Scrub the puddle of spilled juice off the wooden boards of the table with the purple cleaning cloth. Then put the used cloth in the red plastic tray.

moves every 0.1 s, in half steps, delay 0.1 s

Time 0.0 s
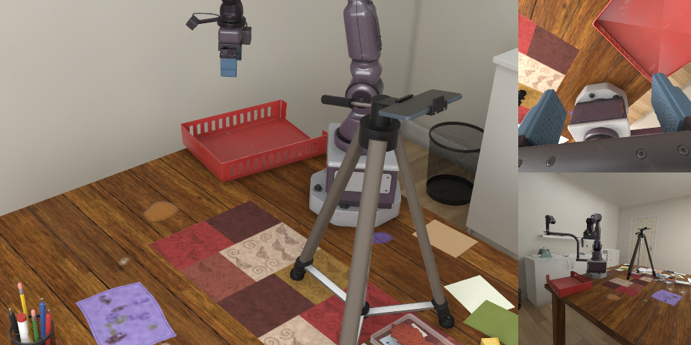C531 R488695703500600500509500600094e557624680

hold
R497506488
R491514469500496502496
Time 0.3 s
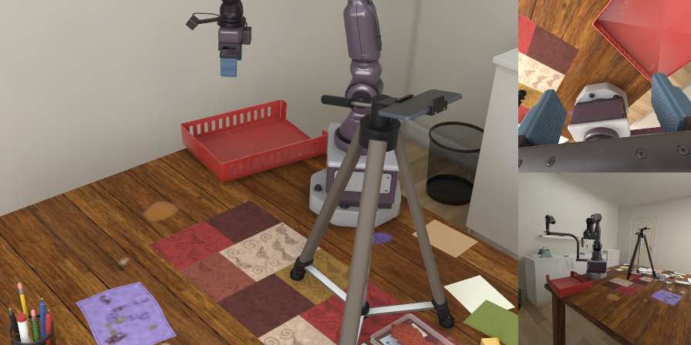C531 R488695702500600500510500600094e557624680

R483524444498492504500
R475532423497490506497
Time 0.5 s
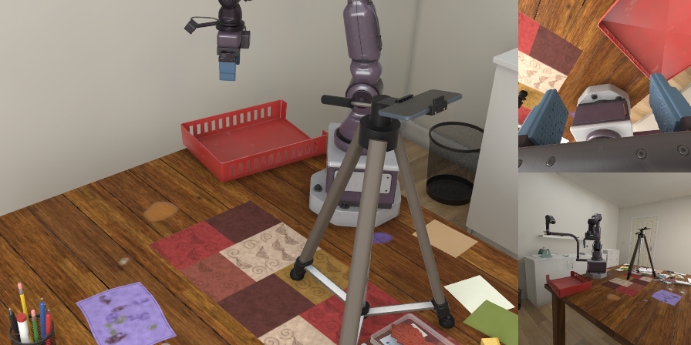C531 R487697698499600500508500600090e556624680

R472538411497488508500
R471540407497484510497
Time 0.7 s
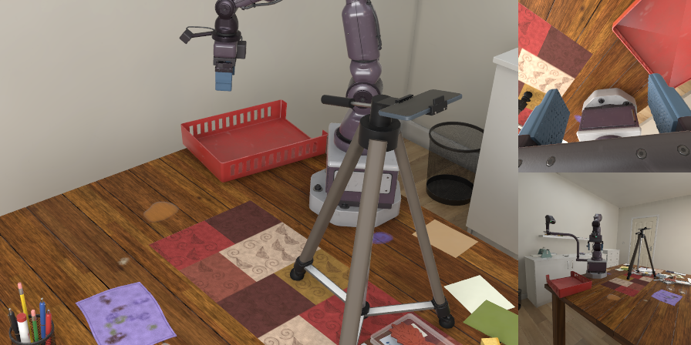C531 R484701689497600499504501600087e555624679

R471542405497482510500
R469540403497482510497
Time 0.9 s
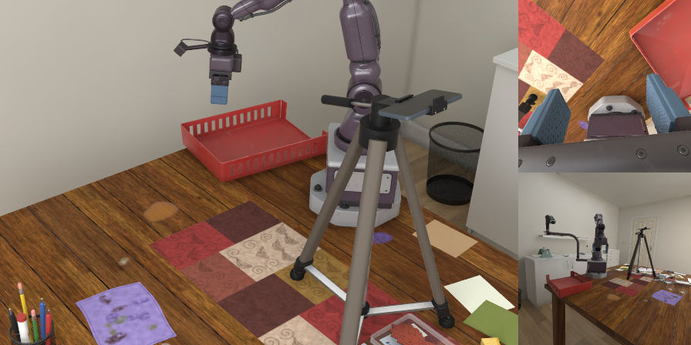C531 R481705679493600498497502600084e553624679

R469540403495480512500
R469540403495480512497
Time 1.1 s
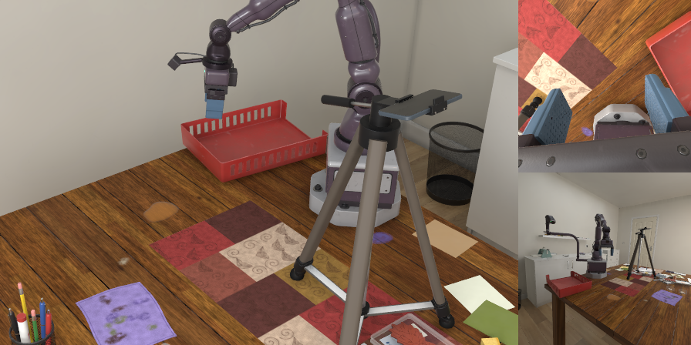C531 R478710669490599496491503600081e549625677

R471540405495478514500
R469540403495478514497
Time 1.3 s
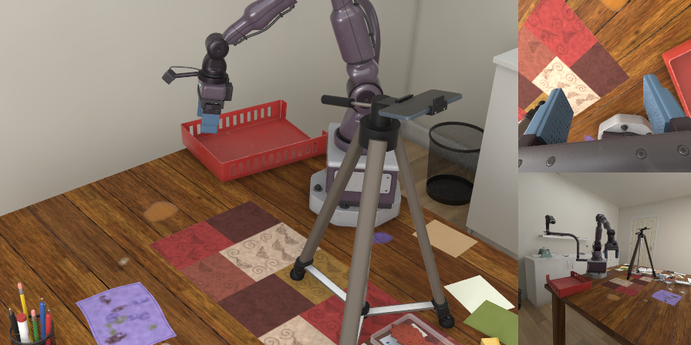C531 R474714658486599493483504598078e545627676

R469540403497478514500
R469540405497478514500
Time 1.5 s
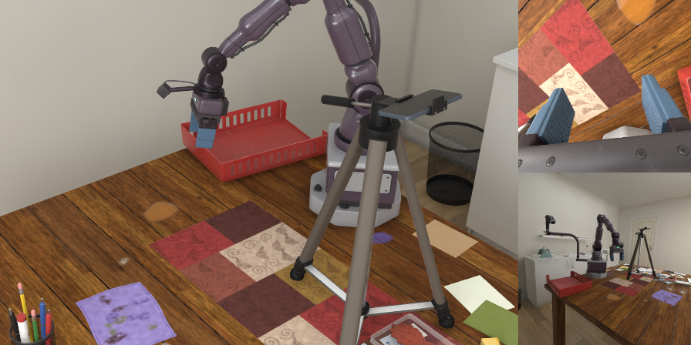C531 R471719648482598491474505597075e540628674

R469540405495476514500
R469540403495476514500
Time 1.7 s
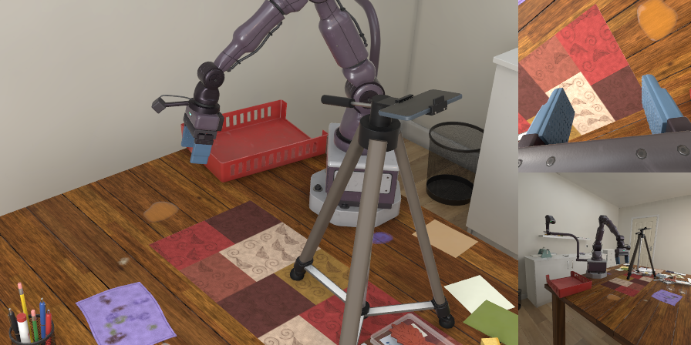C531 R468723638478597488466504594075e535631670

R469540403495478514500
R469540405495480512500
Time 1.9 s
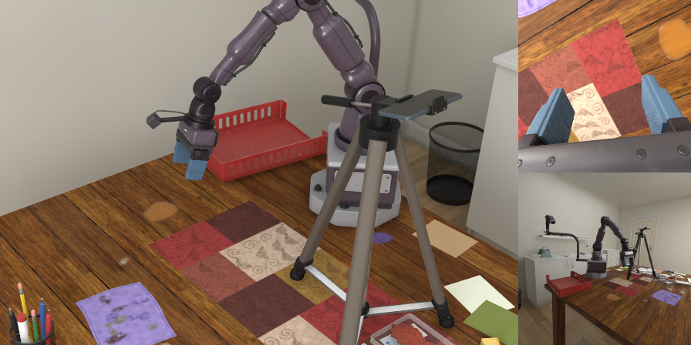C531 R465728627475596484458504591075e529635666

R469540405497480512500
R469540405497480512500
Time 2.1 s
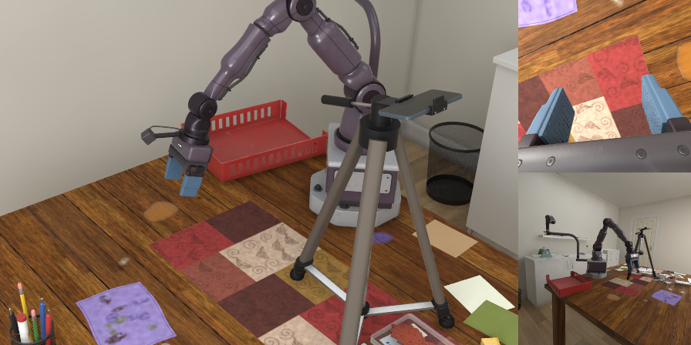C531 R461732617473594481451504587075e524639662

R469544407495482512500
R466548410495484512500
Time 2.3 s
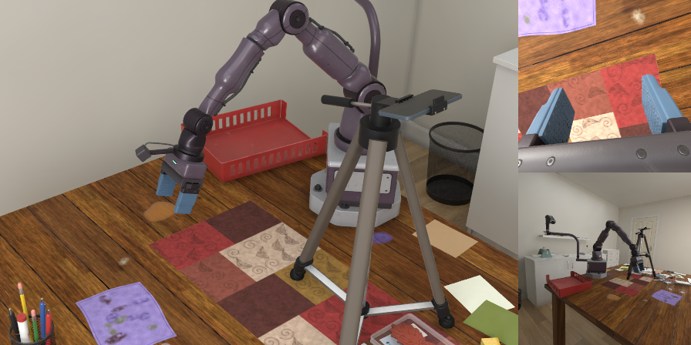C531 R459735609471593478446503584075e520644656

R466554416497484510500
R463560420497486508500
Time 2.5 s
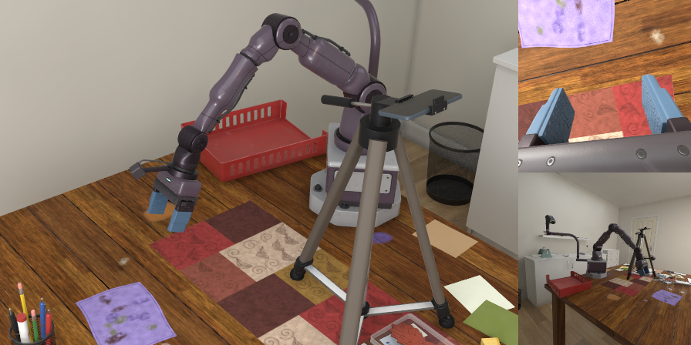C531 R456740599469592475441502581075e516651650

R463568428499490506500
R463574440500496504500
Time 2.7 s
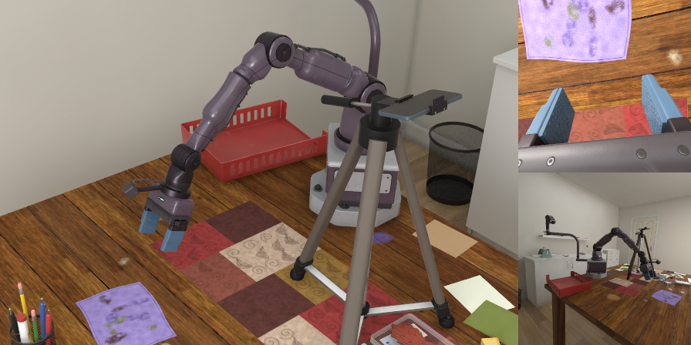C531 R451749588468590472436501577075e513659645

R468570457
R474556473
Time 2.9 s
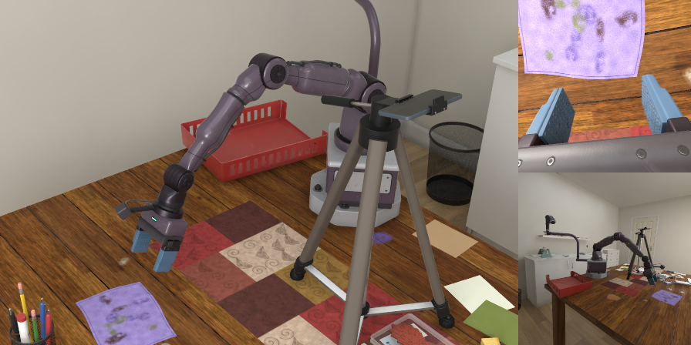C531 R448757582468590472435500576075e510669640

R483536488500500502500
hold
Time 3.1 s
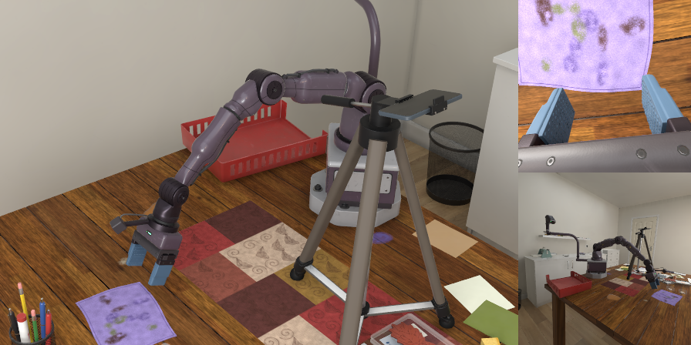C531 R445762579467590472435500576075e508677637

hold
hold
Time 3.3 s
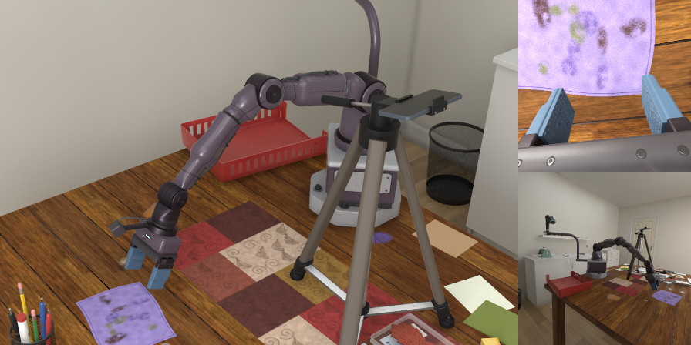C531 R445763579467590472435500576075e508679636

hold
R498500500
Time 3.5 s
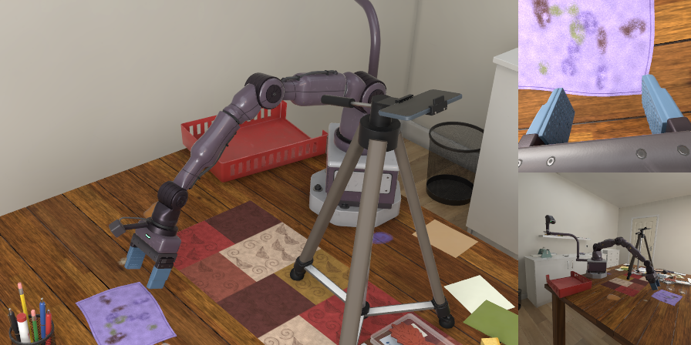C531 R445763579467590472435500576075e508679636

R498502498
R497514494
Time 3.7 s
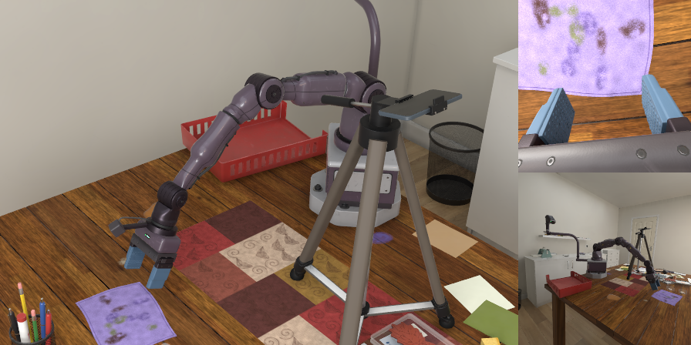C531 R445763579467590472435500576075e508679636

R493526491
R489536487
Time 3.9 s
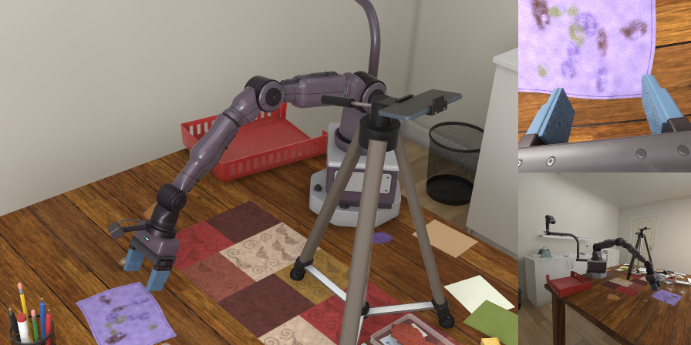C531 R444765579467590472435500576075e508681636

R487538485500498500500
R487536487
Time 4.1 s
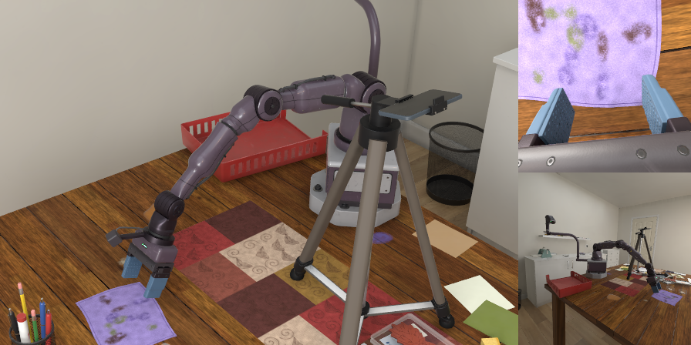C531 R443769577467590472435500576075e507686635

R489528489
R493520491
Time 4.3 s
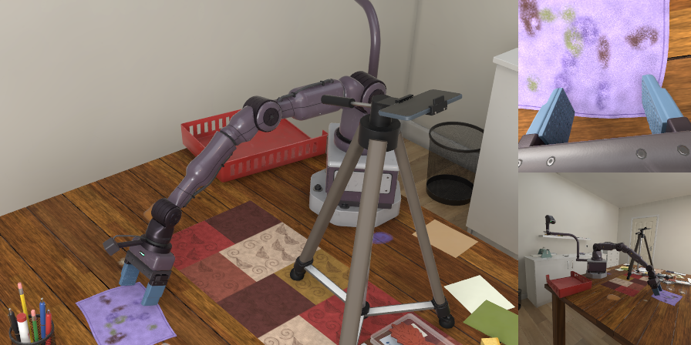C531 R442773576467590472435500576075e507692634

R497512494
hold
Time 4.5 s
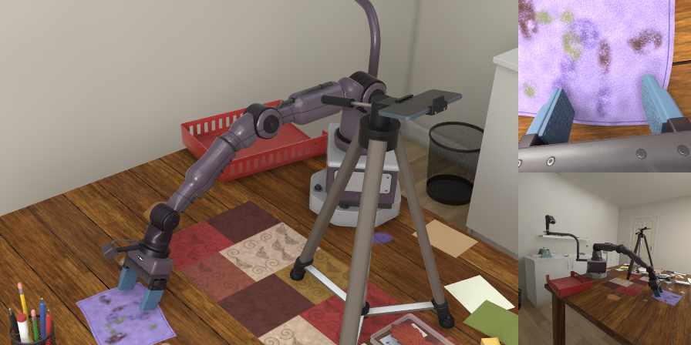C531 R441774575467590472435500576075e507696633

hold
R500504500500500500481
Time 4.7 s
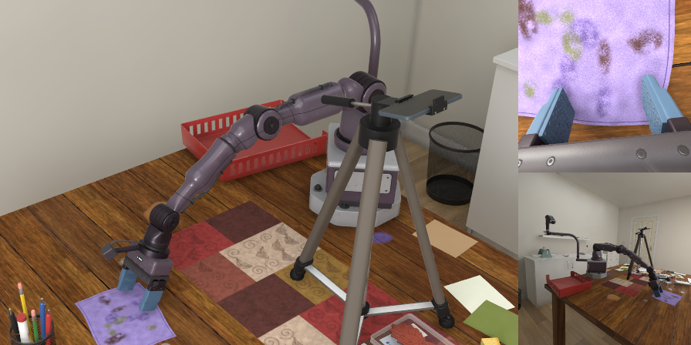C531 R441774575467590471435500576075e507697633

R502506500
R502508502500500500490
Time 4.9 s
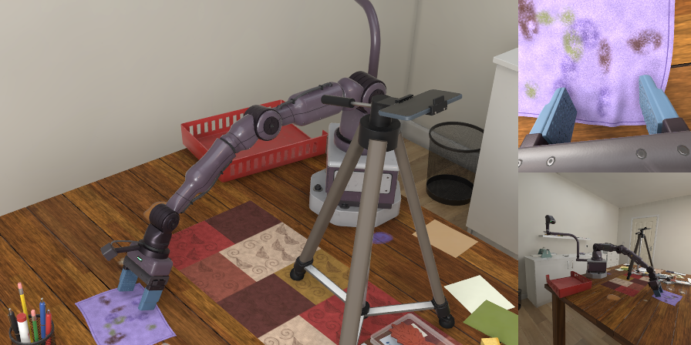C531 R441774575467590471434500576070e507697633

R504508504500500500490
R506510505500500500490
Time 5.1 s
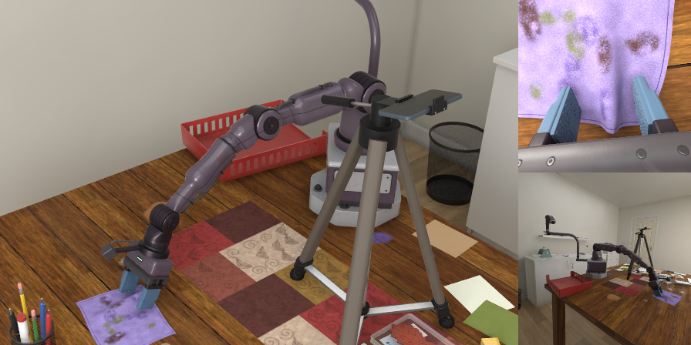C531 R441774574467590471434500576060e507697633

R506512505502500500490
R506512505502500498490
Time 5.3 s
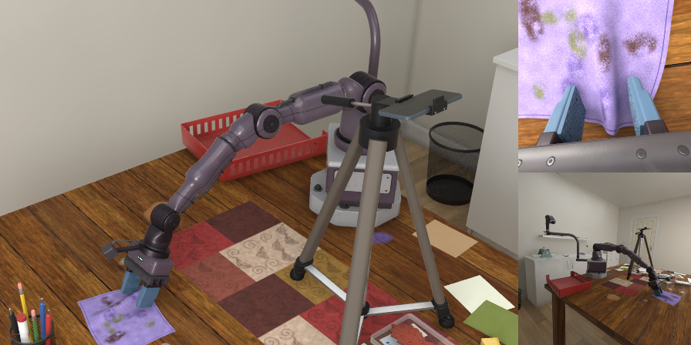C531 R441774575466589471435500576049e507696633

R506514505502500498490
R503514506502500498490
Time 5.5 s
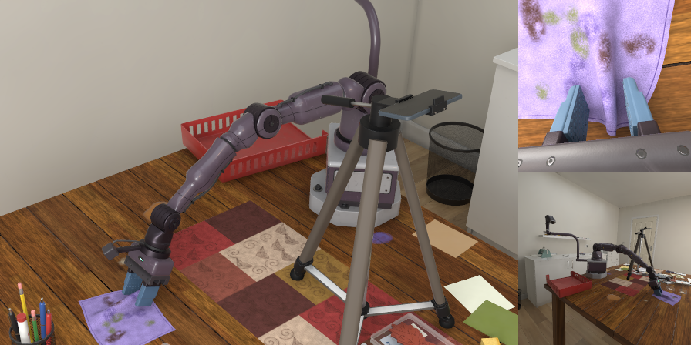C531 R441774575467590471435500576039e507696633

R505514507502500498490
R505514507500500500490
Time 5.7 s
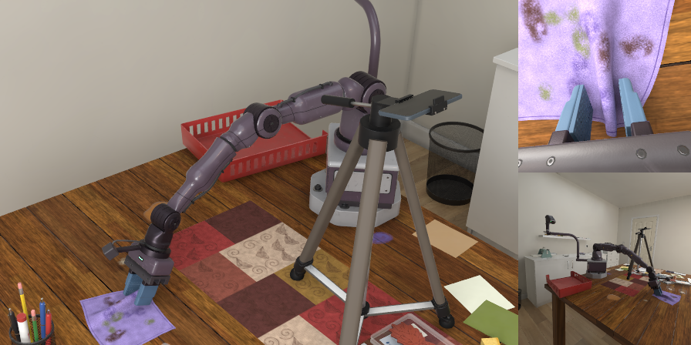C531 R441774575467590471435500576030e507696633

R506514505502500500490
R506514505502500498490
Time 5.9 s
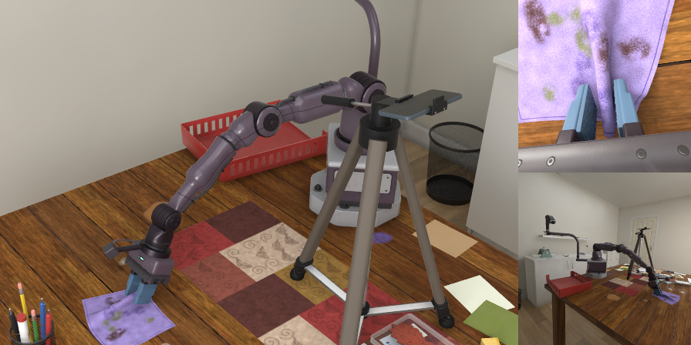C531 R441774575466589470435500576020e507695634

R504514504502500498490
R503514506502500498494
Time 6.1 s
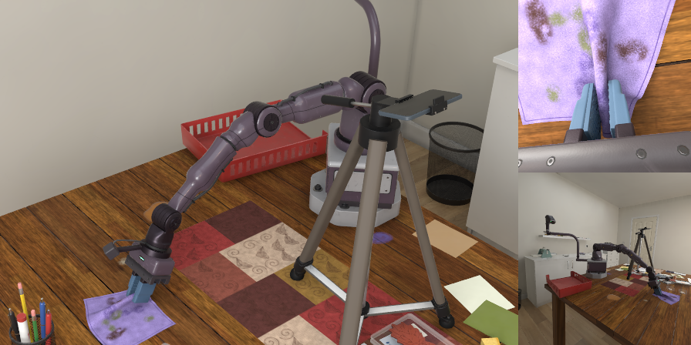C531 R441774575466589471435500576010e507695633

hold
R507502509502500498497
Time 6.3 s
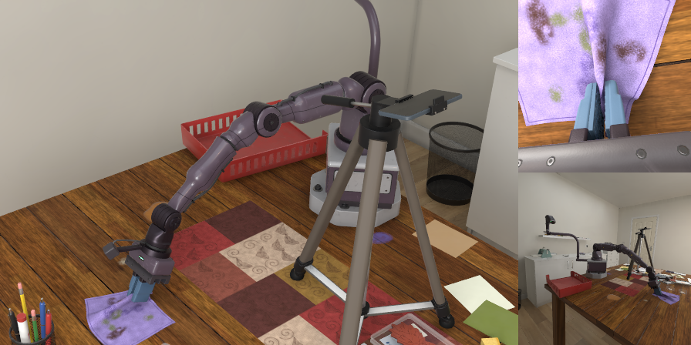C531 R441774575466590471435500576006e507695634

R514484517
R522454526500500500500
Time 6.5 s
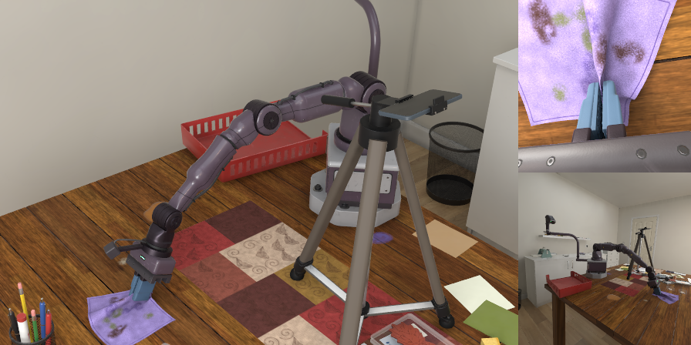C531 R442774576467590471435500576003e507694634

R527424535
R532412547502504498497
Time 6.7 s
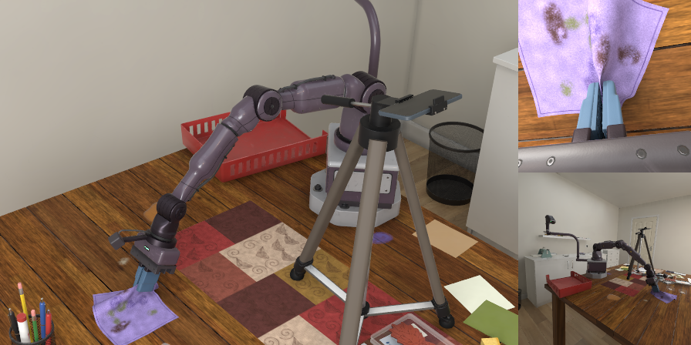C531 R445768579467590471435500576003e507686635

R533410559505510492500
R527420573505516486500
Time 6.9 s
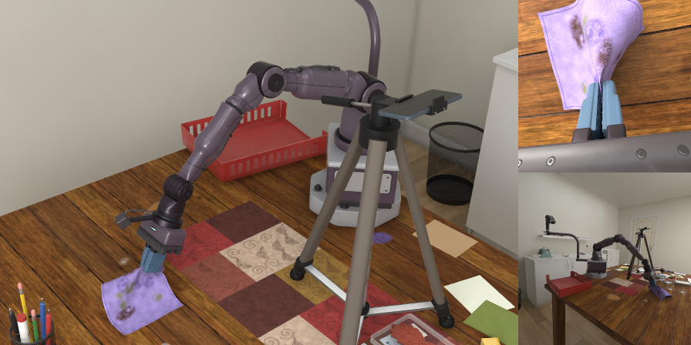C531 R449758584467590472436500577002e509673638

R518436590507522485504
R510454603508524481500
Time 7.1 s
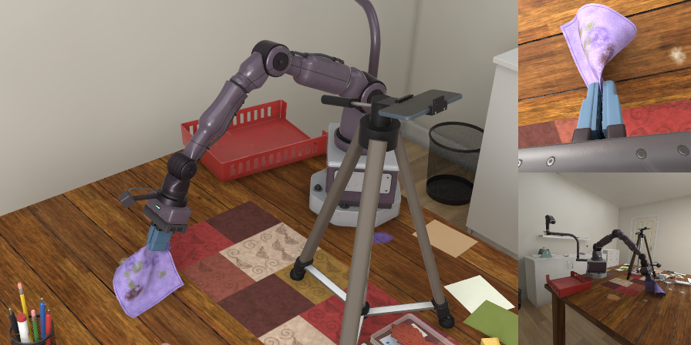C531 R451750593470592476441502581002e511663643

R504472611510526479500
R497484614510528479500
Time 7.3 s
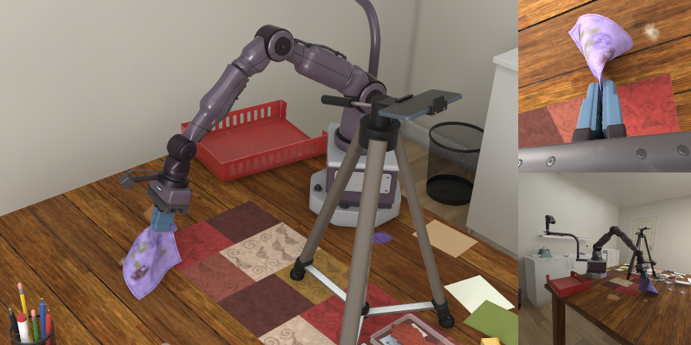C531 R452746604475595481449503586003e513657648

R493492616510530479500
R493502614510530479500
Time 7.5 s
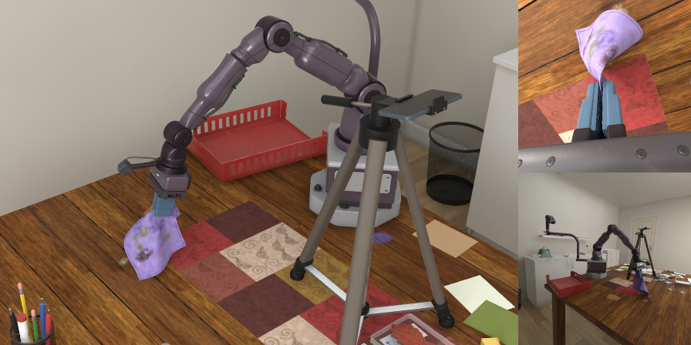C531 R452745616480597487459504591003e513653653

R494512612510528479500
R494528610510528481500
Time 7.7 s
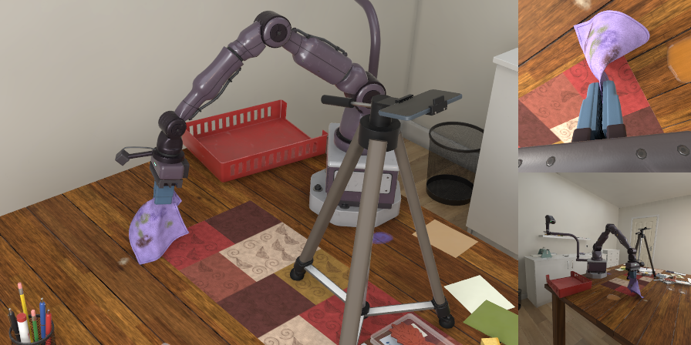C531 R451745628487599492469503595003e512652658

R492542606508524483500
R493556594505520484500
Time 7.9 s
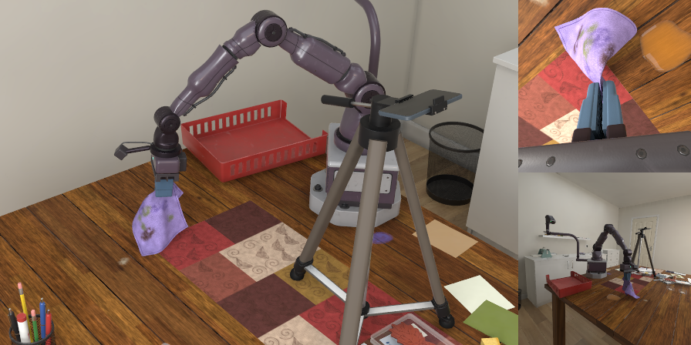C531 R450749640493600497479502598003e510654662

R492564582505514488500
R494564568505508494500
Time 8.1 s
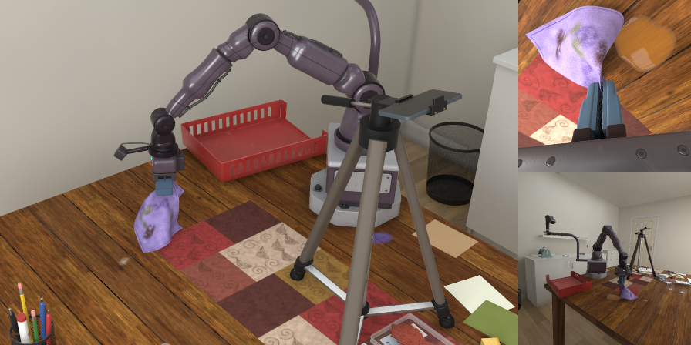C531 R450753647498600498484501599003e506657666

R493558556
R494552548
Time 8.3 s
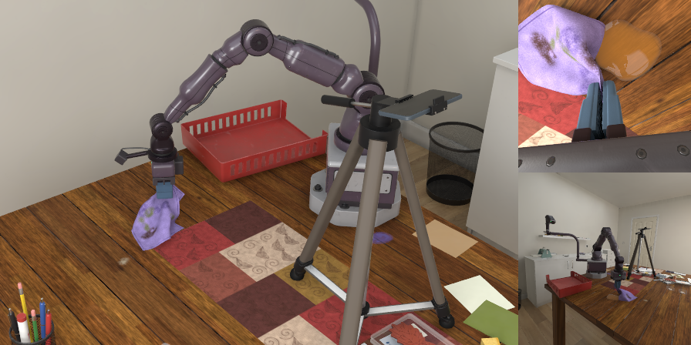C531 R449762656500600500488500599003e503662668

R496546542
R497538536
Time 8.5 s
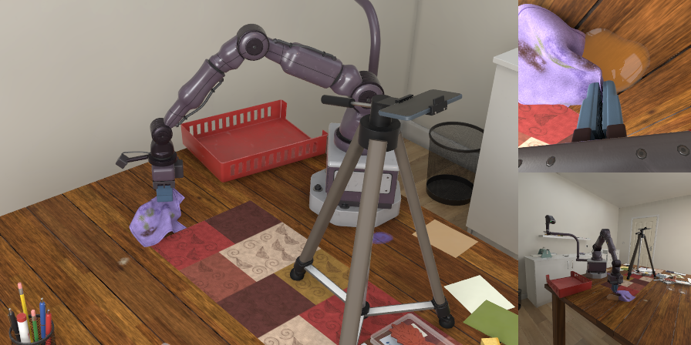C531 R448766660500600500488500599003e501665671

R495532532
R496526526
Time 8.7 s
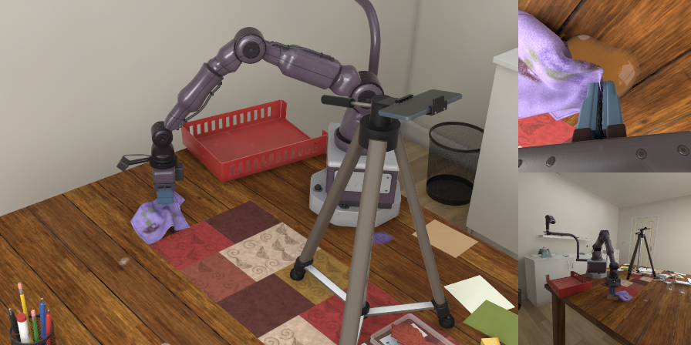C531 R448771665500600500488500599003e500668673

R498524522
R499516514
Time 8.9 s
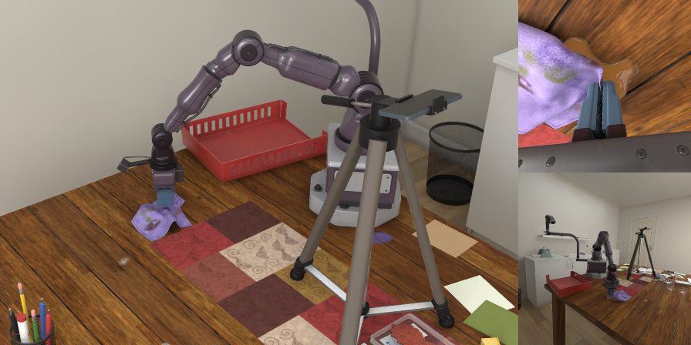C531 R447774668500600500488500599003e499670674

hold
hold
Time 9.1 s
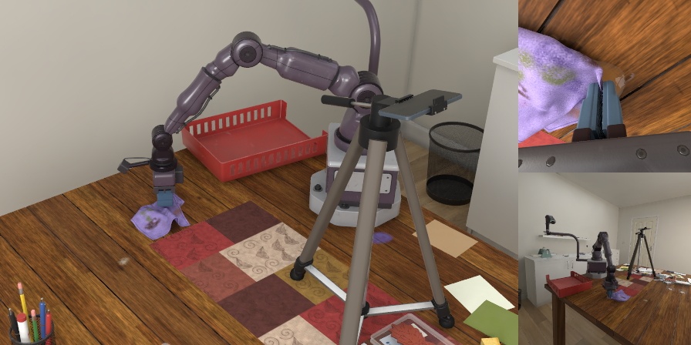C531 R447775669500600500488500599003e498672675

hold
hold
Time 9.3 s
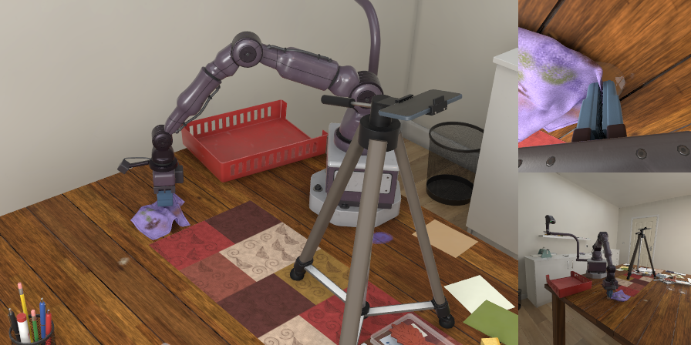C531 R447775669500600500488500599003e498672675

R496504500
R490506499
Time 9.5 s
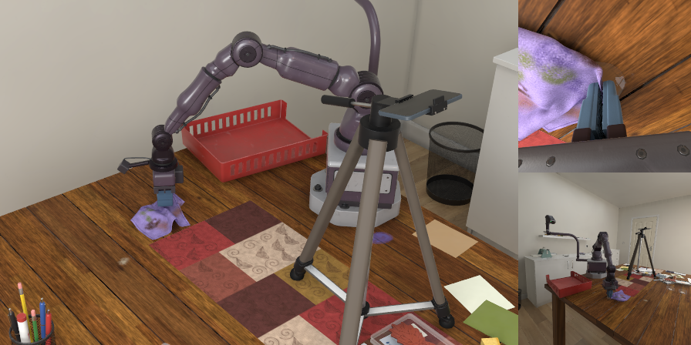C531 R447775669500600500488500599003e498672675

R483506492
R477506484
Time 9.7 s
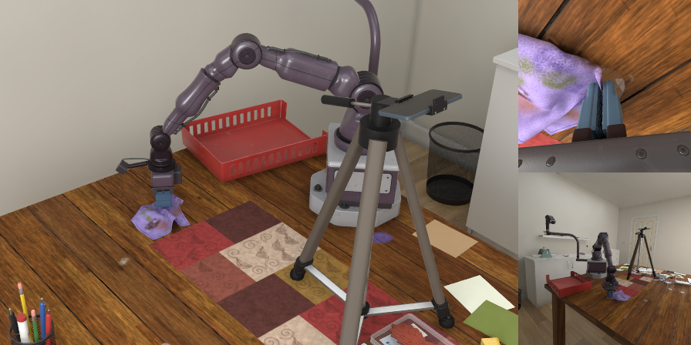C531 R446776669500600500488500599003e498673675

R480506474
R485506462
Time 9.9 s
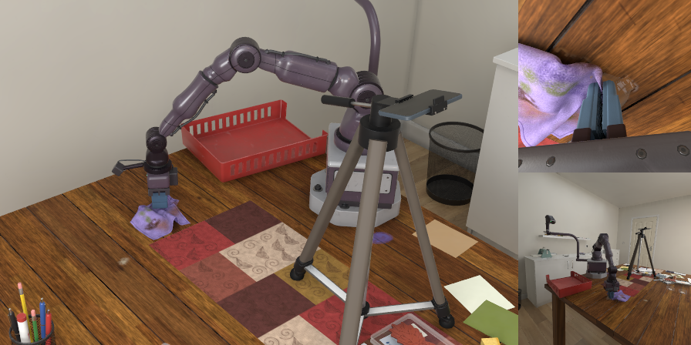C531 R443776667500600500488500599003e497675674

R500506456
R516508453
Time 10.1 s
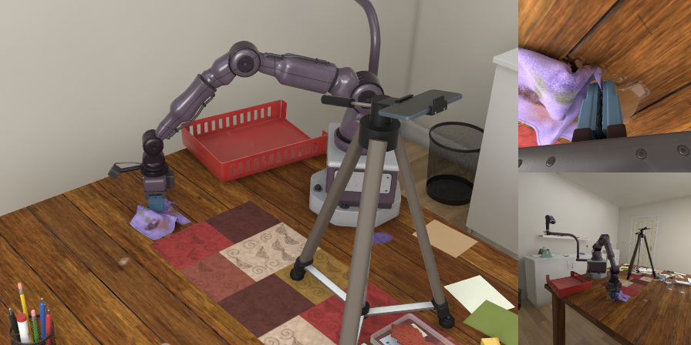C531 R442776663500600501488499599003e497676672

R532508461
R544508476
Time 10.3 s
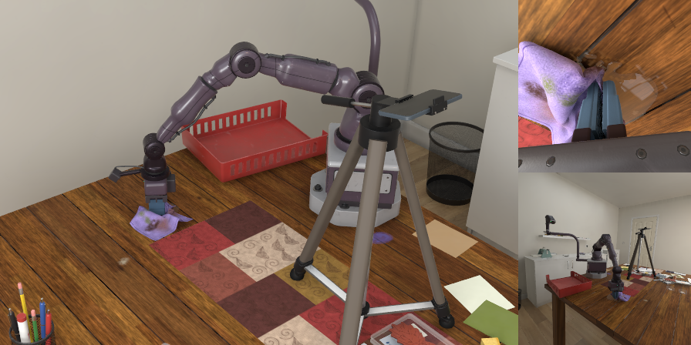C531 R444776659499600501488499599003e497676670

R546508500
R538510524
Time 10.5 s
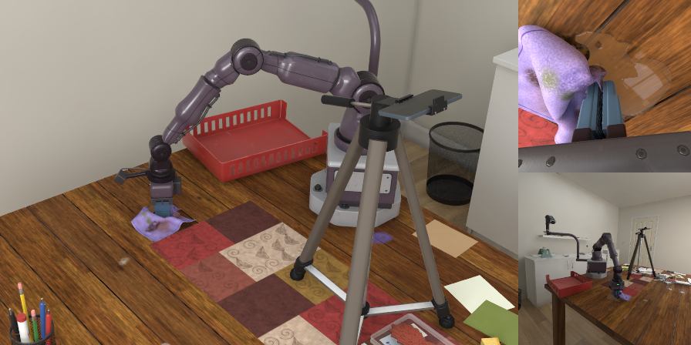C531 R448776657499600500488500599003e498673668

R526510543
R515510554
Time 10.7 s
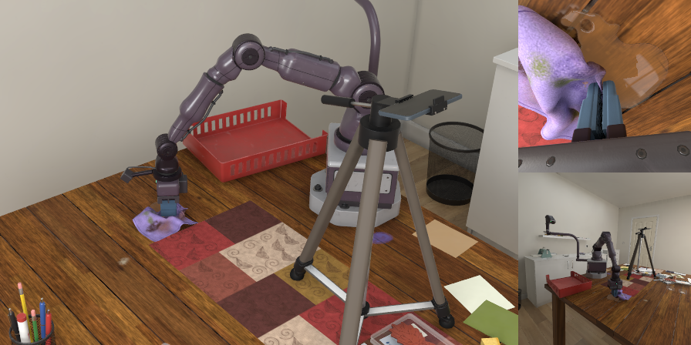C531 R451776660499600500488500599003e499671669

R505510557
R497510556
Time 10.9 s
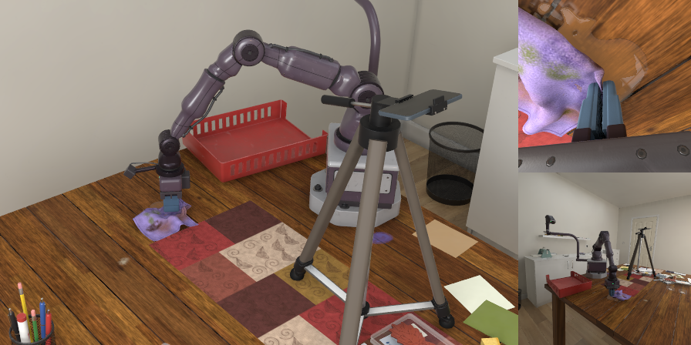C531 R452776665500600499488501599003e499670673

R489508553
R481508550
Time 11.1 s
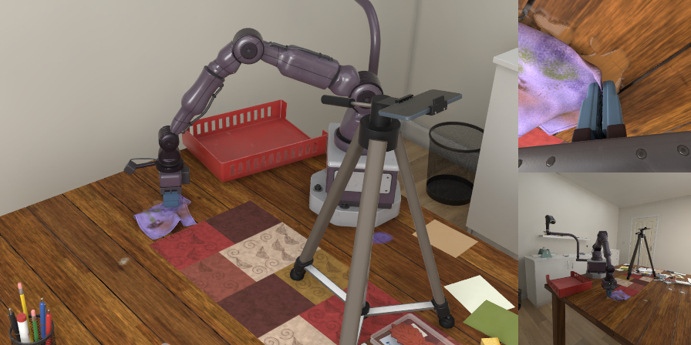C531 R451776670500600499488501599003e499670676

R469508535
R458508514
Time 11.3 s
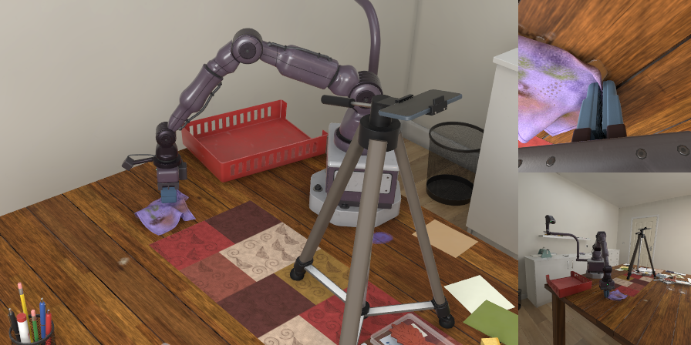C531 R448776675500600499488501599003e498671679

R455508492
R458508474
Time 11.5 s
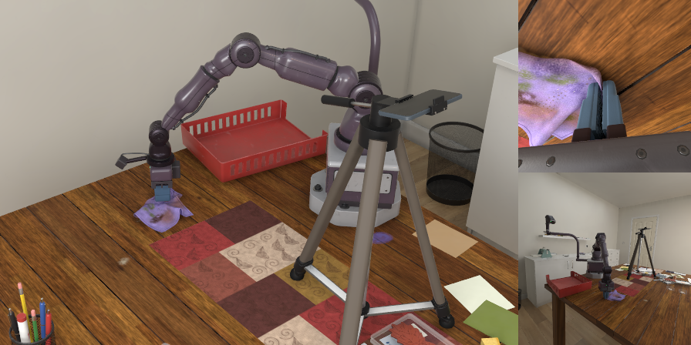C531 R444776676501600500487500599003e497674680

R468508461
R478508452
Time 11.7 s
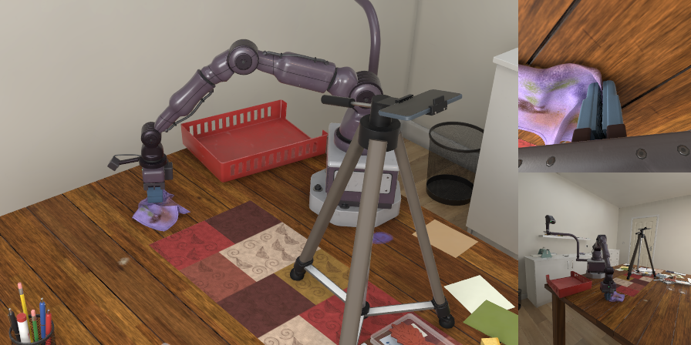C531 R439776673500600500488500599003e496678678

R489508447
R499508442
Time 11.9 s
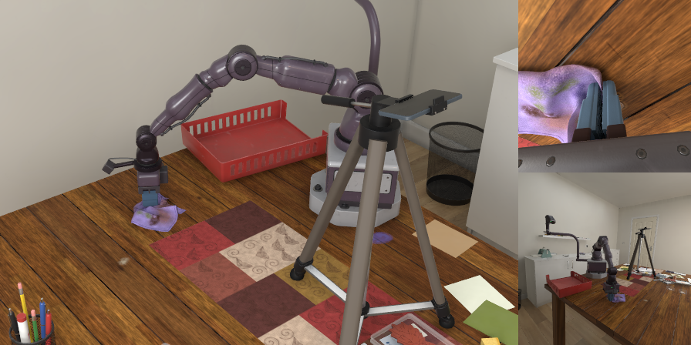C531 R437776668500600501488499599003e495680675

R509508443
R519510446
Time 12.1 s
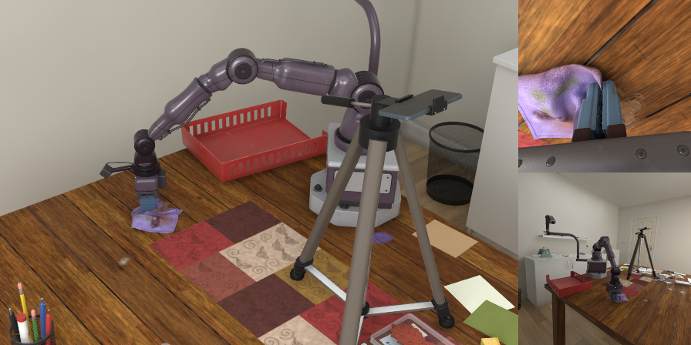C531 R437776664500600501488499599003e495681672

R531510451
R542510458
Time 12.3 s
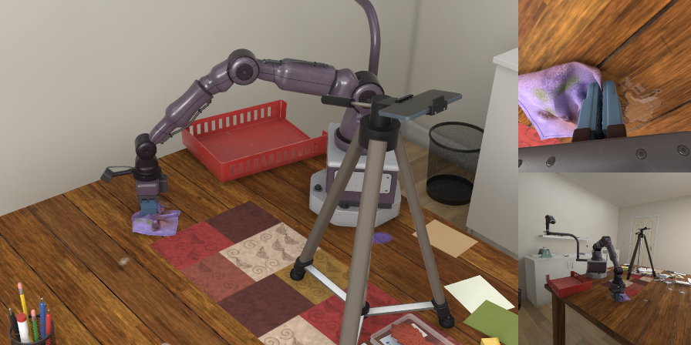C531 R439776658499600501488499599003e496680669

R549510468
R554510479
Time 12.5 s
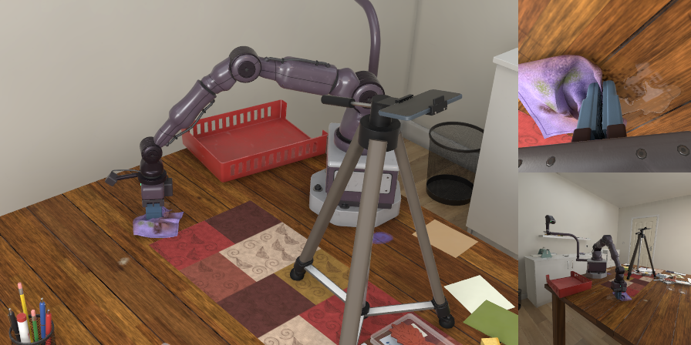C531 R442776655499600501488499599003e497677667

R555510497
R550510519
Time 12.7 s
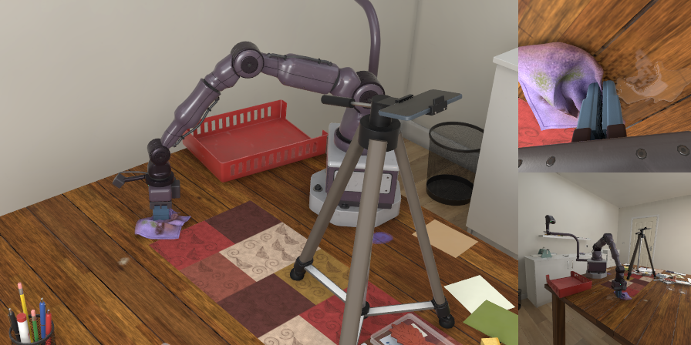C531 R446776653499600500488500599003e498674666

R539510536
R528510547
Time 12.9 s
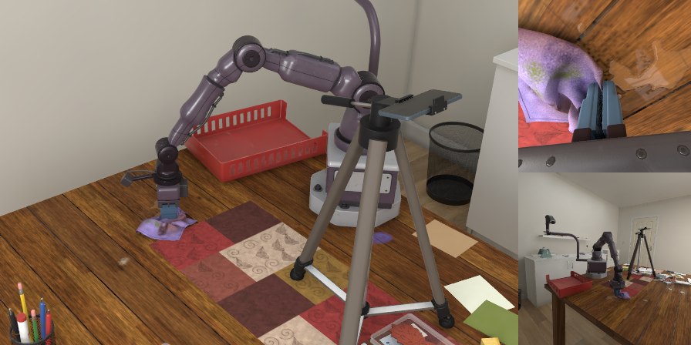C531 R452776655499600500488500599003e499671667

R519510554
R511510557
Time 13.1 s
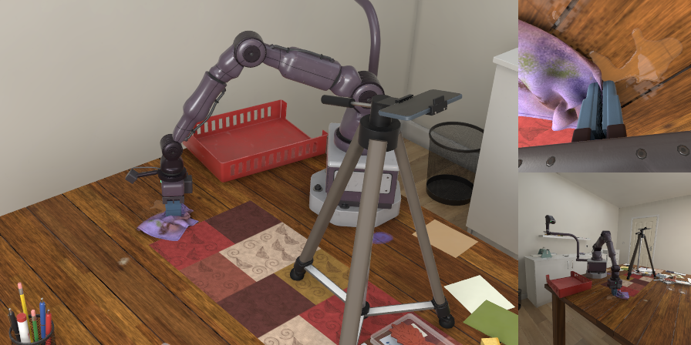C531 R454776660499600499488501599003e500669669

R503510557
R499510556
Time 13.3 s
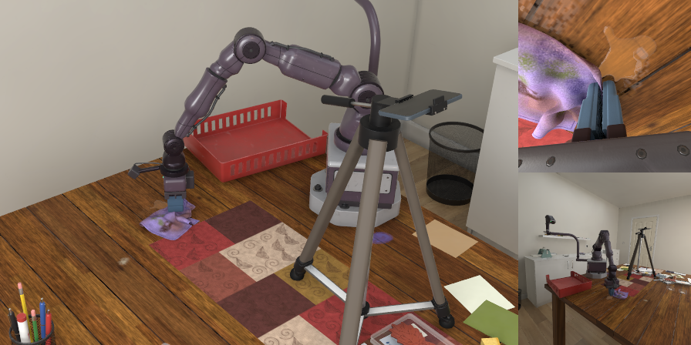C531 R454776665500600499488501599003e500668673

R493510556
R485510555
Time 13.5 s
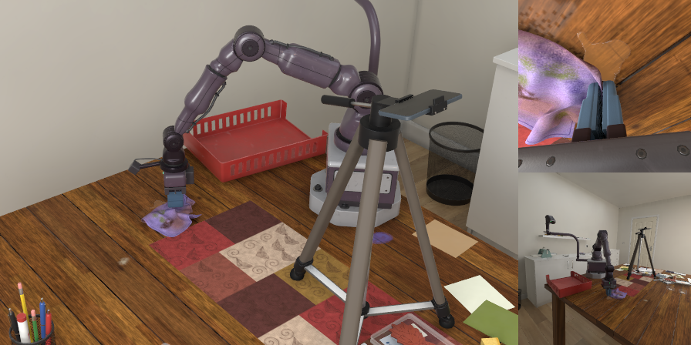C531 R454776670500600499488501599003e499668676

R477508550
R470508543
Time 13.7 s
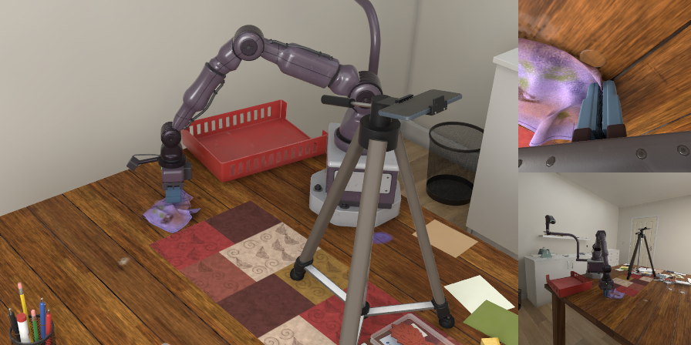C531 R451776675500600499488501599003e499669679

R462508525
R458508502
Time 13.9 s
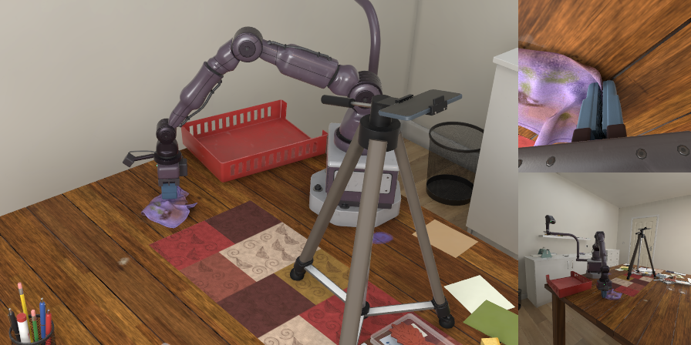C531 R448776679500600500488501599003e498671682

R462508478
R472508461
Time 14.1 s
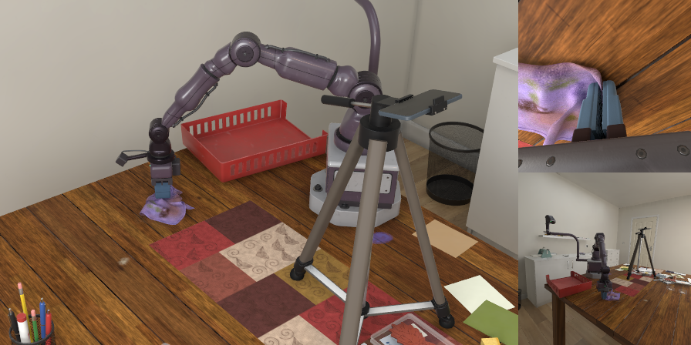C531 R444776679500600500488500599003e497674682

R485508448
R493508443
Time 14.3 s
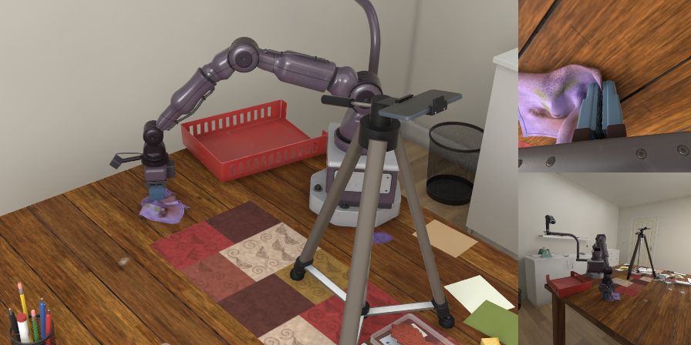C531 R441776675500600501488499599003e496677680

R501508442
R507508442
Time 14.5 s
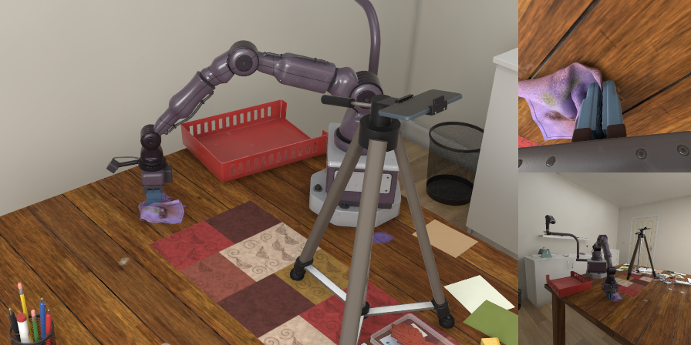C531 R440776670500600501488499599003e496678676

R513510443
R517510443
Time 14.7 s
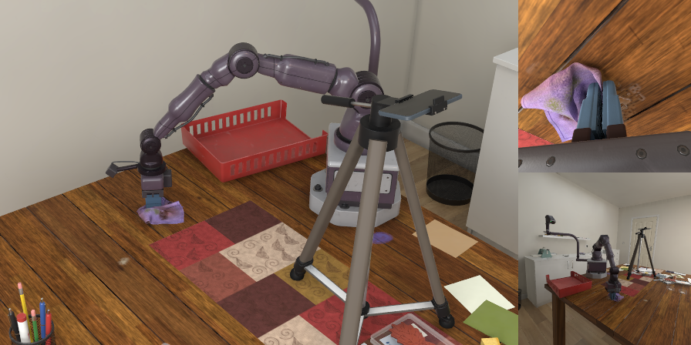C531 R440776666500600501488499599003e496678673

R525510446
R535510451
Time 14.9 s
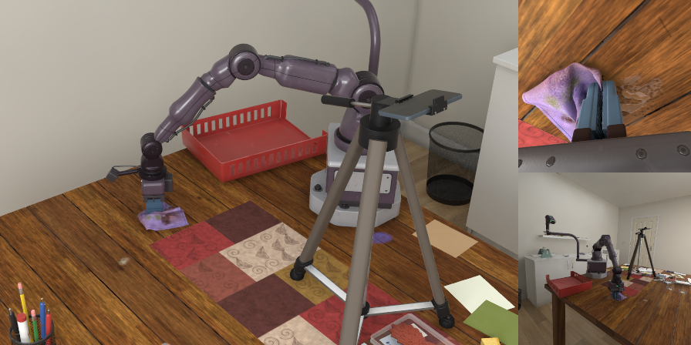C531 R442776659499600501488499599003e497677670

R544510464
R550510481
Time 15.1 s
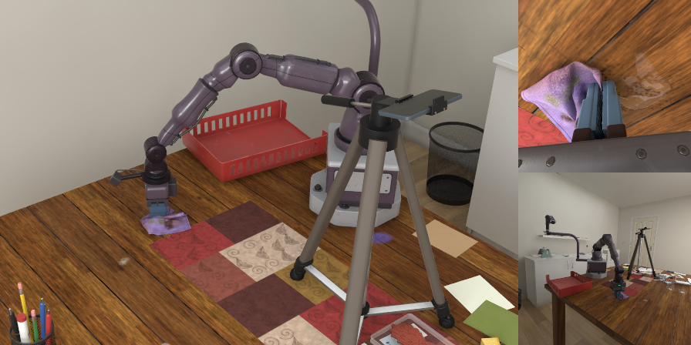C531 R444776656499600501488499599003e497675667

R552510499
R550510519
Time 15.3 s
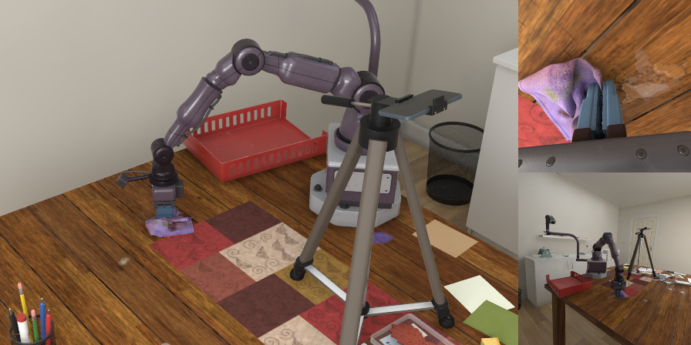C531 R450776653499600500488500599003e499672666

R545510534
R536510546
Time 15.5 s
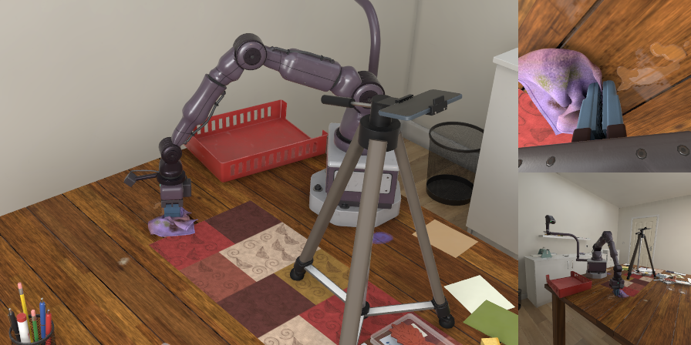C531 R454776656499600500488500599003e500669667

R525510551
R517510554
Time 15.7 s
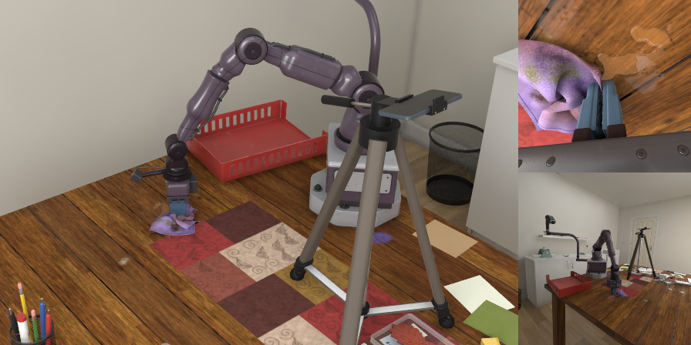C531 R457776660499600499488501599003e500667669

R507510555
R499510556
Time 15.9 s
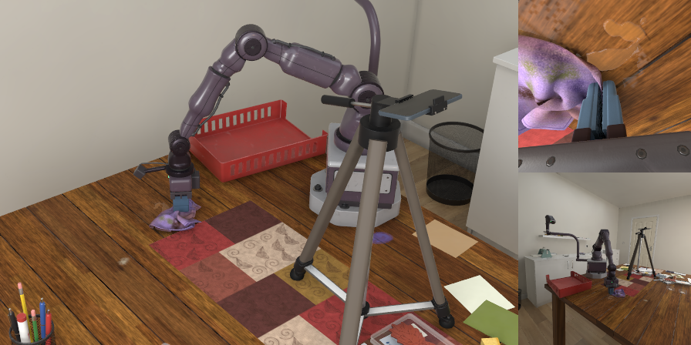C531 R458776665500600499488501599003e500666673

R489510555
R483508555
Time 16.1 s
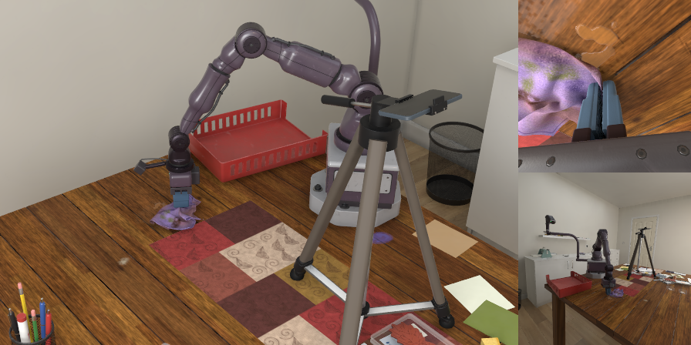C531 R457776670500600499488501599003e500666676

R473508548
R464508541
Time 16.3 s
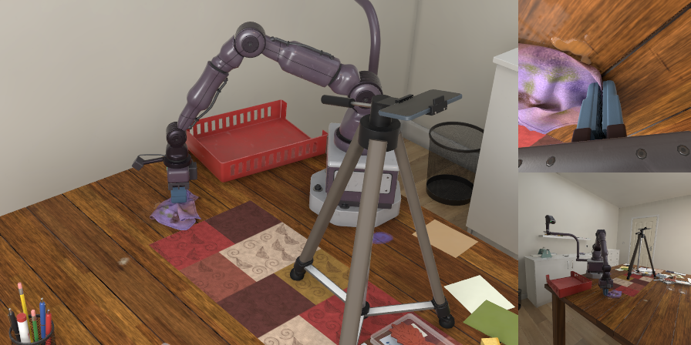C531 R455776676500600499488501599003e500667679

R461508528
R464508517
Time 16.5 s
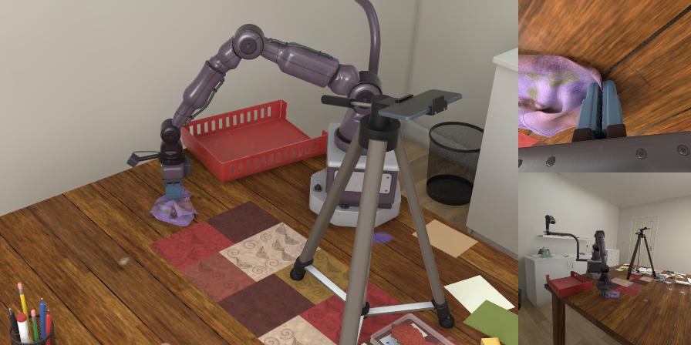C531 R451776679500600500488500599003e499669682

R473508508
hold
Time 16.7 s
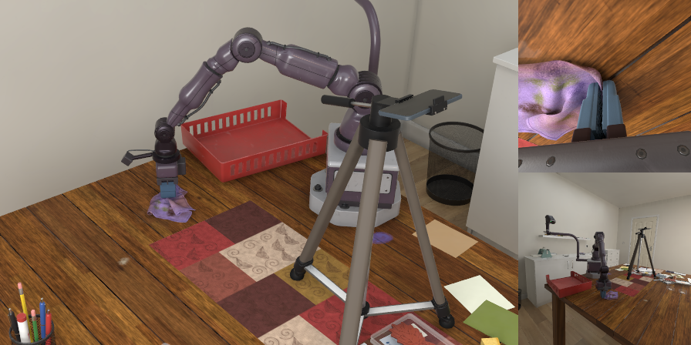C531 R447776680500600500488500599003e498672683

R496508502
hold
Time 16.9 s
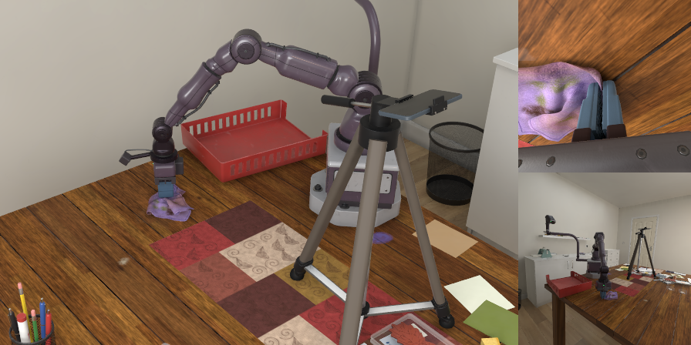C531 R447776681500600500488500599003e498673683

hold
R502484502
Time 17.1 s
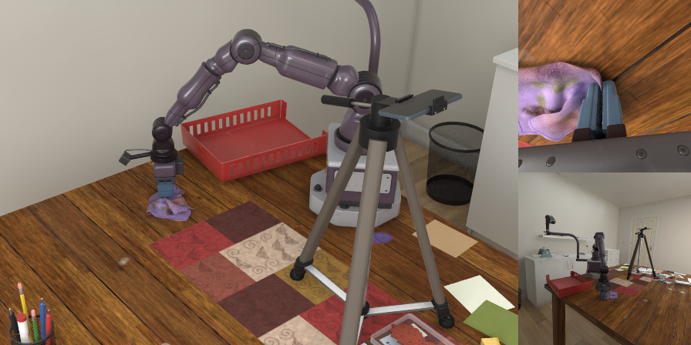C531 R446776681500600500488500599003e498673683

R503456506
R505426509500502500500
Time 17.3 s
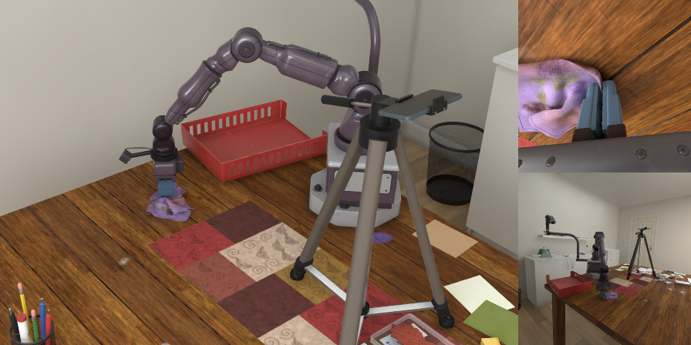C531 R447774681500600500488500599003e498672683

R509406509500504500500
R511398509500506500500
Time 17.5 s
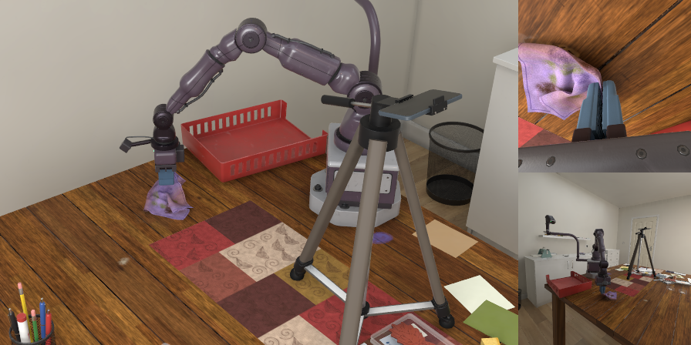C531 R447765682500600500489500599003e501666683

R513398513500510498500
R516400520500514498500
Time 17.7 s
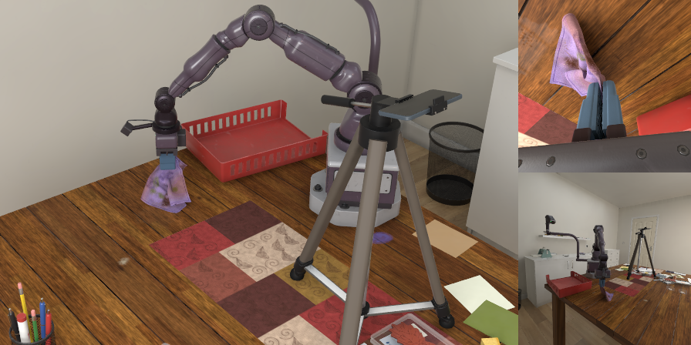C531 R449754683499600500491500600003e505658684

R522404524500514500500
R526420527500512500500
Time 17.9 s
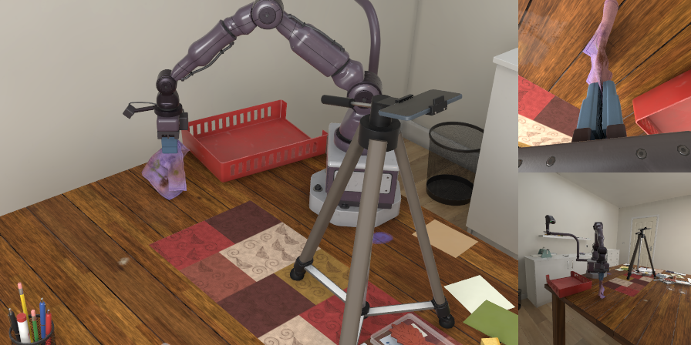C531 R450743685500600500496500600003e510652684

R526440527500508498500
R516468518
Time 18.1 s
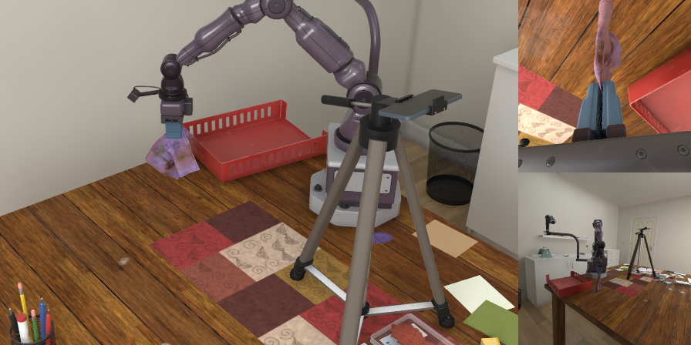C531 R453735688500600500501500600003e515646685

R505490507500502500500
hold
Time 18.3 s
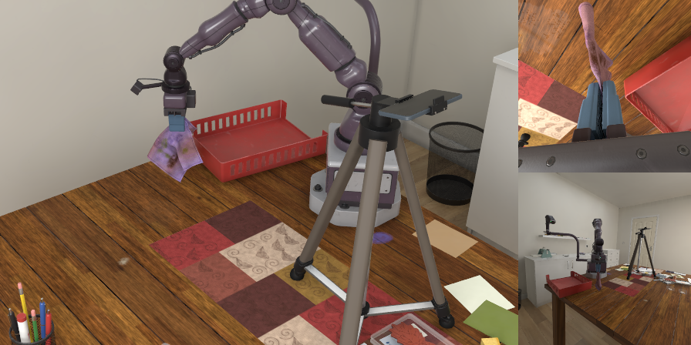C531 R455733690500600500501500600003e518643685

hold
hold
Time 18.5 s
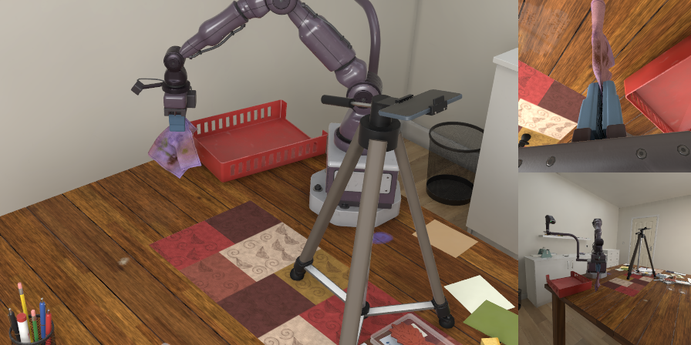C531 R455733690500600500502500600003e518643685

hold
hold
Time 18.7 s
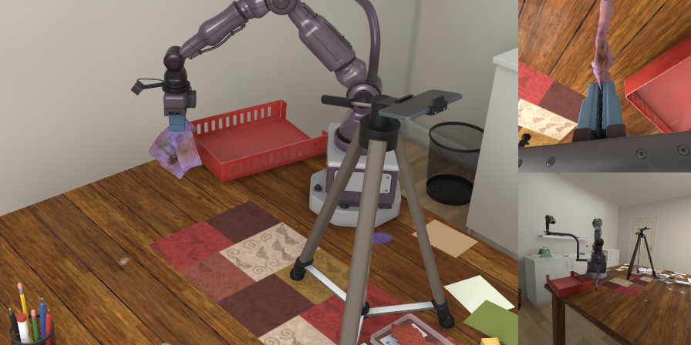C531 R455733690500600500502500600003e518643685

hold
hold
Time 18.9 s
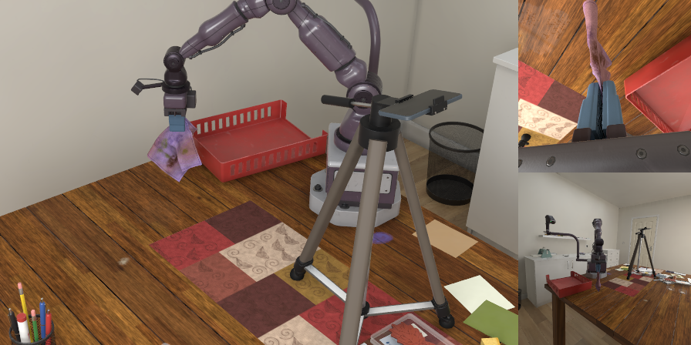C531 R455733690500600500502500600003e518643685

hold
hold
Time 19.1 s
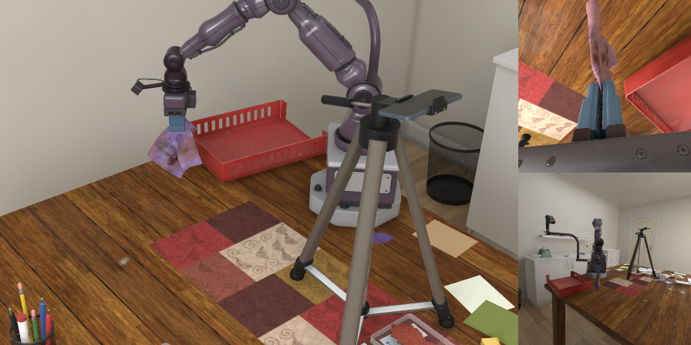C531 R455733690500600500502500600003e518643685

hold
hold
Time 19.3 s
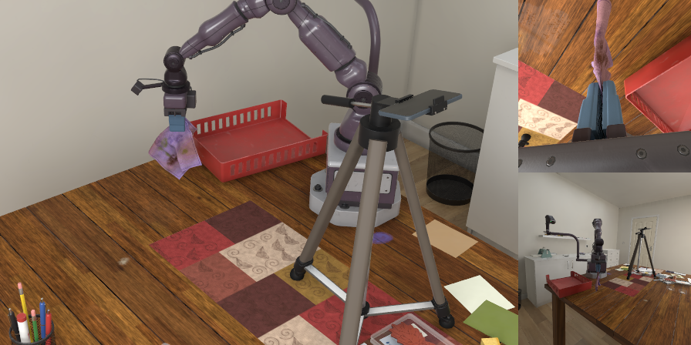C531 R455733690500600500502500600003e518643685

hold
hold
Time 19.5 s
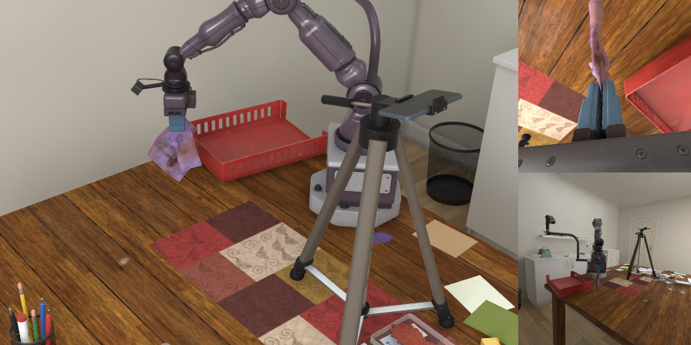C531 R455733690500600500502500600003e518643685

hold
hold
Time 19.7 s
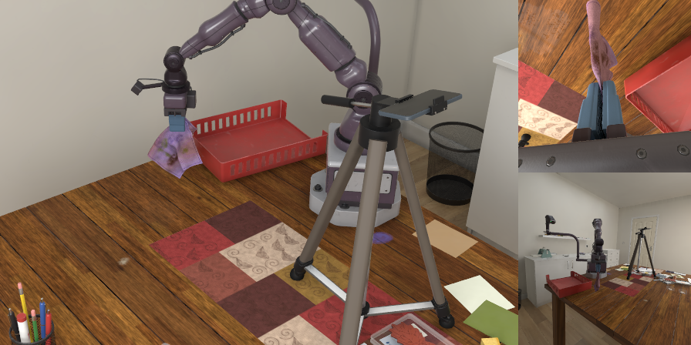C531 R455733690500600500502500600003e518643685

hold
hold
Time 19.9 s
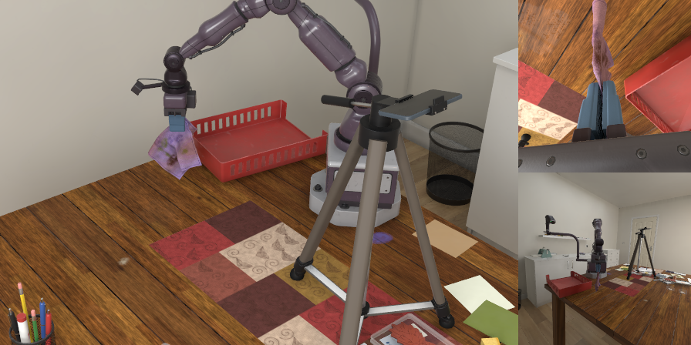C531 R455733690500600500502500600003e518643685

hold
hold
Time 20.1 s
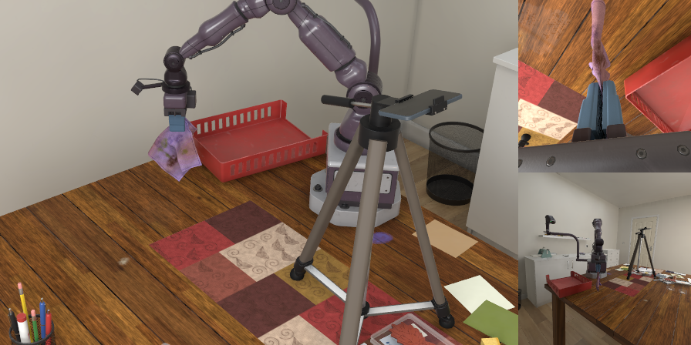C531 R455733690500600500502500600003e518643685

hold
hold
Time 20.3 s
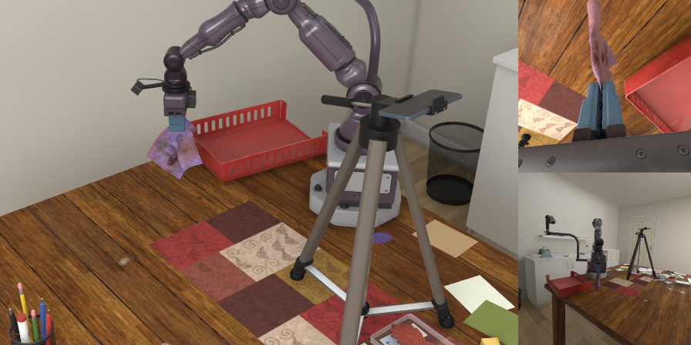C531 R455733690500600500502500600003e518643685

hold
hold
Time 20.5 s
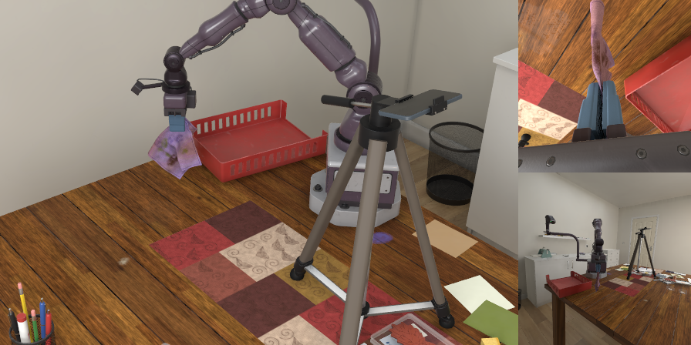C531 R455733690500600500502500600003e518643685

hold
hold
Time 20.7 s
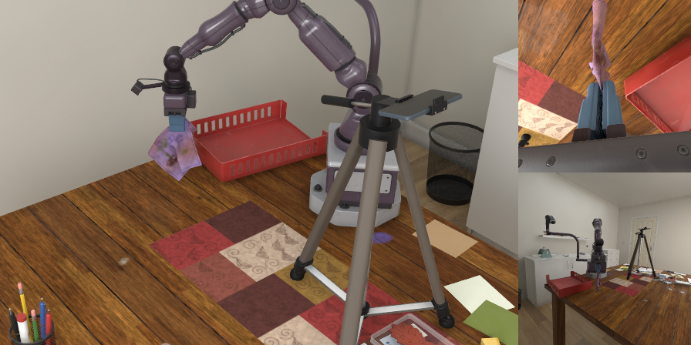C531 R455733690500600500502500600003e518643685

hold
hold
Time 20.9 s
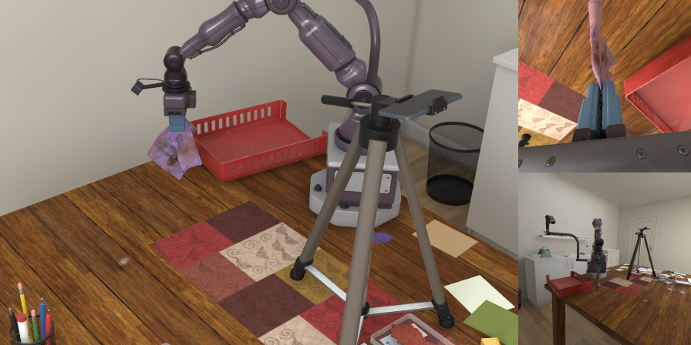C531 R455733690500600500502500600003e518643685

hold
hold
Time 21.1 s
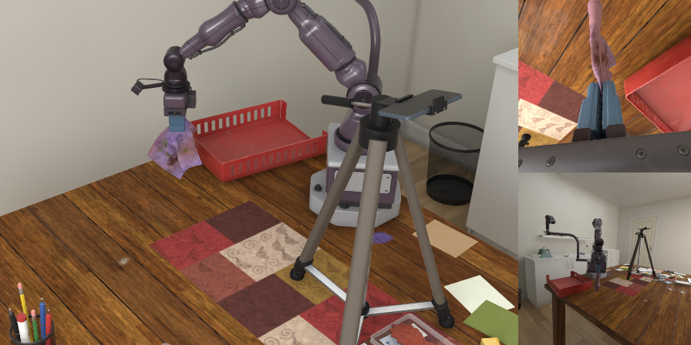C531 R455733690500600500502500600003e518643685

hold
hold
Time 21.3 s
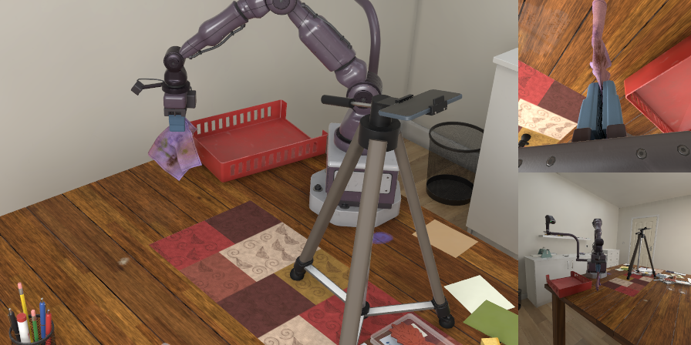C531 R455733690500600500502500600003e518643685

R517490516500504500500
R535478533500508500500
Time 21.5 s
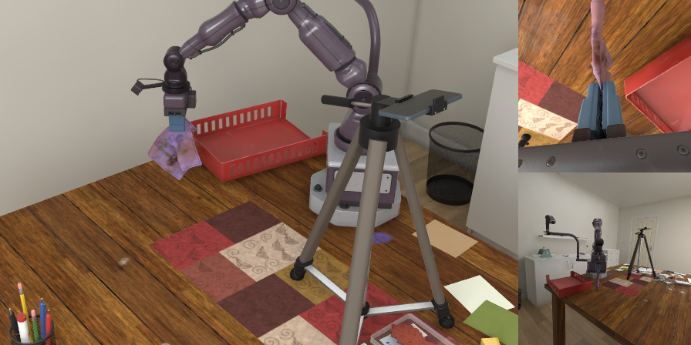C531 R455733690500600500502500600003e518643685

R553472551498514500500
R567470560498520500500
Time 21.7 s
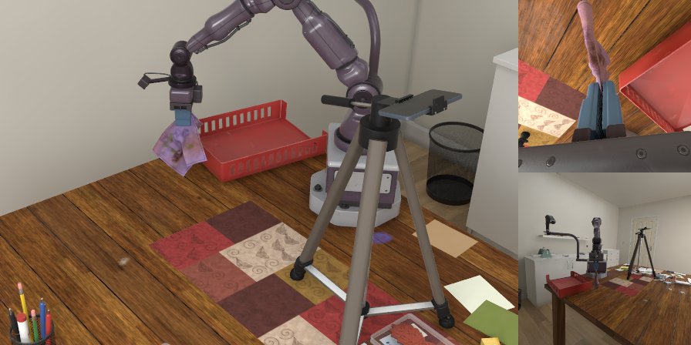C531 R460730694500600500506500600003e521640686

R574474567500524500500
R576480567500528498500
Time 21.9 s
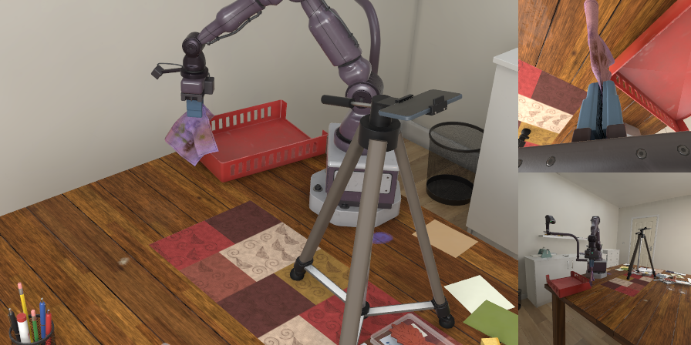C531 R467727701499600500514501599003e527636688

R576486569500532498500
R578490572500532498500
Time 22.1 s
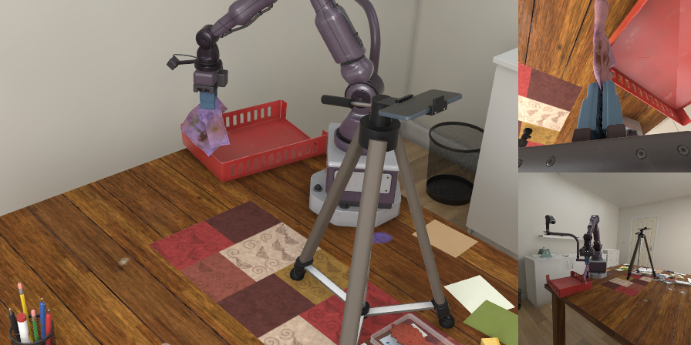C531 R476725709500600499524501597003e532633689

R578496572500532498500
R578500570500532500500
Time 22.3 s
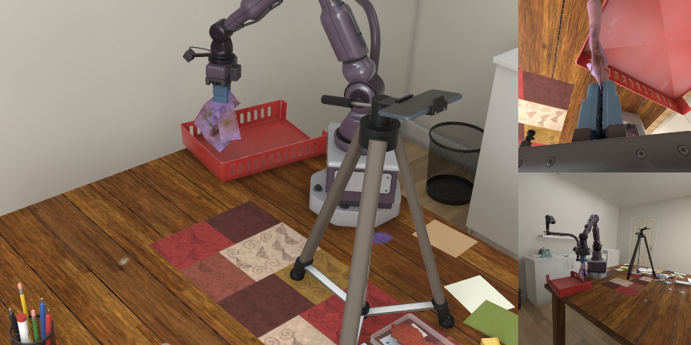C531 R482724714500600500533500594003e537631690

R578504570500532500500
R576512569500532500500
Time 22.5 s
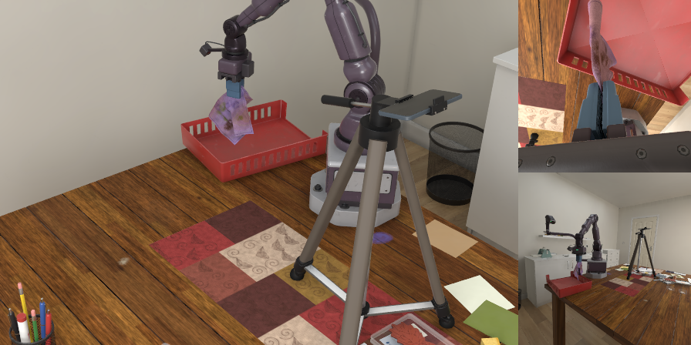C531 R492724724500600500547501588003e541629691

R570532565502532498500
R561554556502530498500
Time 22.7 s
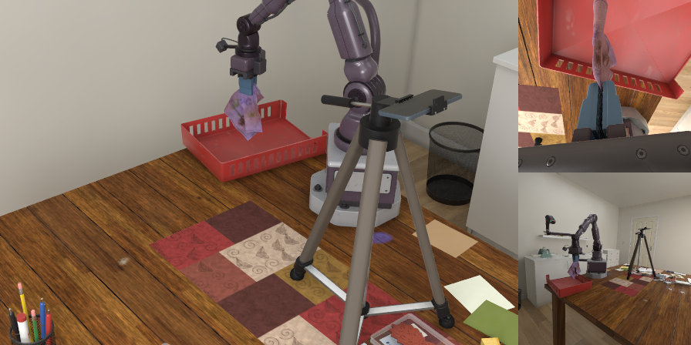C531 R500726731499600499557501582003e544629693

R546576541500526500500
R530592527500520500500
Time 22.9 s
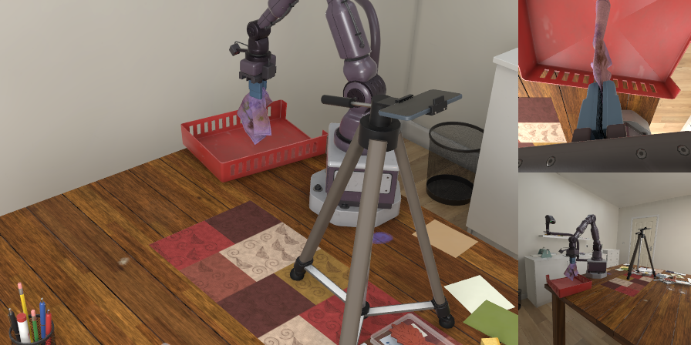C531 R505731735500600500564500577003e543630696

R515600511500514500500
R504602502500508500500
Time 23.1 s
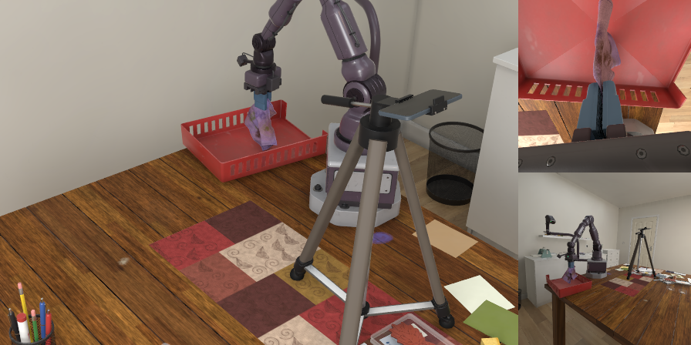C531 R509743739500600499571500571003e539634702

R500600500502504500500
R500592500
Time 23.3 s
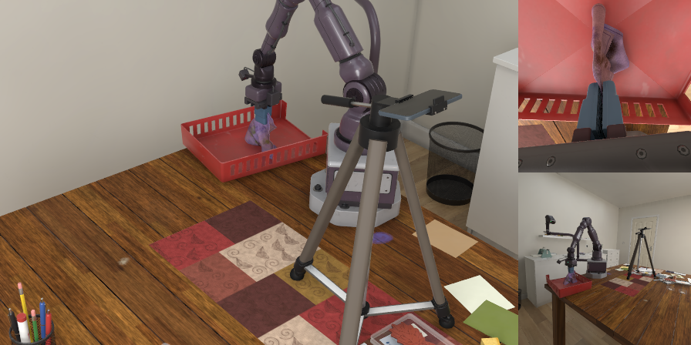C531 R509754739500600499572500569003e533639708

R500574500
R500552500
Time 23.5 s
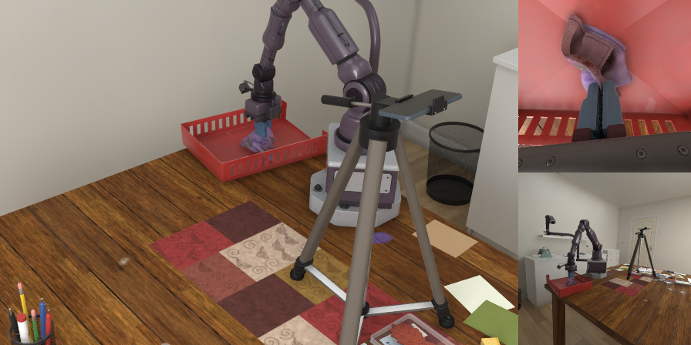C531 R509764739500600500572500569003e528645713

R500526500
hold
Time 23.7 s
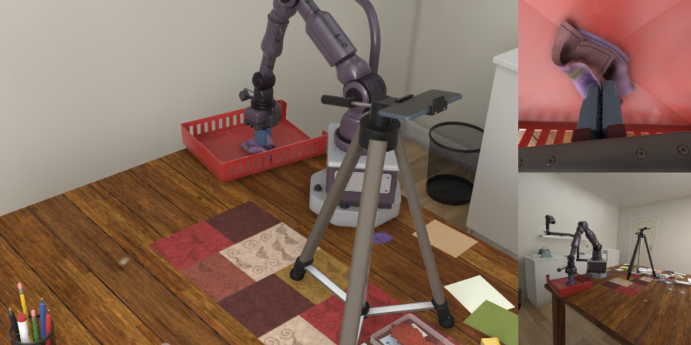C531 R509769739500600500572500569003e526650716

hold
R500500500500500500540
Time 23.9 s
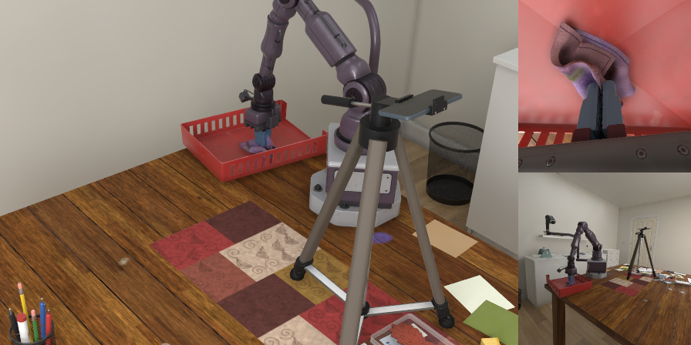C531 R509769739500600500572500569003e526650716

R500500500
hold
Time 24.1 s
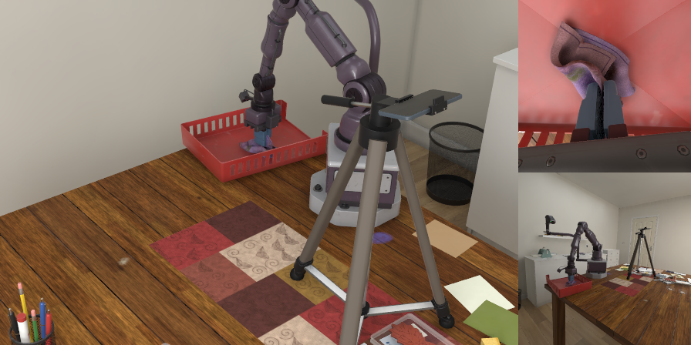C531 R509769739500600500572500569015e526650716

hold
R500498500500500500523
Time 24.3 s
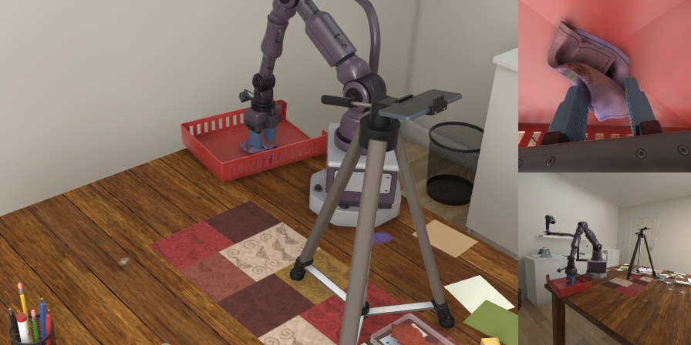C531 R509769739500600500572500569043e526650716

R500496500
R500492500500500500520
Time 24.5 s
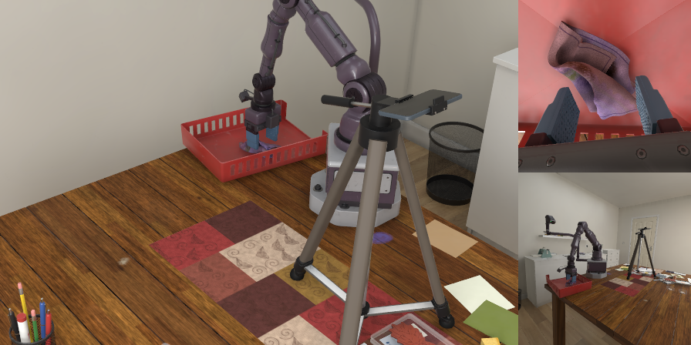C531 R509769739500600500572500569066e526650716

R500480500
R500464500500500500510
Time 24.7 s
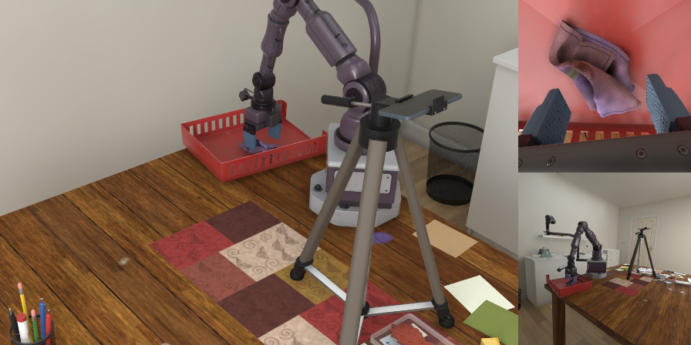C531 R509768739500600500572500569083e526650716

R500444500
R500430500
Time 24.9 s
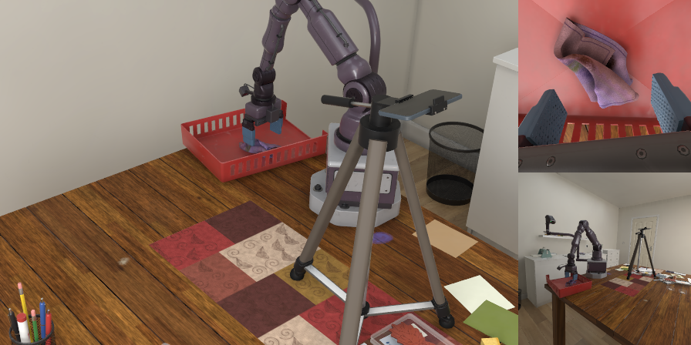C531 R509763739500600500572500569094e528647714

R500422500
R500420500
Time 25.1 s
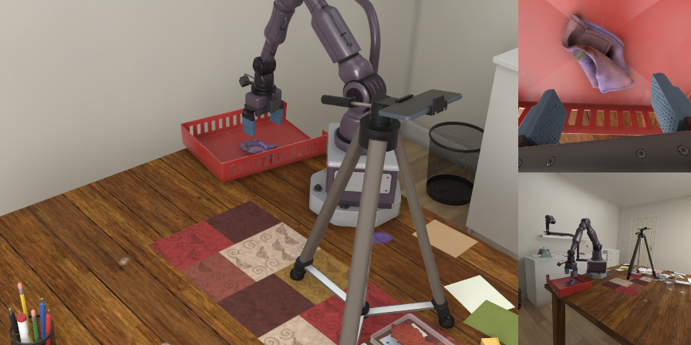C531 R509755739500600500572500569094e531642710

R500422500
R500426500
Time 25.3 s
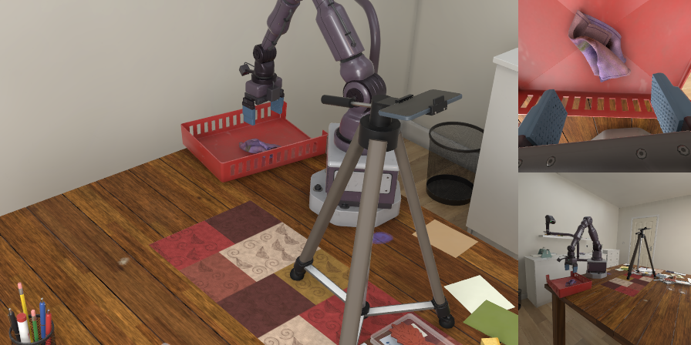C531 R509746739500600500572500569094e535637705

R500438500
R500456500
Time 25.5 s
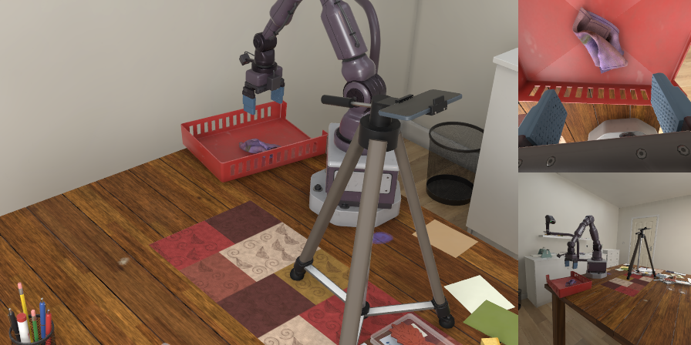C531 R509738739500600500572500569094e539633701

R500476500
hold
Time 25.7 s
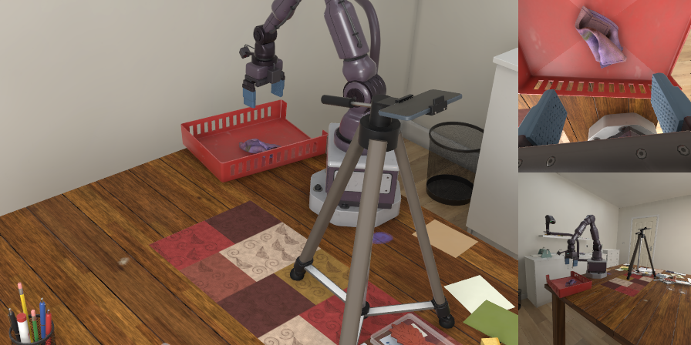C531 R509734739500600500572500569094e541631699

hold
hold
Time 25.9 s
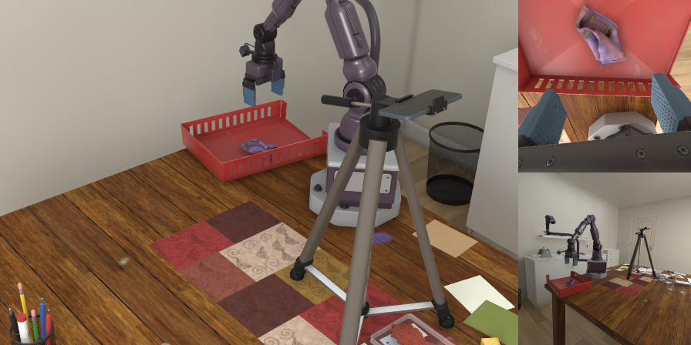C531 R509734739500600500572500569094e542631698

hold
hold
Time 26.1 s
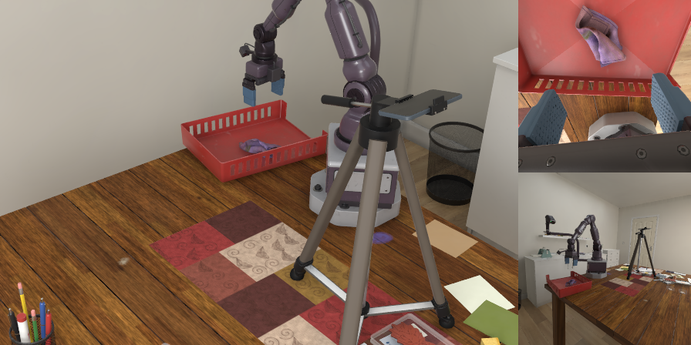C531 R509734739500600500572500569094e542631698

hold
hold
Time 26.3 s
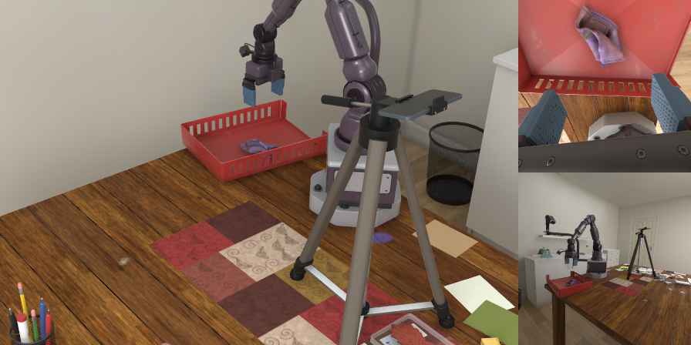C531 R509734739500600500572500569094e542631698

hold
hold
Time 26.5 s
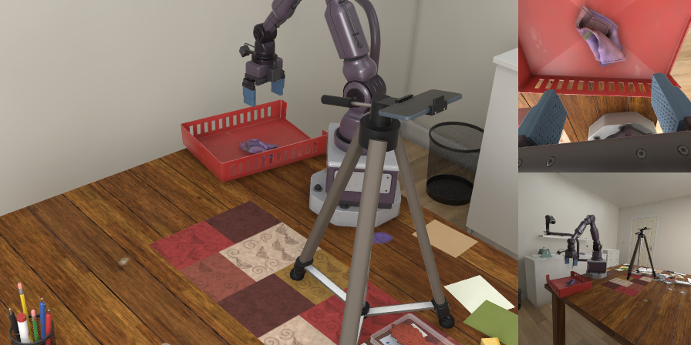C531 R509734739500600500572500569094e542631698

hold
hold
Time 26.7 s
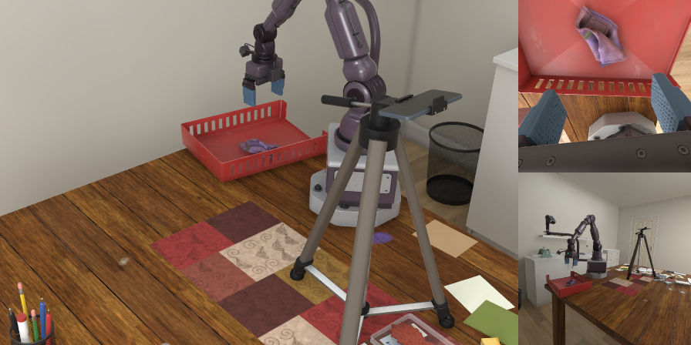C531 R509734739500600500572500569094e542631698

hold
hold
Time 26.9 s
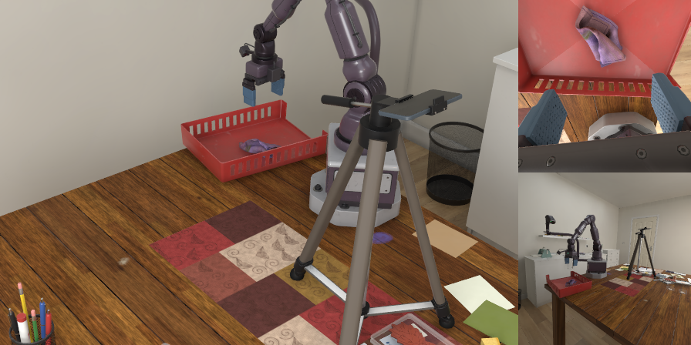C531 R509734739500600500572500569094e542631698

hold
hold
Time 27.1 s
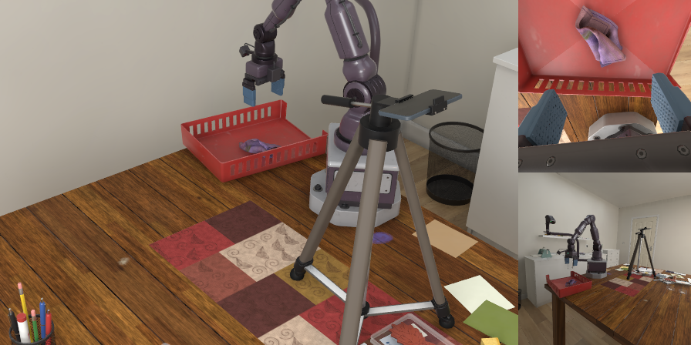C531 R509734739500600500572500569094e542631698

done
